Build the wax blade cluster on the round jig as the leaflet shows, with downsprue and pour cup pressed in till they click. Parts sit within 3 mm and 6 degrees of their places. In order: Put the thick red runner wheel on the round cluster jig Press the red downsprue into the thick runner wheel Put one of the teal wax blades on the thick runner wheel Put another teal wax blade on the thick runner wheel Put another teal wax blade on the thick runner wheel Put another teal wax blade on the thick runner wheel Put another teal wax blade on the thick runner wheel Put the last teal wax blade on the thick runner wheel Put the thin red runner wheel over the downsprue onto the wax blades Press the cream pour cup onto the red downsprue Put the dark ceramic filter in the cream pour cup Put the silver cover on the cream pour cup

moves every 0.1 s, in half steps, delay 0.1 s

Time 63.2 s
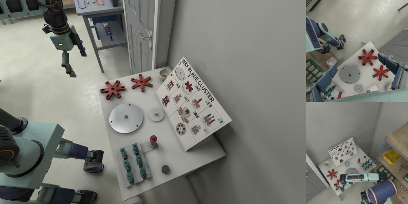C556 R405627387500600501505499600138e378540304

hold
R506508502
R512522507500498500496
R524544515500494500500
R539566523500490500486
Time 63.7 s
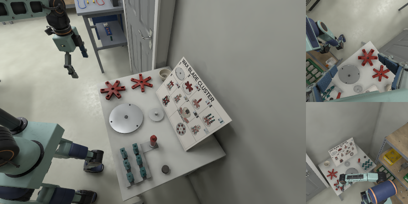C556 R407630388500600501504499600136e379541306

R547582528500488500500
R548586531500486500487
R548586531500484500500
R551586529503482499496
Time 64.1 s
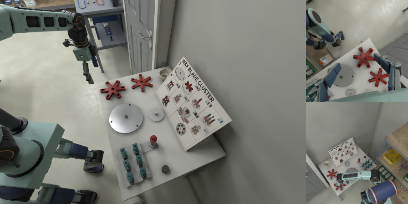C556 R417647394500600499494501600115e389546315

R549590529503484499500
R545590527501486498500
R541590528501488498500
R536590524502492501500
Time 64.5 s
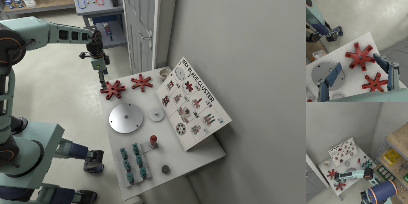C556 R428667400500600499483501598115e400555326

R525574513503496499500
R512554507503498499500
R503530503
hold
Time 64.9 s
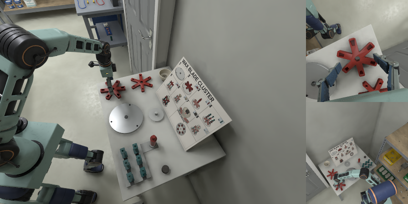C556 R432682403499600500480500598115e407564333

R500502500
hold
R500500500
R500506500
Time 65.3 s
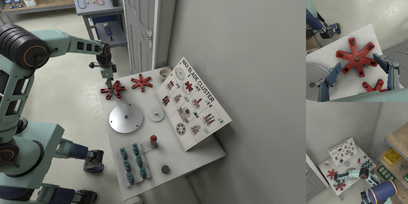C556 R432683403500600500480500598115e407565334

R502518501
R502524501
R499522502
R498520499
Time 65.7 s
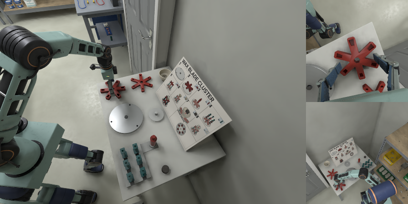C556 R433686403500600500480500598115e408566335

R500520500500500500460
R500514500500500500460
R499506502501500498460
R500502500501500498469
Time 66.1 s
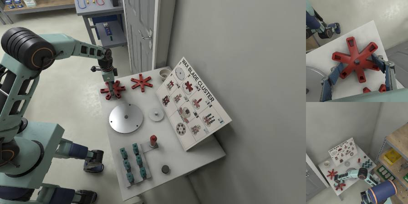C556 R432690403500600500480500598098e409568336

hold
hold
R501484498
R505464493
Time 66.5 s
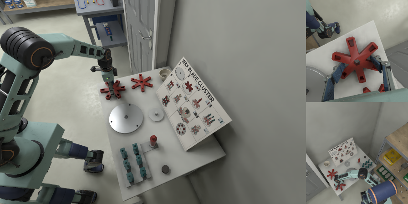C556 R432690403500600500480500598092e408568336

R514444473500504500500
R528440446499508502500
R543454424499514502500
R548478409499518502500
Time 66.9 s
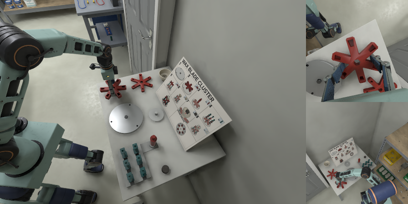C556 R437679395500600501484500599092e407561329

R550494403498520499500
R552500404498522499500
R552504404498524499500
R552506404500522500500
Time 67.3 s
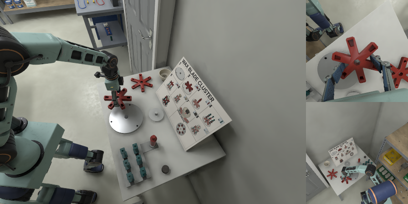C556 R448678374500600500500500600092e407555318

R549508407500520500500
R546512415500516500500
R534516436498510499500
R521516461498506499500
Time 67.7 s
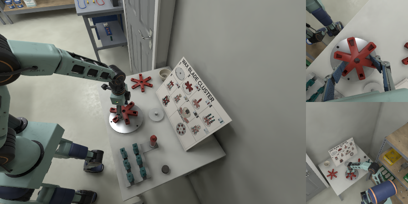C556 R458680355500600501513499599074e409553309

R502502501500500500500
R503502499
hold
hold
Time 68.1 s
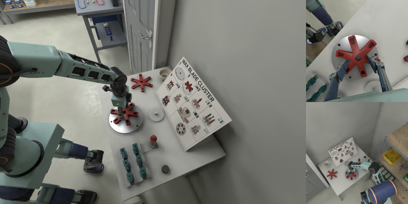C556 R459680354500600501514499599073e410553308

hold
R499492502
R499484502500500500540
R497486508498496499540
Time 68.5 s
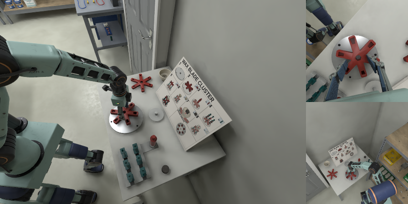C556 R459679354500600501513499599073e409553308

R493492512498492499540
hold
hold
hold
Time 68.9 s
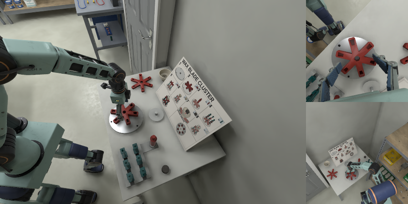C556 R458677356501600500510500600115e408552309

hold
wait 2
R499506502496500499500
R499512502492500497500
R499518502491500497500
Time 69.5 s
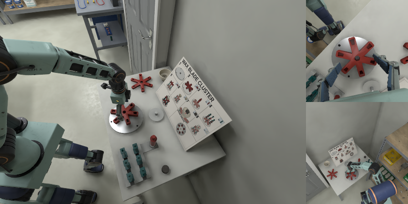C556 R458677356501600499510501599115e408552309

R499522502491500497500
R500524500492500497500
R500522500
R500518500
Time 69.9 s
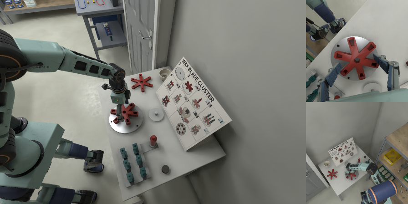C556 R458682356503600492510507599115e409555314

R498516499500500500460
R500510500500500500460
R500504500500500500460
R500502500500500500466
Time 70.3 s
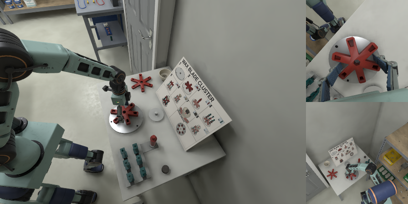C556 R458685357503600492510508599107e411556315

R500500500
hold
hold
hold
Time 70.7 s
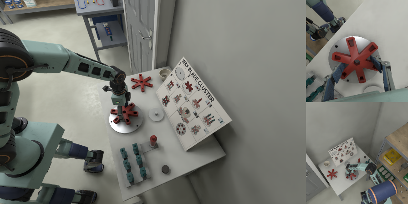C556 R458685357503600492510508599092e411556315

hold
R500486500
R501472498502500501500
R507466486508504503500
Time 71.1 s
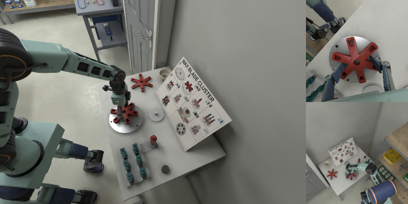C556 R458684357503600492510507599092e410556315

R511474476511508504500
R511496476511508504500
R509514482508504503500
R506516489
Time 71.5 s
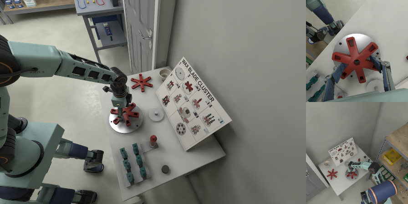C556 R460681352500600499514501599092e410553309

hold
hold
hold
R500506500
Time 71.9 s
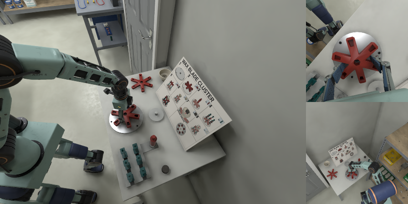C556 R460682351500600500515500599092e411554308

R502514501
R502518501
R502514501
R500514500
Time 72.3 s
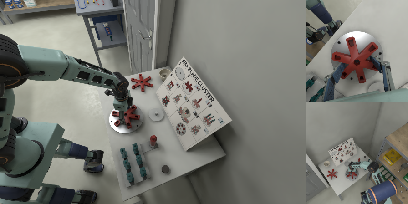C556 R461685351500600500515500599092e412555309

R500512500
R500506500
hold
R500502500500500500500
hold
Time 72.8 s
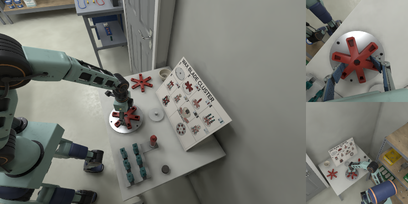C556 R461687351500600500515500599092e414556310

R500502500500500500514
R500502500500500500513
hold
hold
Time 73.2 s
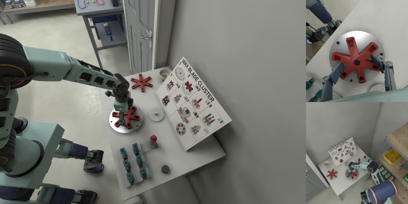C556 R461687351500600500515500599105e414556310

R500498500
R500484500
R501466498
R507442492
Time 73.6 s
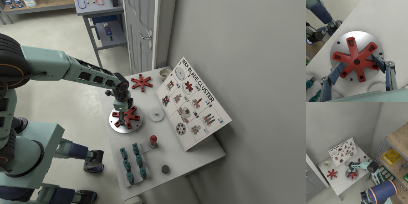C556 R461685351500600500515500599105e413556309

R520426482500500500495
R537422464
R550432450500500500476
R560446441
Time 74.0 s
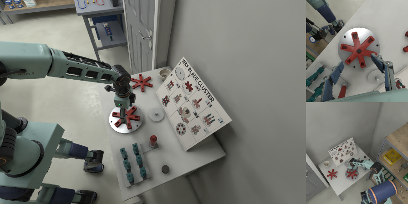C556 R466669346500600500515500599098e408551304

R567454435499500502460
R569460434
R567464433500500500476
R567466433
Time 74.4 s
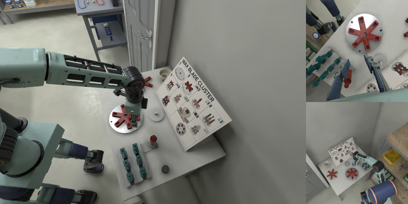C556 R481659331500600500515500599049e409550298

R570468432
R569478434
R561490437
R544506456
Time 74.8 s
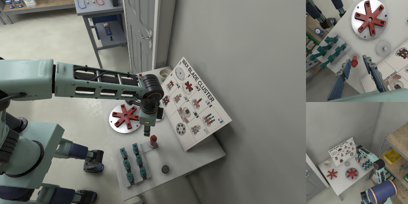C556 R495653317500600500515500599045e415554293

R523518477
R509516493
hold
hold
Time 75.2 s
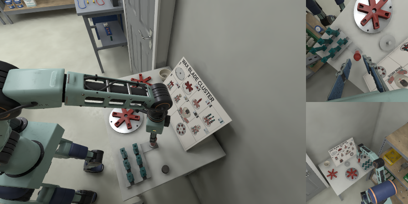C556 R500656312500600500515500599045e420557291

hold
R502516501
R504530501
R502536501
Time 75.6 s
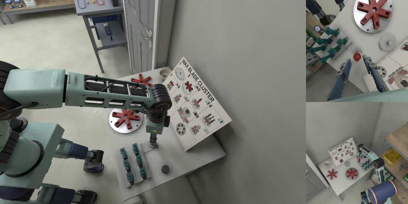C556 R500658312500600500515500599045e420557291

R502532501
R500524500
R500520500500500500460
R500512500500500500460
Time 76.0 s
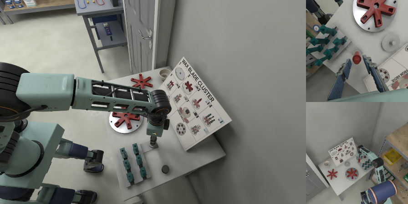C556 R501664312500600500515500599045e423559291

R500506500500500500460
R500502500500500500463
hold
hold
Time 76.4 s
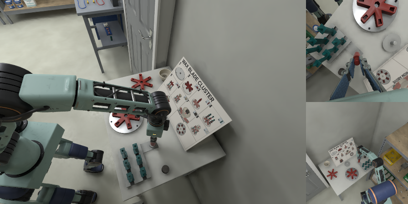C556 R501666312500600500515500599018e423560291

hold
hold
R500484500
R497466501
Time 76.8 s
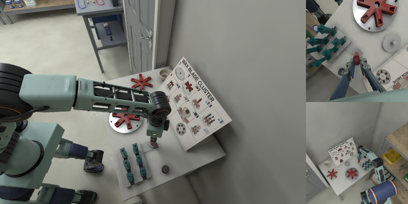C556 R500665312500600500515500599018e423560291

R484444513
R469434531
R446446553
R430470568
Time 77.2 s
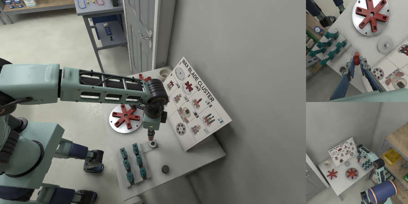C556 R496653317500600500515500599018e418555292

R423490576
R420502577
R420508577
R421508575
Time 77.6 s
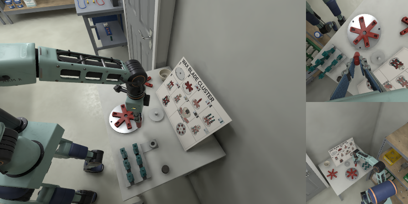C556 R479652333500600500515500599018e407549297

R423510576
R430514568
R447518551
R467518531
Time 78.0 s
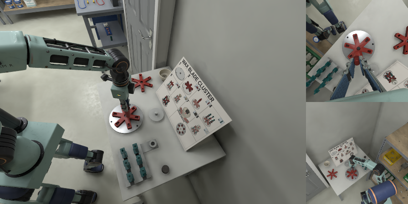C556 R463655349500600500515500599018e400546301

R486510516
hold
R498500499
hold
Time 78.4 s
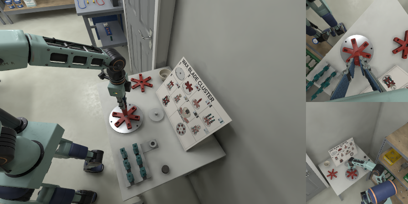C556 R460656352500600500515500599018e400546302

R501502498
R501510498
R501518498
R500520500
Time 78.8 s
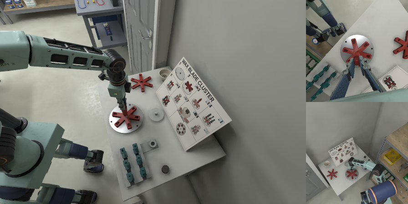C556 R460658351499600500515500599018e400547302

R500520500
R500518500
R500518500
hold
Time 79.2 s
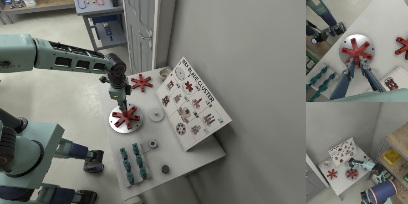C556 R460662351500600500515500599018e402547303

hold
R500504500
R500498500
R500494500
R498490499
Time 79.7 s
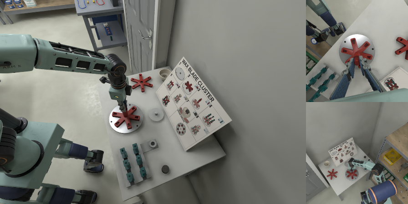C556 R460662351500600500515500599018e402548303

hold
hold
R500498500
hold
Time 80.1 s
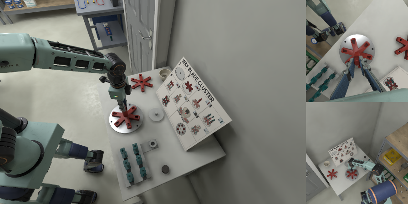C556 R460661351500600500515500599018e401547303

hold
R500504500
R500508500
R500506500
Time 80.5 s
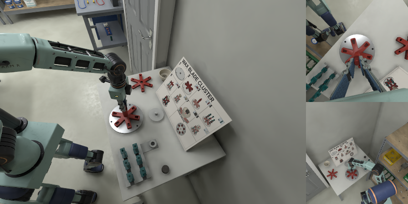C556 R460661351500600500515500599018e402547303

R500502500500500500518
hold
hold
hold
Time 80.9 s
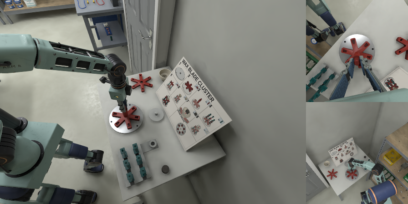C556 R460662351500600500515500599027e402548303

R498498499
R498482499
R501462498
R506434489500498500500
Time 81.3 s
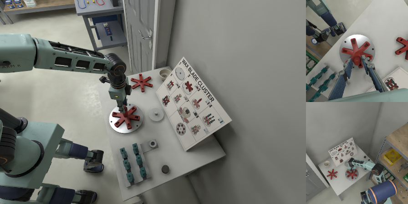C556 R460661351500600500515500599036e401547303

R512420474500494500500
R521444442500486500500
R534482414500476500504
R538510401500470500500
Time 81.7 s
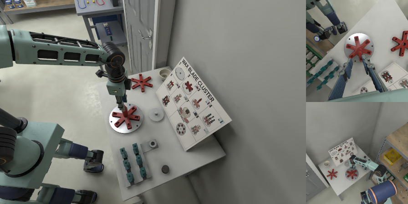C556 R463647345500600500509500600036e396544298

R540522397500466500505
R537526399500464500500
R539526399498464499500
R538528403498468499500
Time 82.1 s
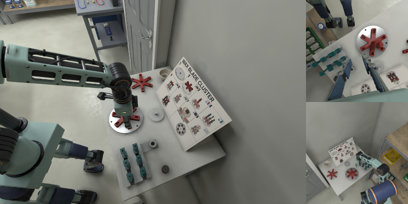C556 R471651323500600501484499599041e397544292

R534530412500474500500
R525530432500482500500
R514526461498492499500
R505516487
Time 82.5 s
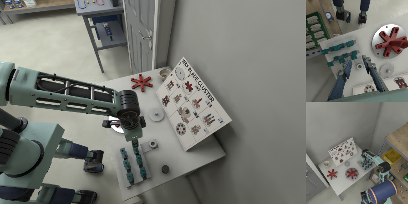C556 R478657304500600501465499594041e403546286

R501506496498498499500
hold
hold
R500514500
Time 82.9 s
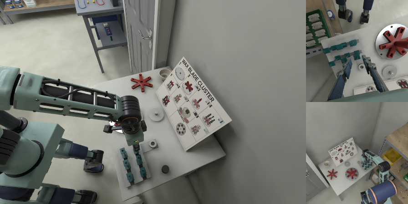C556 R479659302500600500464500593041e404546286

R500528500
R500534500
R500530500
R500524500
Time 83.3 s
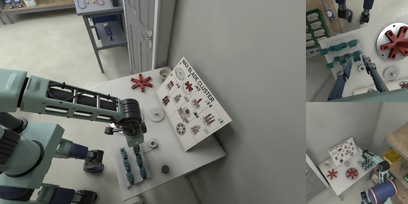C556 R479664302500600500464500593041e406548286

R500520500500500500467e511506493
R500512500
hold
R500502500
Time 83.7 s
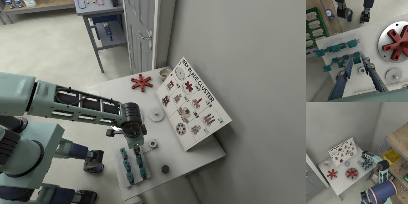C556 R479668302500600500464500593031e408549285

hold
hold
hold
hold
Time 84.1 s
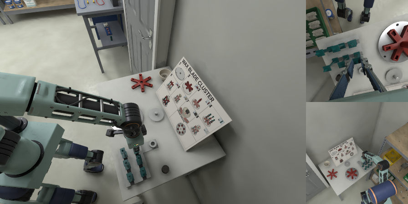C556 R479668302500600500464500593024e409549285

R500488500
R500472500
R499448502
R502430507
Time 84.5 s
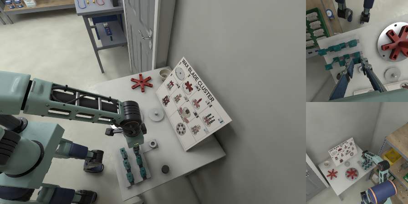C556 R479664302500600500464500593024e407548285

R508426531
R515436559
R518460583
R520482597
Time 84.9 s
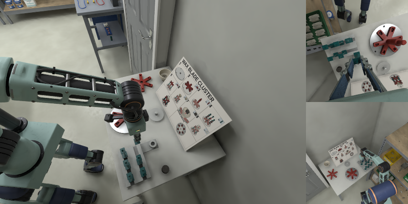C556 R481649311500600500464500593024e403546287

R516496602
R511500602
R503500603
R496500603
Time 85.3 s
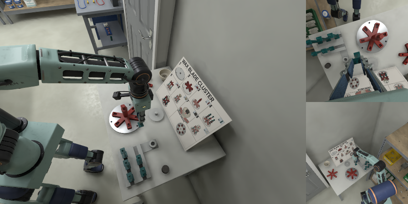C556 R484648333500600499464500593024e409550294

R484502601
R473500597
R455500588
R436500576
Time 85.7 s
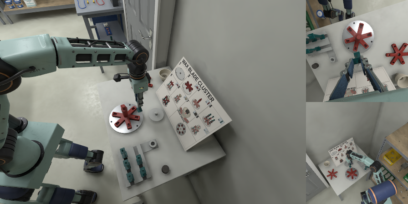C556 R480648354500600500464500593024e412553303

R419502558
R412508538
R418526519
R431546507
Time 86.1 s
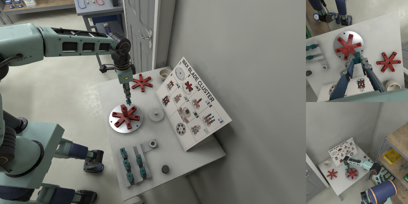C556 R462650366501600500464500593024e405550307

R459548502
R483536500
R496520500
hold
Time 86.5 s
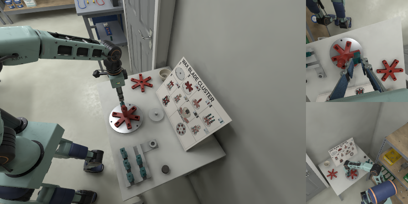C556 R454659366500600500464500593024e402549308

hold
hold
R501508498
R501518498
R500520500
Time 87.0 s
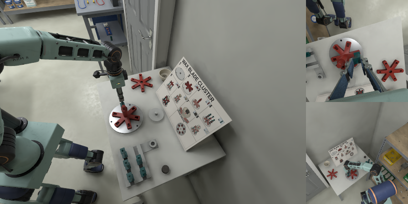C556 R454660366500600500464500593024e403549308

R500518500
R500516500
R500516500
hold
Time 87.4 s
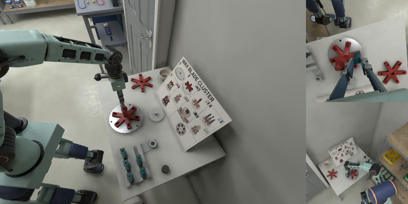C556 R455664366500600500464500593024e404550309

hold
R500502500
hold
R500502500500500500514
R500502500500500500513
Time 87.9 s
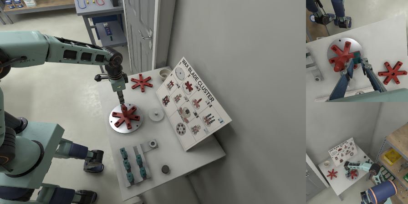C556 R455665366500600500464500593024e405551309

hold
hold
hold
hold
R500490500
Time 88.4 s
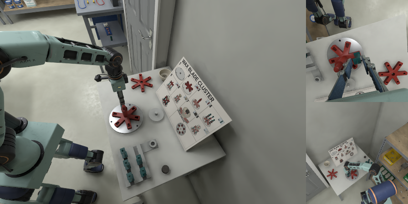C556 R454665366500600500464500593037e405551309

R500474500
R501448498
R501422492
R505416470
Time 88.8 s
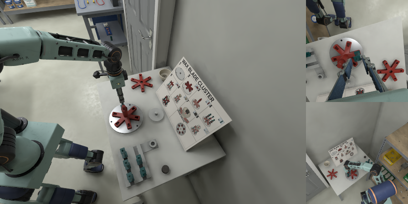C556 R455657366500600500464500593037e403549308

R511436436
R515468407
R515492395
R516506393499500502503
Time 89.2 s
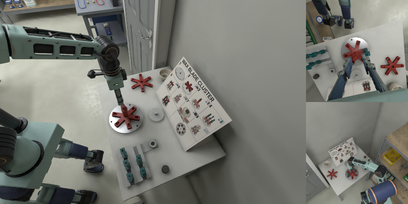C556 R457646350500600500464500593037e394544299

R519510392
R519510392
R517508391
R516508393
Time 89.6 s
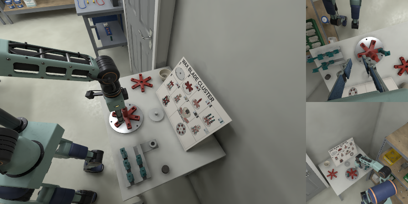C556 R461647327500600501463499593040e389541292

R517510391
R516520399
R515536407
R511544429
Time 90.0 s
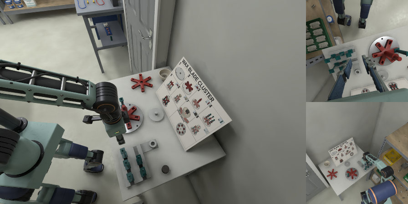C556 R464651304500600501463499593040e388540288

R506544462
R502530488
R499514497
hold
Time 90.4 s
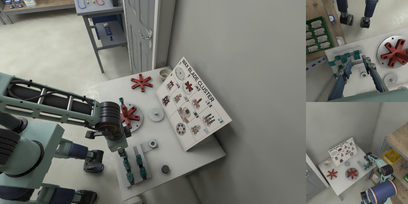C556 R465659297500600500463500593040e392542286

hold
hold
R502514501
R502528501500498500500
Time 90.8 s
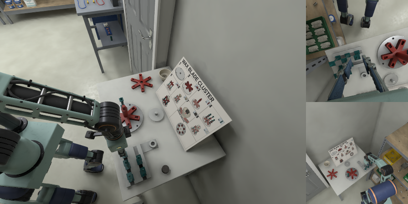C556 R465659296500600500463500593040e392542286

R500534500
R498530499
R500524500
R500520500501500498467
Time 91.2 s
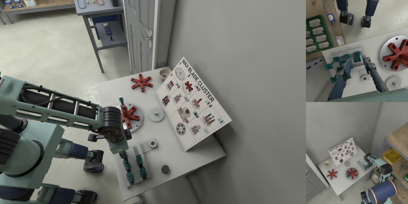C556 R465666296500600500463500593040e396543286

R500512500
R500506500
hold
hold
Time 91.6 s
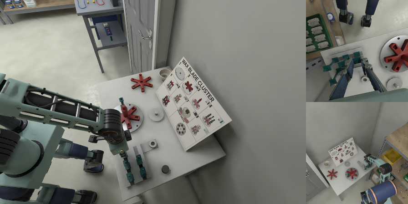C556 R465668296500600500463500593025e397544286

hold
hold
R500490500
R500472500
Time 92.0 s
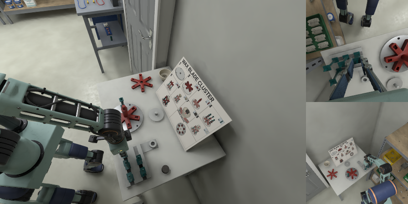C556 R465668296500600500463500593024e397544286

R499446502
R501430509499498502500
R508432535499486502500
R515444563500472500500
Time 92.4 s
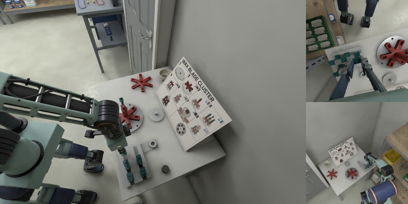C556 R465656298500600500461500592024e391541286

R518474585500456500500
R519498594500446500500
R522512597500438500500
R521514599502432501500
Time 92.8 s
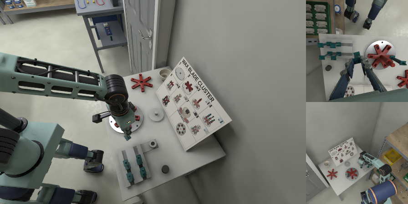C556 R469651316500600499432500573024e394542289

R520514597502434501500
R520516597501436498500
R519518592501444498500
R518520583503456499500
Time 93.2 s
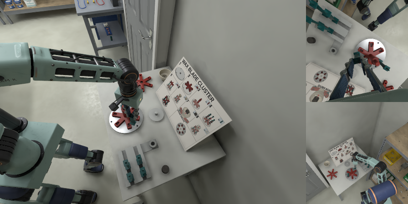C556 R474655338500600499405500532024e405548294

R512522560502472501500
R507520534502486501500
R503512516
R500504504501500498500
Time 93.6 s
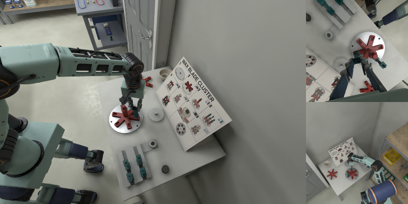C556 R476659349499600500401499514024e413553300

hold
hold
R503508499
R503516499500498500500
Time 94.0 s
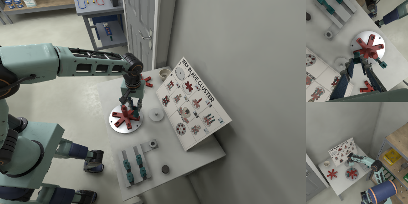C556 R476659349500600500401500514024e413553300

R501520498
R501518498
R500516500
R500514500
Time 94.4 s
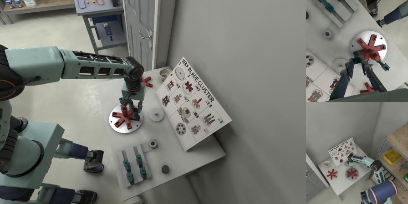C556 R477663349500600500401500514024e415554300

hold
hold
R500502500
hold
R500502500500500500514
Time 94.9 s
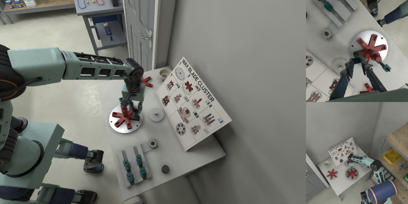C556 R476665349500600500401500514024e415555300

R500502500500500500513
hold
hold
R500496500
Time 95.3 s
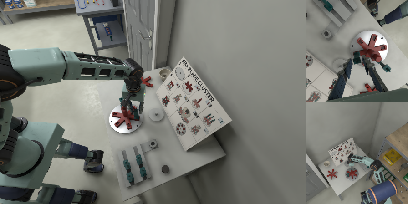C556 R476665349500600500401500514037e415555300

R500482500
R501462498
R502432494500502500500
R502414484500506500500
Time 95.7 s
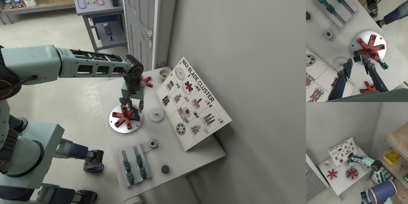C556 R477659349500600500401500514037e414554300

R505428451500520500500
R511458417499534502503
R515488397499548502500
R514506392500558500500
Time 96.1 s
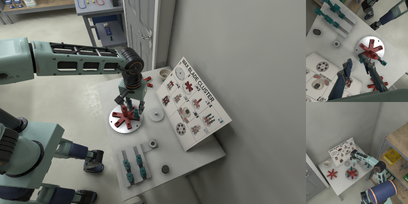C556 R478646336500600500405500532040e407549295

R514514392500564500500
R515514390500568500500
R517516391500566500500
R513518394499560502500
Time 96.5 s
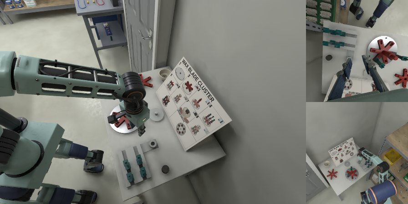C556 R481649312500600501431500573040e403546289

R515526397497552501500
R512534409498540499500
R507538441498524499500
R504536472498510499500
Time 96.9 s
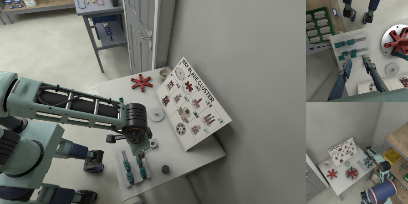C556 R484655291500600500461500592040e405547284

R502522490
hold
R500500500
hold
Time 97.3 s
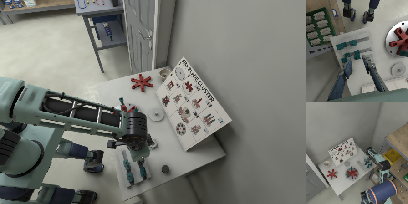C556 R484659289500600500463500593040e407548283

hold
hold
R499514502
R497528501
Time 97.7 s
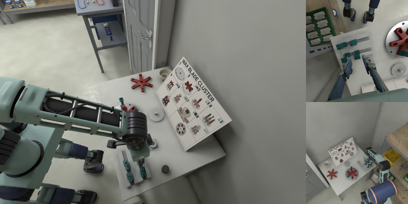C556 R484659289500600500463501593040e407548284

R498534499
R500528500
R500524500
R500520500500500500467
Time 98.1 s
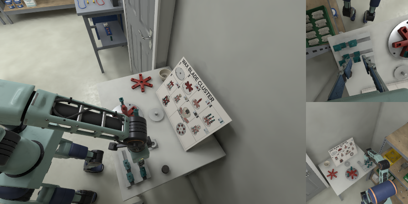C556 R484666289500600500463500593040e410549284

R500512500
R500506500
hold
hold
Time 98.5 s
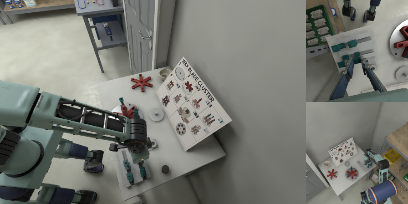C556 R484668289500600500463500593025e411550284

R500486500
R500468500
R498438506
R494420515
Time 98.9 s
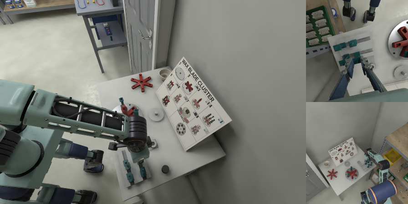C556 R484663289500600500463500593024e409549284

R483430545
R470458576
R462488597
R463508601
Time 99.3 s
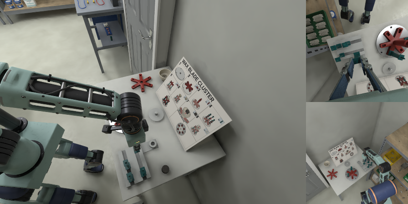C556 R480651301501600499463501593024e401545286

R462516603
R461516601502502501500
R462518599
R467522590
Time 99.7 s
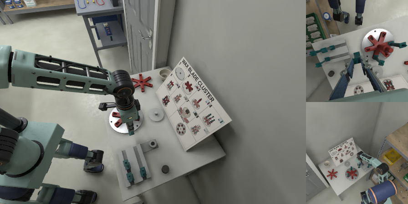C556 R471654324500600499464501593024e399545292

R476524566
R486522539
R494514517
R499504504
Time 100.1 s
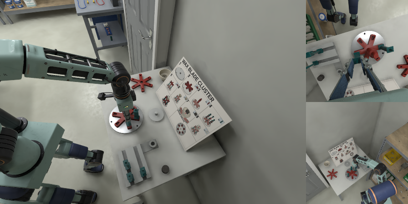C556 R466659336500600500464500593024e400546297

hold
R500500500
R500502500
R500508500
R500516500500498500500
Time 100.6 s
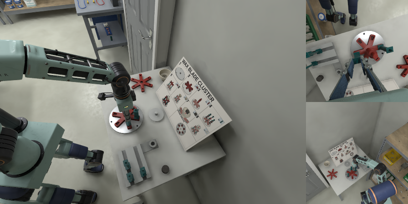C556 R466659336500600500464500593024e401546297

R500520500
R500520500
R500518500
R500514500
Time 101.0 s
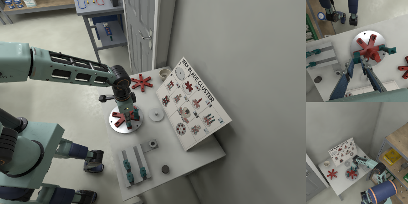C556 R466663336500600500463500593024e403547298

R500508500
hold
hold
R500502500500500500514
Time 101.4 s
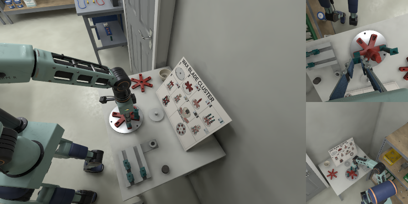C556 R466665337500600500463500593024e403547298

R500502500500500500513
hold
hold
R500492500
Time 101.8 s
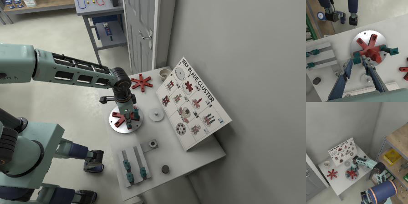C556 R466665337500600500463500593037e404547298

R500476500
R500452500
R501426498
R501420481
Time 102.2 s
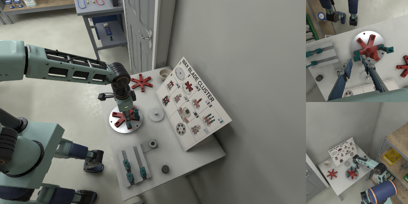C556 R466658336500600500463500593037e401546297

R505430453
R507458424
R509492407
R507514400500500500503
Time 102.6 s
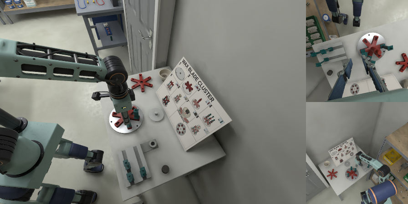C556 R467645324500600500463500593037e393542293

R507522400
R508522398497500501503
R509522401
R508526403500500500500
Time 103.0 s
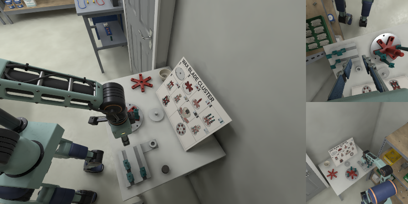C556 R469650302500600500463500593041e391541288

R506532408
R505536427
R504534459
R500524483
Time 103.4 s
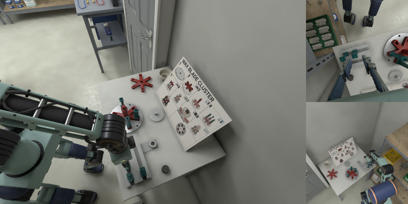C556 R470657285500600501463499593041e394542284

R498510493
R501502498
hold
hold
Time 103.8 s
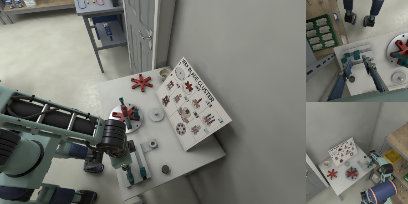C556 R470659284500600500463500593041e396543283

hold
R500514500
R498528499
R498534499
R500530500
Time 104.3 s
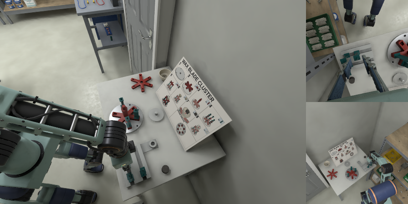C556 R470662284500600500463500593041e397544283

R500526500
R500520500500500500467
R500512500
R500506500
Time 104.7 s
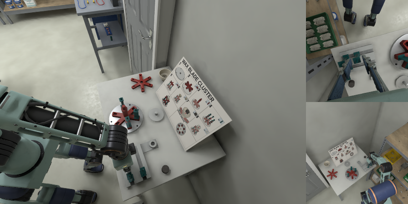C556 R470668284500600500463500593039e400545283

hold
hold
R500488500
R500470500
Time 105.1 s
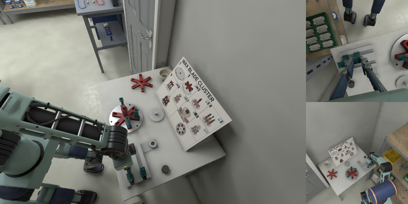C556 R470668284500600500463500593024e401545283

R499444502
R497426509500498500500
R488426534500490500500
R478440560499482502500
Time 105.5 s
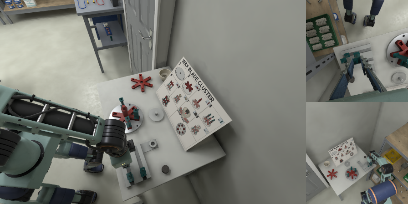C556 R470657284500600500462500593024e394542283

R470462583499472502500
R465484594500462500500
R464498598500456500500
R464500598502452501500
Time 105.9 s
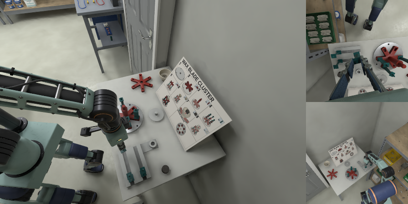C556 R464648301500600499444501583024e386540287

R464500598501450503500
R464500598502448501500
R466500598502448501500
R464500598502452501500
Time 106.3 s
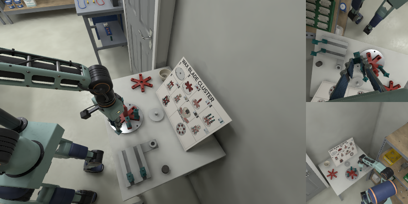C556 R456648322500600499417501556024e384540290

R464502598502456501500
R465508596502458501500
R470526583502468501500
R475546568502478501500
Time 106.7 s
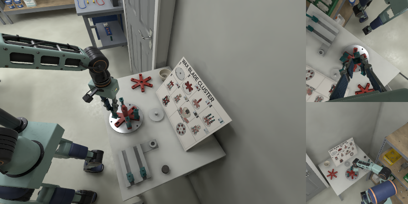C556 R448649344500600499403500525024e387541294

R485548541
R494540517500496500500
R499522502
hold
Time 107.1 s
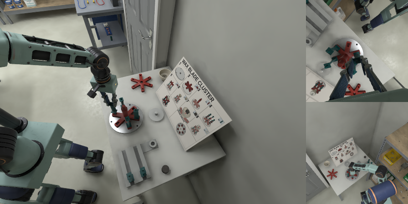C556 R445658354500600499401500515024e394543299

hold
R500498500
R500500500
R499508502
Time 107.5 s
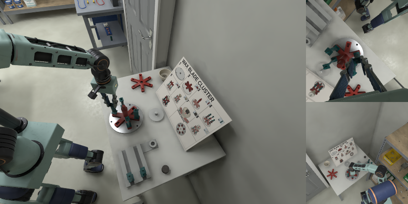C556 R445659354500600499401500514024e394543299

R499516502
R500520500
R498518499
R498516499503498499500
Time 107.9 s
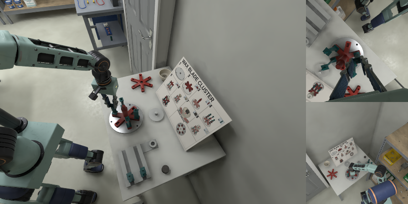C556 R445662354500600499401500514024e395544300

R500514500
R500508500500500500500
hold
hold
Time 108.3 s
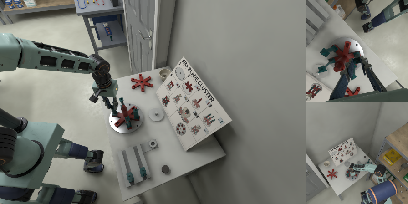C556 R444665354500600500401500514024e396545300

R500502500500500500515
R500502500500500500513
hold
hold
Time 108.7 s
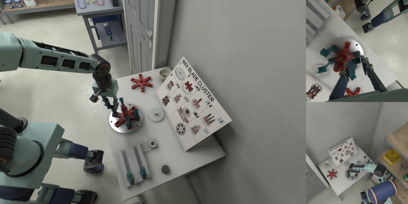C556 R444665354500600500401500514033e397545300

R500496500
R500484500
R500464500
R501438496
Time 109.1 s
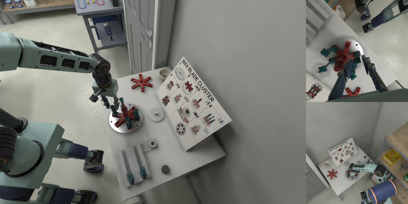C556 R445664354500600500401500514037e396544300

R504420489500502500500
R516424461500510500500
R525444432500518500500
R534474412499526502500
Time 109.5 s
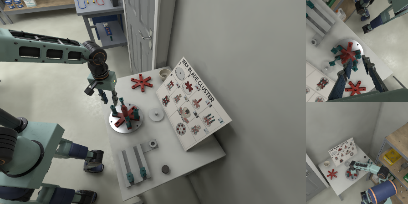C556 R446649350501600500401501517037e388541296

R535496404499532502500
R538506403500536500500
R536508402498538499503
R536508402498542499500
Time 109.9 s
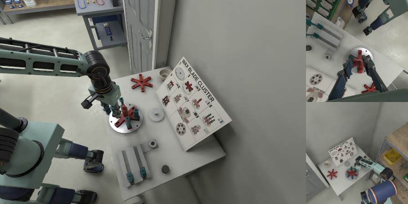C556 R453646330500600501408500539037e383540291

R538508401498544499500
R538506403500544500500
R537506401500544500500
R537508401498542499500
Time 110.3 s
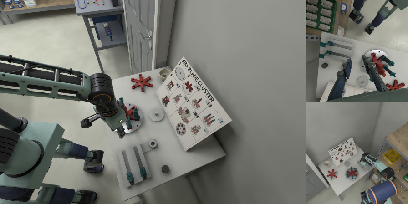C556 R461647309500600501425500566040e385540287

R538508403498540499500
R538508403498536499500
R536512402497532501500
R532526414498526499500
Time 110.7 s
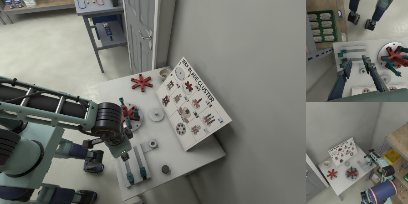C556 R470649287500600501448499586040e390541284

R529540427498520499500
R517542453498512499500
R508536479
R501522496
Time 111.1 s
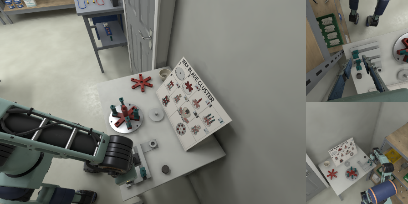C556 R475656271499600500462499593040e399544280

hold
hold
hold
R500514500
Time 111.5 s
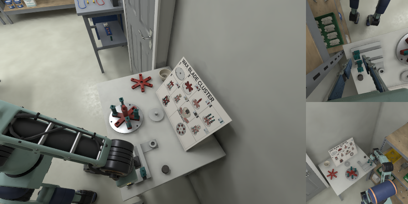C556 R476659270500600500462500593040e400545279

R498528499
R498534499
R500530500
R500524500
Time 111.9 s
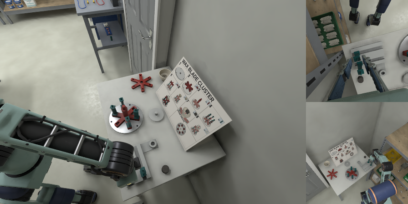C556 R475664270500600500462500593040e403546279

R500520500501500498467
R500512500
R500506500
hold
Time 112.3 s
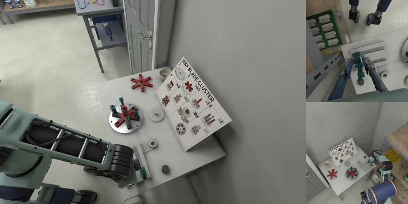C556 R476668270500600500462500593031e404547279

hold
hold
hold
R500488500
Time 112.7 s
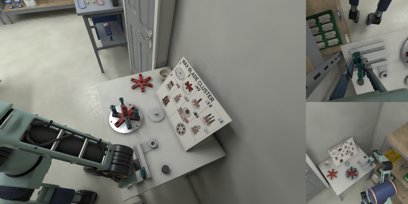C556 R476668270501600500462500593024e404547279

R499470504499502502500
R494446515500504500500
R488436532500508500500
R479442558500520500500
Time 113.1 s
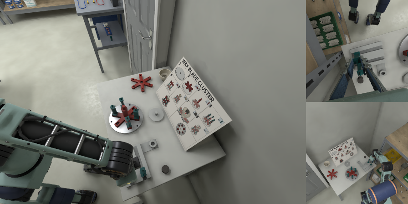C556 R475662272500600500464500593024e401545280

R470460581499530502500
R465478594499538502500
R463490599502546501500
R464498598502550501500
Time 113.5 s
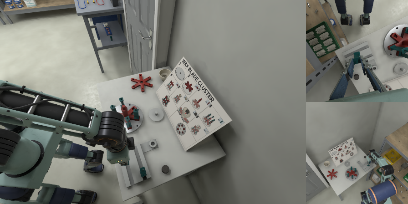C556 R469653288500600499484501599024e391541285

R464500598502552501500
R464500598500552500500
R464500598500554500500
R464502598502550501500
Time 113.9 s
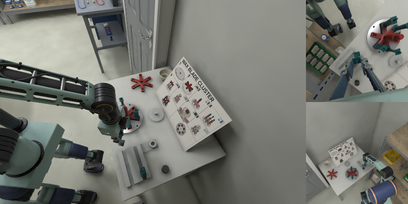C556 R461652309501600499522501597024e387540290

R464504598502546501500
R465514594502540501500
R470522583502532501500
R479528556502518501500
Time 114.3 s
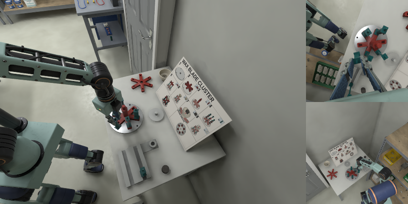C556 R453654331500600499554501584024e386541294

R492528529502508501500
R497520509
hold
hold
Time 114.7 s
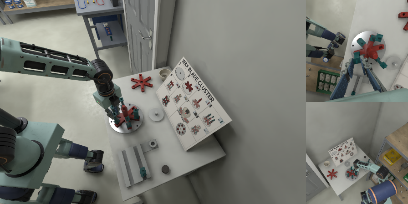C556 R451659339500600500561500579024e390542298

hold
R501508498
R501516498
R503520499
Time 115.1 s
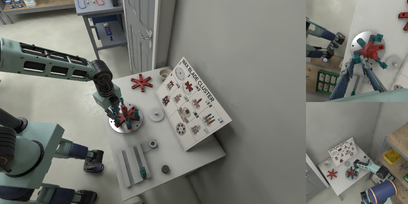C556 R450660339500600500561500579024e390542298

R502518501
R500516500
R498514499499500497500
hold
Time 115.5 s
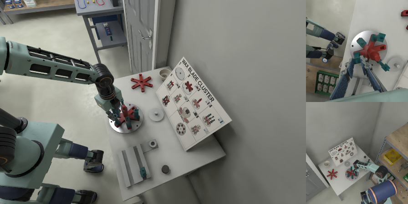C556 R451664339500600500561500579024e392543299

R500502500
hold
hold
R500502500500500500515
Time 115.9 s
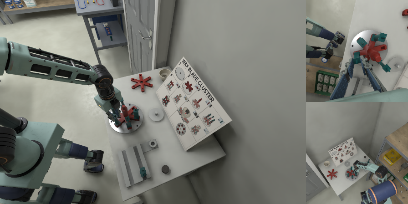C556 R451665339501600500561500579024e392543299

R500502500500500500513
hold
hold
hold
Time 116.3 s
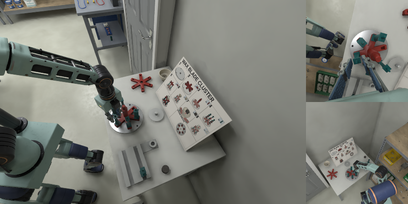C556 R451665339500600500561500579037e392543299

hold
R500490500
R500472500
R501448496
R505422493
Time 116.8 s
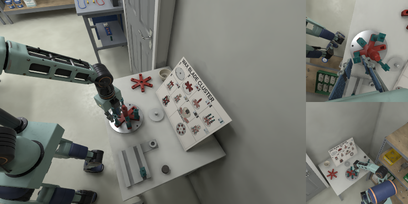C556 R451662339500600500561500579037e391542298

R518422475500504500500
R536444443500510500500
R551474419499516502500
R557500410499522502500
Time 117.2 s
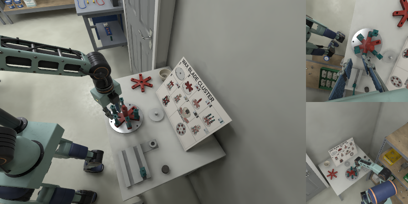C556 R454647332501600500564500577037e385540294

R557516410500524500500
R560518407500526500500
R558518406500528500500
R557518410498528499500
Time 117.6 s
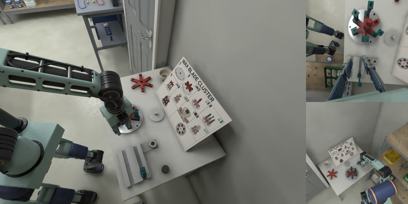C556 R467649312500600500577500564037e391541291

R557518408498526499500
R557518408499524497500
R556520412499522497500
R553520413498520499500
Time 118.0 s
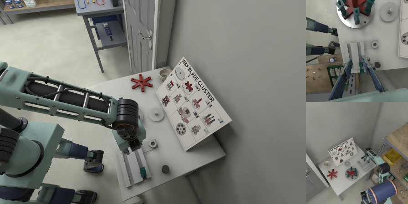C556 R479653292500600500588500548037e401545288

R545524429500514500500
R530524453501508498500
R515518478499504497500
R505508493
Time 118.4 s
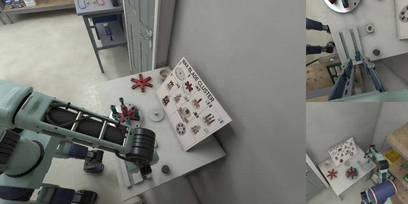C556 R489658277499600501593500538037e411550285

hold
R500500500
hold
R500508500
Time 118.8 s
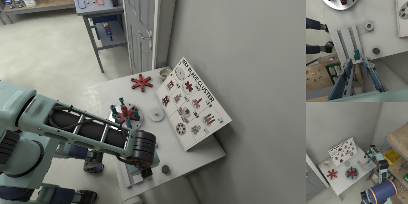C556 R489659276500600500593500537037e411550285

R499522502
R499532502
R499532502
R498526499
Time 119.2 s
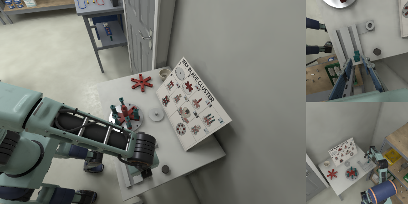C556 R490664276500600500593500537037e413551285

R498522499
R500516500500500500463
R500510500
hold
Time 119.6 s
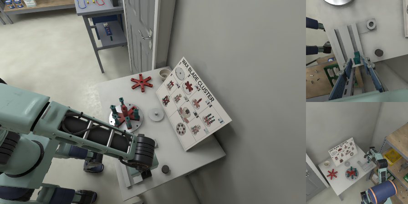C556 R489668276500600500593500537035e415553285

hold
hold
hold
hold
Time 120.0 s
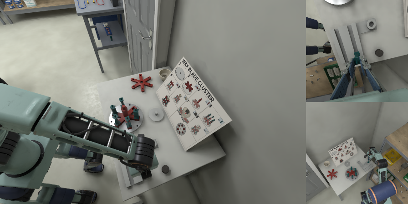C556 R489668276500600500593500537020e415553285

R500486500
R501466503
R497442514500496500500
R493426531500488500500
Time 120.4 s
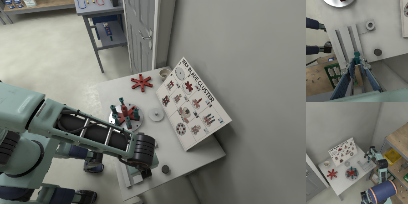C556 R489663277500600500593500538020e413552285

R487426557500472500500
R484436579500458500500
R481450593499444502500
R479460599499436502500
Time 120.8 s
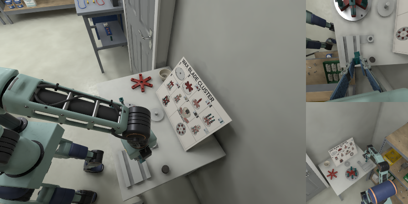C556 R486648290501600500581499559020e405547287

R479468597502430501500
R481470591502428501500
R480472589502426501500
R480472589500426500500
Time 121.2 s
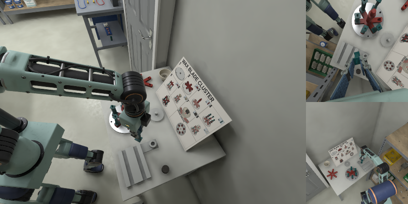C556 R482641311501600500540500592020e400545291

R481472587500426500500
R482474585501428503500
R483474587501428503500
R481472591500428500500
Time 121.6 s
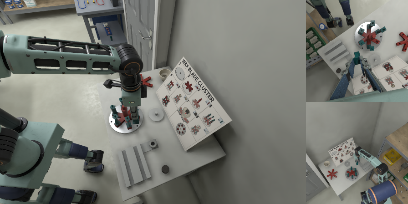C556 R478635330500600500485500599020e400545294

R479472597500428500500
R478478601502430501500
R479498599502438501500
R478524594500448500500
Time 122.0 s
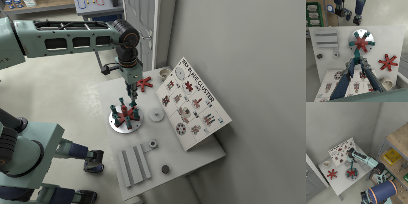C556 R473630351500600500437500578020e402547299

R485560569500466500500
R493588538502484501500
R498602512
R499600502503500499500
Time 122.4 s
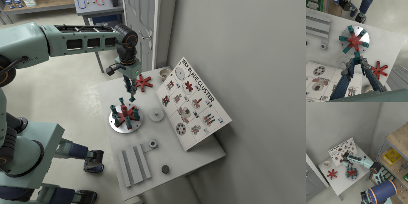C556 R470644364500600499421500562020e409552305

R501576498
R501550498
R501524498
hold
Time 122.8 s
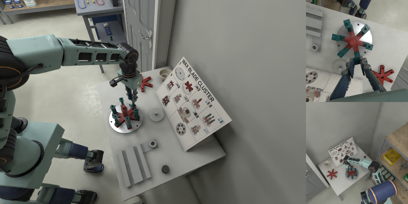C556 R471659364500600500421500562020e413555307

hold
hold
R498508499
R498516499
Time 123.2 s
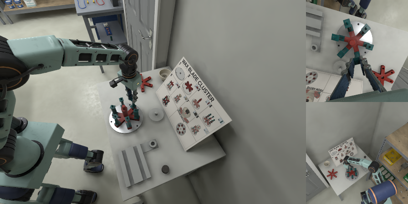C556 R471660364500600500421500562020e413555307

R498520499e511506498
R500518500
R502516501500500500500
R500514500
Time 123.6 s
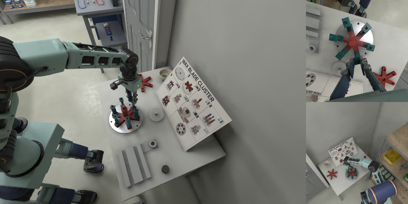C556 R470663364500600500422500562020e415556307

R500508500
hold
hold
R500502500500500500514
R500502500500500500513
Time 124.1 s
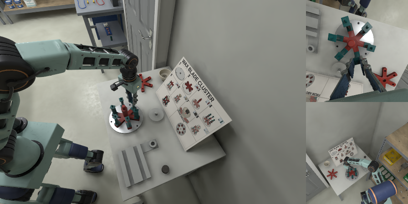C556 R470665364500600500421500562020e415556307

hold
hold
hold
hold
R500492500
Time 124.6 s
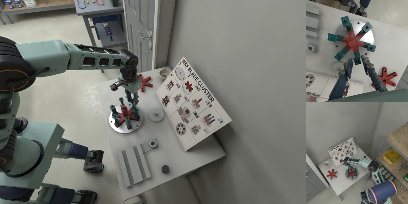C556 R470665364500600500421500562033e415556307

R500478500
R499454504
R495430507
R480432525500504500521
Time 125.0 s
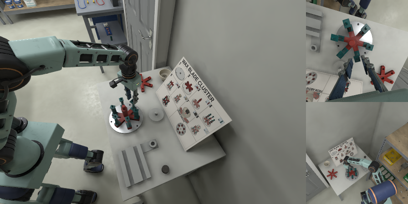C556 R470658364500600500421500562033e414555307

R457460548499510502500
R441492568497516501540
R439516573498518499540
R440534570500518500540
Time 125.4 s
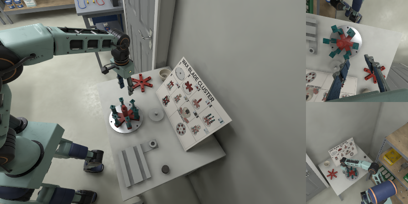C556 R461651375500600499427500568064e409553310

R444546567502518501533
R451560557502514501500
R466576541500508500500
R481588523
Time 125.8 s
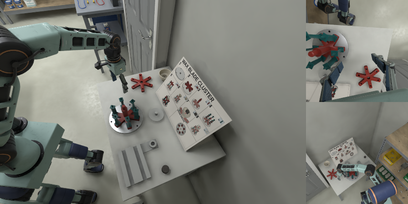C556 R449663389500600499436500576104e408556319

R493590508
R498578499503500499500
R501556498
R500528500
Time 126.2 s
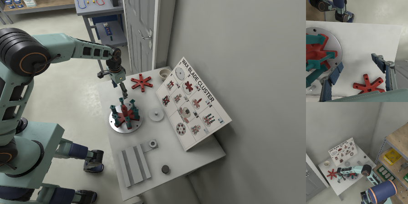C556 R448681391500600499436501577104e412563326

R500510500
R500502500
hold
hold
B501502500
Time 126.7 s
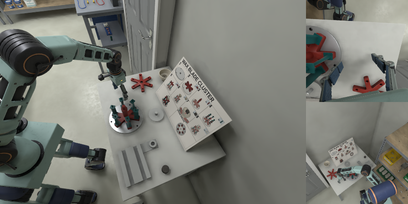C556 R448683391500600500436500577104e413564327

B506506500
B512513500
B519520500
B524526500
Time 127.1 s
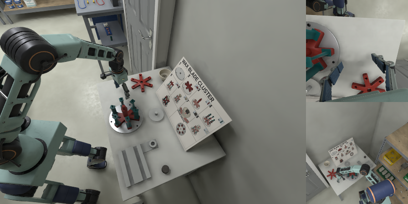C556 R451683394501600500436500577104e416564329

B527530500
B529533499
B530533499
B530533500
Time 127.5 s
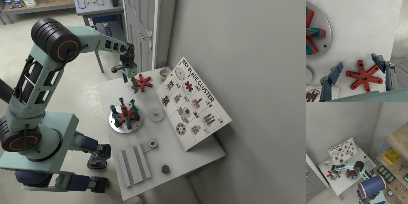C556 R464683407500600500436500577104e428564341

B527530500
B524527500
B520521500
B514516500
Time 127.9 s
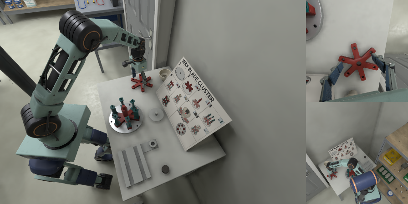C556 R477683419500600500436500577104e441564354

B507508500
hold
hold
hold
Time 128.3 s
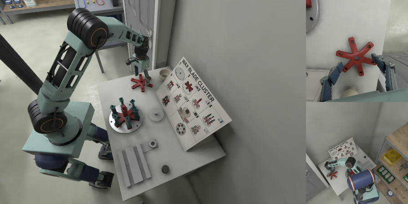C556 R480683422500600500436500577104e445564358

hold
hold
R500510500
R500520500
R500524500
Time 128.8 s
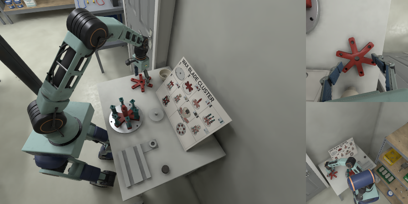C556 R480684422500600500436500577104e445564358

R500520500
R500516500
R500514500500500500460
R502510501
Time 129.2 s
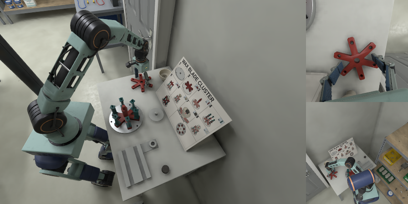C556 R480688422500600500436500577104e446566359

R502506501
hold
hold
hold
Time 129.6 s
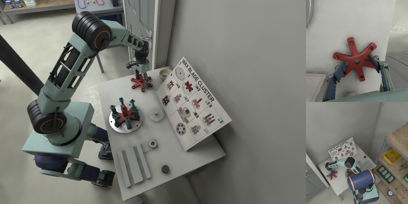C556 R480690422500600500436500577085e447567360

hold
hold
Re484496513
Re473494522
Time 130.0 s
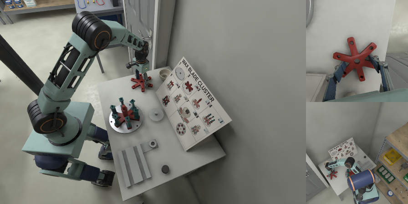C556 R480690422500600500436500577084e447567360

R500502500e470496523
R500498500e473496520
R500484500e480490508
R500460500e484482492
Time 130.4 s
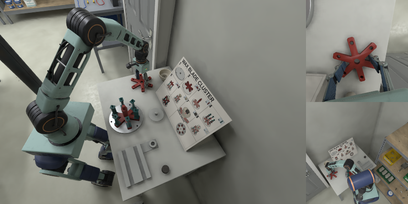C556 R480690422500600500436500577084e441566364

R501430498
R498412495
R493404478
R488410457499498502500
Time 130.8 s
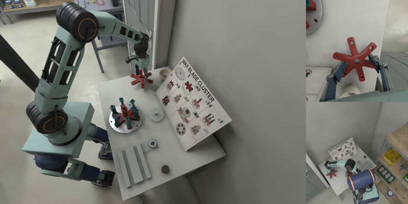C556 R480676421501600500436500577084e436560360

R484422434499494502500
R479438418499494502500
R475456406499492502500
R474468403497490501500
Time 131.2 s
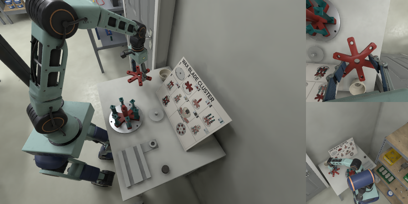C556 R476659408500600501434500575084e428548346

R473474400497490501500
R471474400497490501500
R473474400497490501500
R473476399497490501500
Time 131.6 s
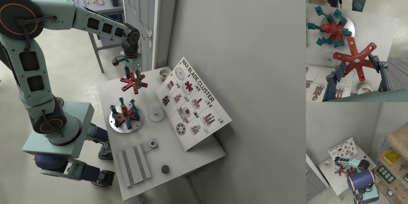C556 R470653386500600501428500570084e415541332

R473478399499490502500
R473482399499492502500
R474496403497494501500
R476512414497494501500
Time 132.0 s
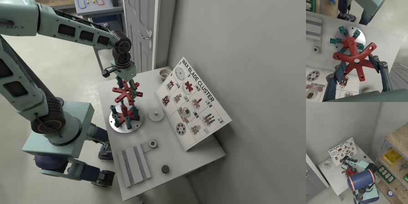C556 R464648365500600501423499564084e400537319

R485524443
R494528475498498499500
R498518493
R499506497
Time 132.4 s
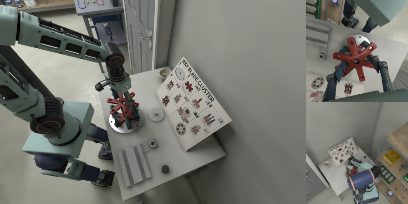C556 R461652352500600500422500562084e395537316

hold
hold
R502508501
R503518499
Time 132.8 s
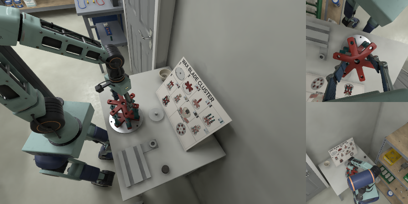C556 R461653351500600500421500562084e395537316

R501522498
R500522500
R500522500
R500522500
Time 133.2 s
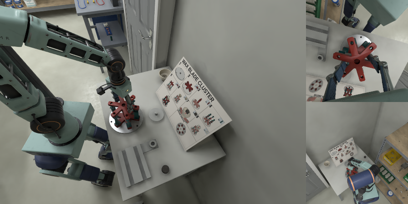C556 R461658351500600500421500562084e398537317

R500520500
R500516500
R500510500
hold
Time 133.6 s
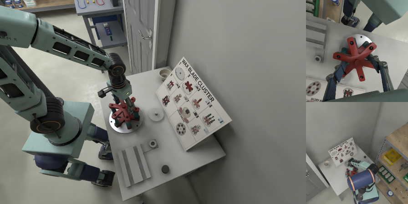C556 R461662351500600500421500562084e401537319

hold
R500502500501500503516
hold
hold
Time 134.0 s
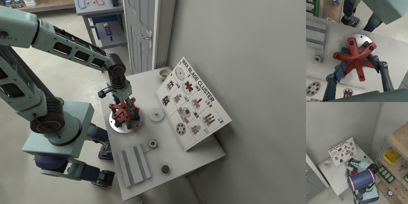C556 R461663351500600500421500562084e401537319

hold
R500496500
R500484500
R501466503
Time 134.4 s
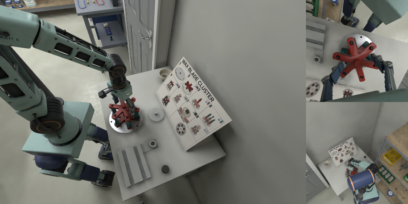C556 R461663351499600500421499562100e401537319

R506446517
R514436537
R525452565498498499500
R532478586498496499503
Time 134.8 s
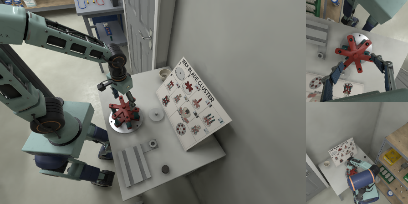C556 R462652355500600500422500562100e397537317

R537502597500494500500
R540514600502494501505
R541518596502496501500
R543520597502494501503
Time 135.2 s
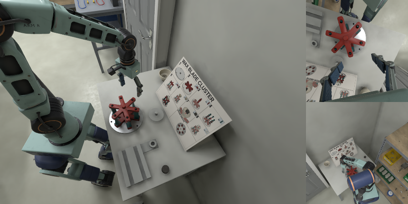C556 R470650375500600499419500559105e410539326

R545520593501494498500e560528563
R547520592501494498500
R549520593503494499503
R554520590503494499504
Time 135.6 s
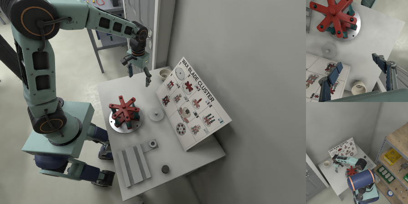C556 R479654395499600499417500556108e425545340

R557520587503494499500
R561520584503494499500
R567520580501494498500
R572520576501494496500
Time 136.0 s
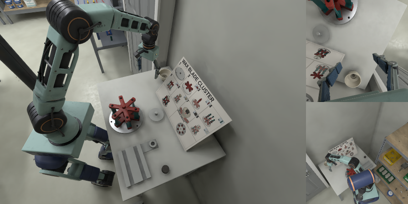C556 R492658414499600499415499552112e439557353

R577522569503494497500
R583526558503494499500
R585534542
R579540529501498498500
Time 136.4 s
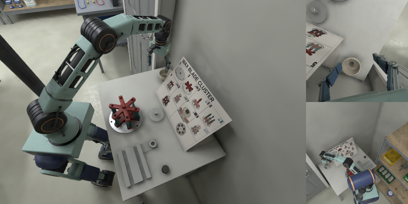C556 R508663429499600499413499549112e451576366

R557540514
R530536505
R513518500
hold
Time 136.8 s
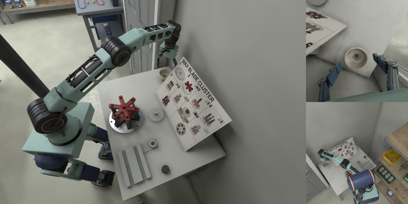C556 R520671433499600499412499548112e459594371

hold
R500500500
R500502500
R500510500
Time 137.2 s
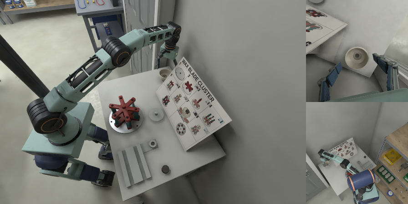C556 R521672433500600500412500548112e459594371

R498520499500498500500
R498524499
R500520500
R500518500
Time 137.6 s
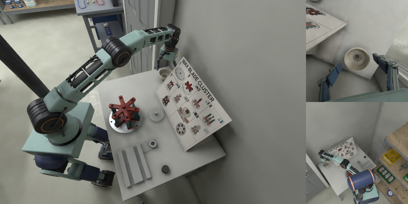C556 R521675433500600499412500547112e459594371

R500516500503500499460
R500510500
R500504500500500500500
R499502502
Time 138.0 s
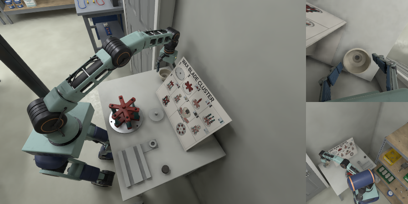C556 R521678433500600500412500547103e459594371

hold
hold
hold
hold
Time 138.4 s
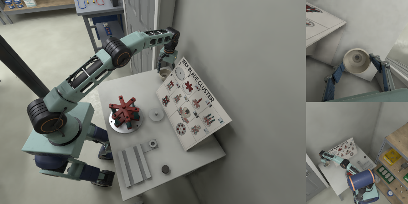C556 R521678433500600500412500547091e459594371

R500486500
R498466499
R489436496
R477418487
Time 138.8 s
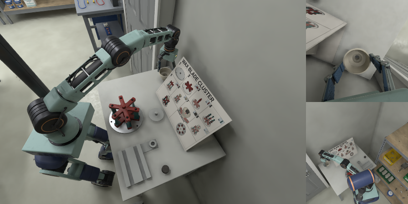C556 R520674432500600500412500547091e459593371

R459416472
R443426458
R433442444
R431458432
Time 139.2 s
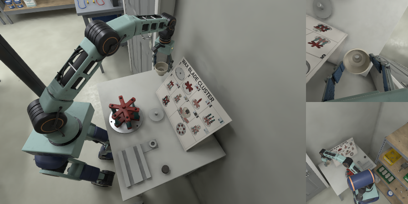C556 R510657426501600501412500547091e452575364

R432470424
R436472419
R437474417
R439474416
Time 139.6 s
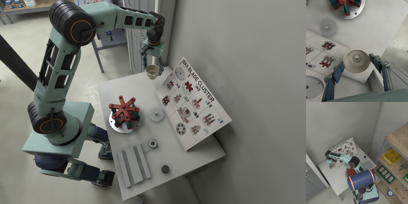C556 R496651409501600501412501547091e439556350

R442474415
R444474414
R446474414
R448476415
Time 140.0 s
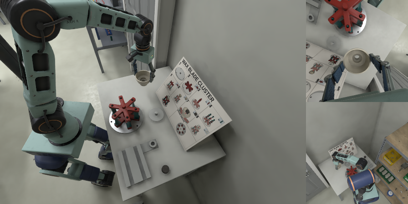C556 R483646391501600501412500547091e425544336

R451476414
R450474411
R451474412
R452478410
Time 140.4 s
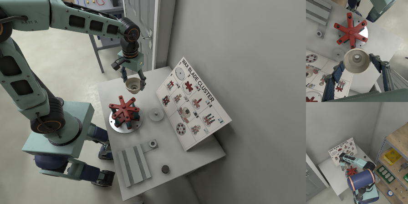C556 R472640372501600501412500547091e408538324

R455488413499502502500
R458500418
R469514444
R485520471
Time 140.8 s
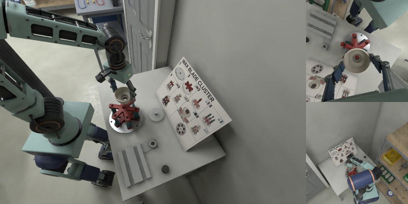C556 R462639353501600501412500548091e391537315

R497514490
hold
hold
hold
R500510500
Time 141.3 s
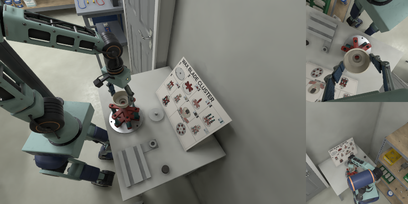C556 R461642351500600500412500548091e389537314

R501520498
R501522498
R500520500
R500518500
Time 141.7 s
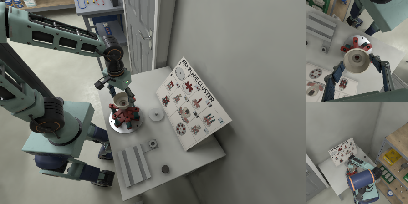C556 R461645351500600500412500547091e391537314

R500516500498498499500
R500510500
R500506500500500500500
R502502501
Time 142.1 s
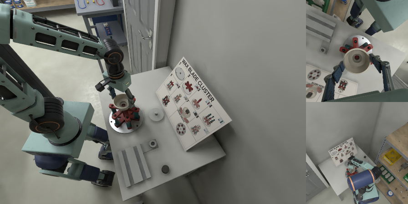C556 R461648351500600500412500547091e392537315

R502496501
R502490501
R500488500
R500488500
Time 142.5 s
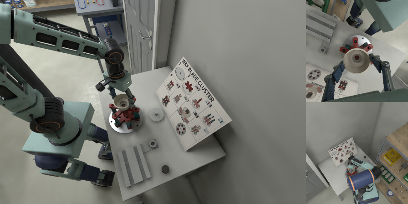C556 R461647351500600500412500547091e392537315

hold
hold
hold
R500502500
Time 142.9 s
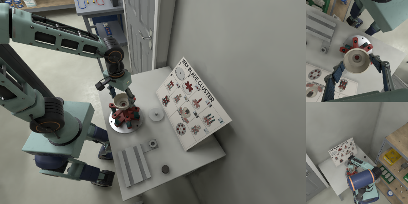C556 R461646351500600500412500547091e391537315

R500508500
R500506500
R500500500500500500517
R500500500
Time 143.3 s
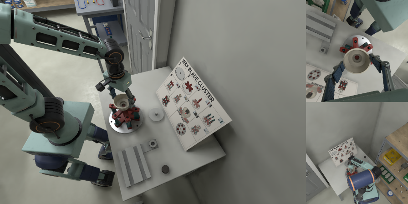C556 R461648351500600500412500547091e392537315

hold
hold
R498498499
R500482500
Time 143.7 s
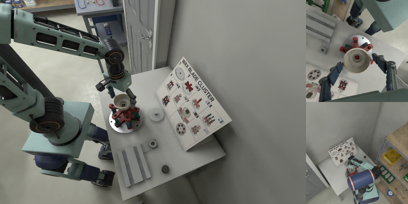C556 R461648351500600500412500547108e392537315

R503464497
R516446480
R532440460500502500496
R548468439500504500500
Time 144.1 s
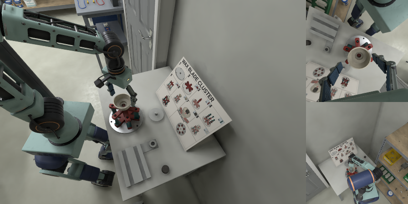C556 R463639348500600500412500547108e389537314

R561500422499504502484
R568522414499506502500
R567532416500506500478
R565536417499506497500
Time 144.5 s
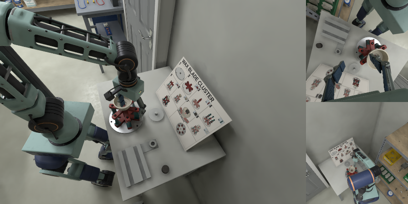C556 R476639332499600500414499551090e395537315

R566536418499508497476
R566536418498508499500
R566536418498508499484
R567536416499508497500
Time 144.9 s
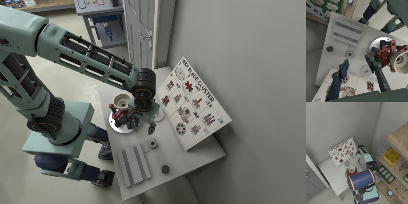C556 R490647313499600500417499555060e410538317

R565534417499506497500
R565538417499506497500e578526497
R564542419499506497500
R559554428499506497500
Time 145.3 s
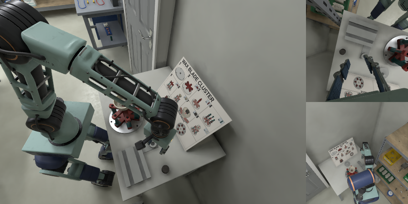C556 R505655295499600501419499559054e428543316

R552566434
R542582449
R529588468499502497500
R514572484
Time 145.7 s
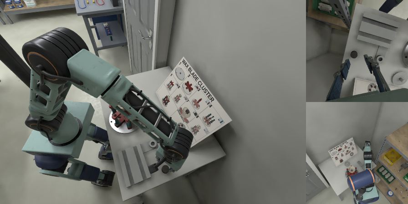C556 R515670282499600501421499561054e445552312

R504548495
R499524502
R499508502498500499500
hold
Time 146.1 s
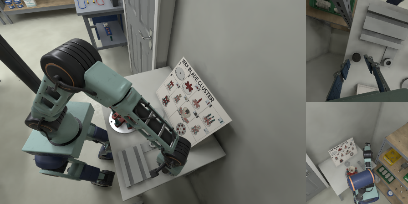C556 R516679281500600500421500561054e452557310

hold
R503512499
R505522498
R503524499
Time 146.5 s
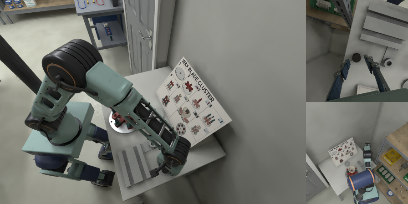C556 R516681281500600500421500561054e452557310

R500518500
R500518500
R500516500500500500461
R500510500
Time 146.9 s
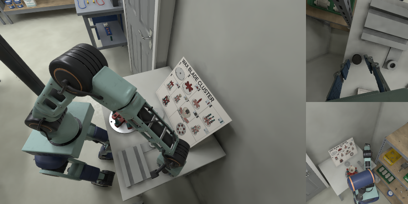C556 R516685281500600500421500561054e455559309

R500504500
R500502500
hold
hold
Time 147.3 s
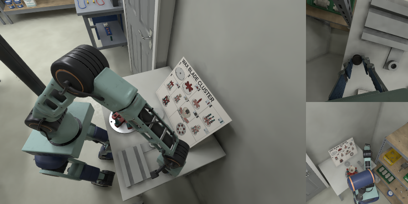C556 R516686281500600500421500561034e455560309

R500484500
R499464504
R490436516
R477420528
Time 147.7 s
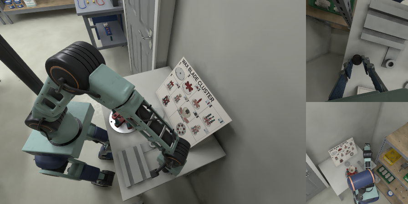C556 R516681281500600500421500561034e453558309

R464418544
R453426559
R445438569
R441444574
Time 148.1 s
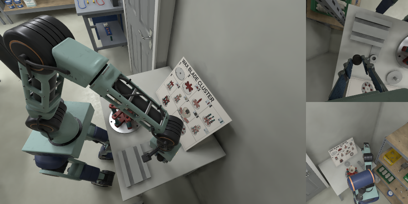C556 R508664292501600499421501561034e439548314

R440450576
R440452576
R439452578
R439452578
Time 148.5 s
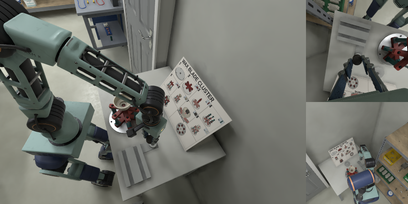C556 R494652309501600499421501562034e420540318

R440452576
R440454576
R439452578
R440452576
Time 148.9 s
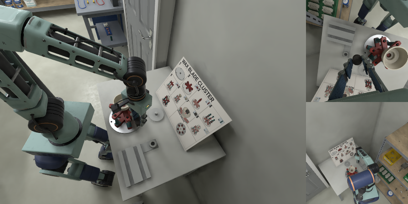C556 R481642325501600499421501562034e402537316

R439454578
R439460580
R439478578
R443496573
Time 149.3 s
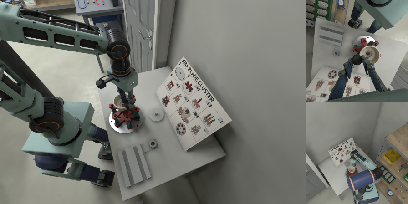C556 R468633342501600499421501562034e390537313

R462516550
R484530522
R495524507
hold
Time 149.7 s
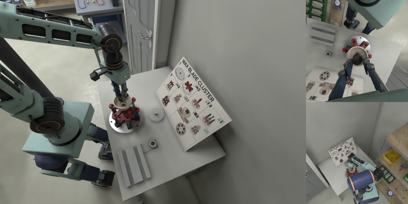C556 R461637351500600499421500562034e387538312

hold
hold
R502514501
R500528500
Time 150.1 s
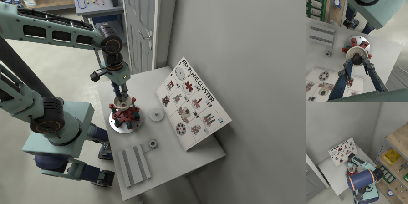C556 R461637351500600500421500561034e388538313

R500540500
R501546498
R499540497
R498526499
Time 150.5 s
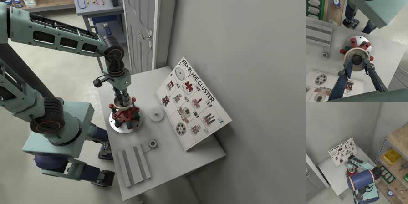C556 R461646351499600500421500561034e391537314

R500518500
R500516500
R500510500
hold
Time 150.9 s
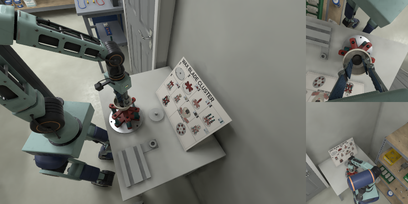C556 R461650351500600500421500561034e393537315

R500502500
hold
R500502500500500500515
R500502500500500500509
hold
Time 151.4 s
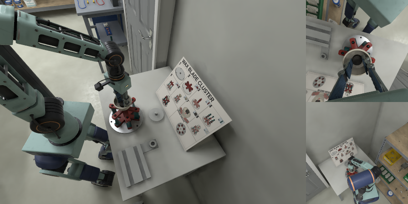C556 R461650351500600500421500561038e393537315

hold
R500498500
R500484500
R502464501
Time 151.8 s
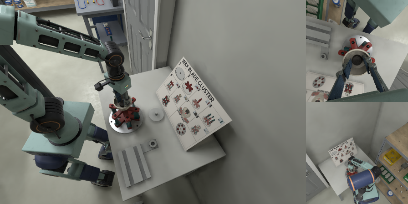C556 R461650351500600500421500561043e393537315

R508440501
R520428503
R552450509
R584484514500500500495
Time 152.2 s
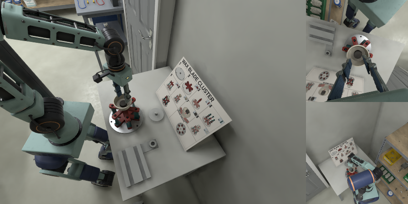C556 R464637351501600500421500561043e390537314

R598516517
R599530515500500500493
R595536514
R597540514
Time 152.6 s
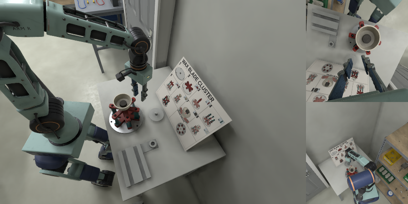C556 R484640355499600500421500561036e407538321

R591552514e587526541
R576564513
R552580510
R528594504
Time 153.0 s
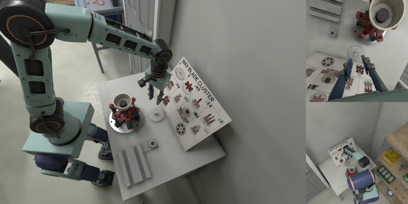C556 R503652358499600500421499561036e427544329

R510598502
R502594501
R498572499
R498546499
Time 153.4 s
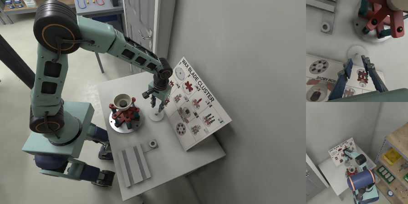C556 R505670358499600500421500561036e438550333

R500522500
hold
hold
hold
R499514502
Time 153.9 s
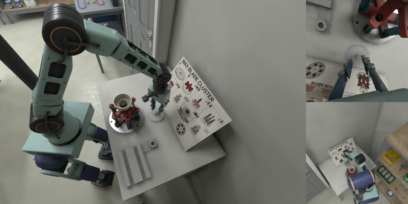C556 R505677358500600500421500561036e441551335

R501528503
R502534501
R500532500
R498526499
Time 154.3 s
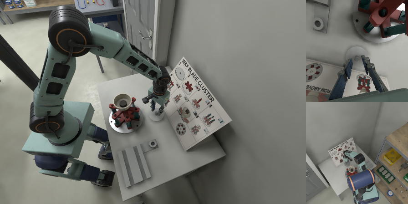C556 R505681358500600500421500561036e444553336

R500520500500498500464
R500510500
R500506500
hold
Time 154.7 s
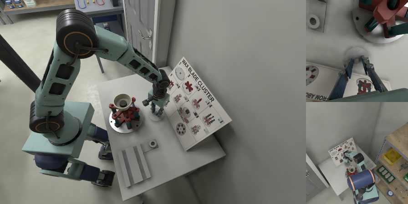C556 R505686358500600500421500561027e446555336

hold
hold
hold
R500484500
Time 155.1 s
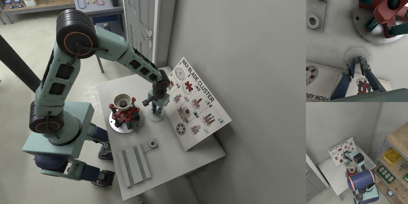C556 R505686358500600500420500561017e446555336

R500464500
R502434501
R502412501
R500400500
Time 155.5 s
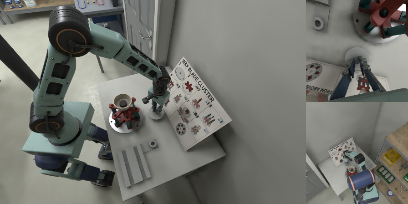C556 R505678358500600500421500561017e442552335

R500396500
R494396500
R484398498
R462408494
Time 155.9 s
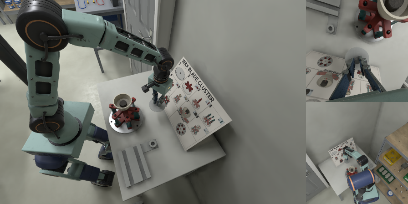C556 R505656358500600500421500561017e432546330

R440420491
R419438487
R407454485
R401468485
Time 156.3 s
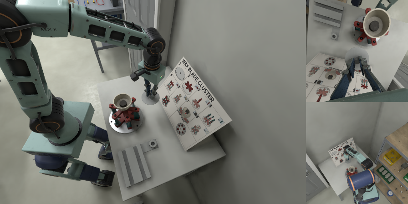C556 R493639356501600500421501561017e416540324

R399476484
R401486485
R407494485
R433506490
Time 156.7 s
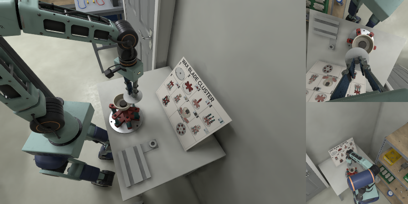C556 R471633353501600500421501561017e395537316

R462516494
R484514498
hold
hold
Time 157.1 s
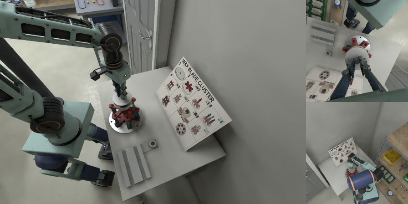C556 R461635351500600500421500561017e387538312

hold
R500510500
R498518499
R498522499
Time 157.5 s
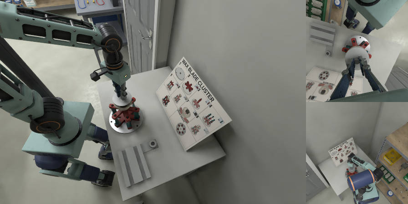C556 R461636351500600500421500561017e388538312

R500518500
R502516501
R500514500
R500510500
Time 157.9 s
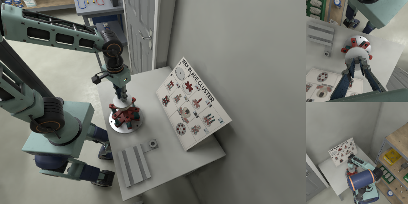C556 R461640351500600500421500561017e389537313

hold
hold
hold
R500502500500502500523
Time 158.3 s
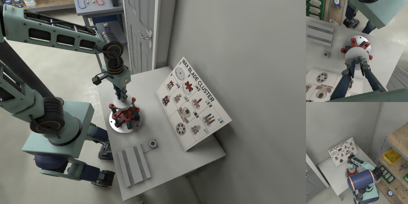C556 R461641351500600500421500561017e389537313

hold
R500502500
hold
hold
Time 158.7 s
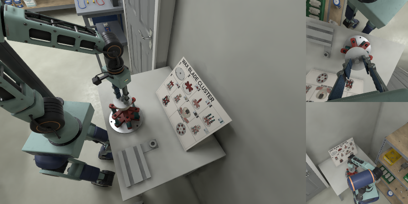C556 R461642351500600500421500561040e390537313

hold
R500498500
R500486500
R500470500
R500446500
R502428501
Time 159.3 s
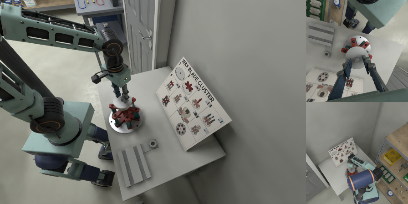C556 R461638351500600500421500561040e388537313

R500420500
R500422500e490502486
R500440500
R502462501
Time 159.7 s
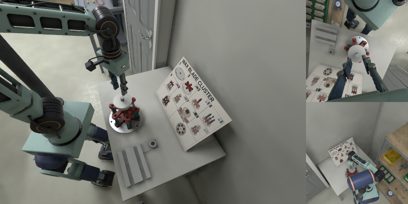C556 R461622351500600500421500561040e384538310

R502480501
hold
hold
hold
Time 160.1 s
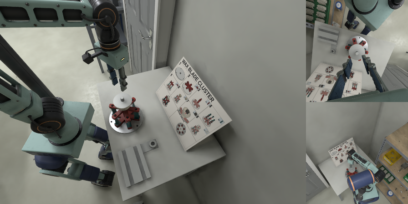C556 R461616351500600500421500561040e384538310

hold
hold
hold
hold
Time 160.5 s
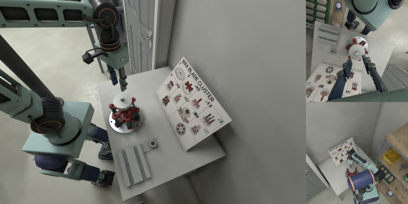C556 R461617351500600500421500561040e384538310

hold
hold
hold
hold
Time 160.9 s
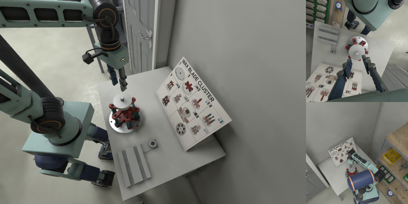C556 R461617351500600500421500561040e384538310

done
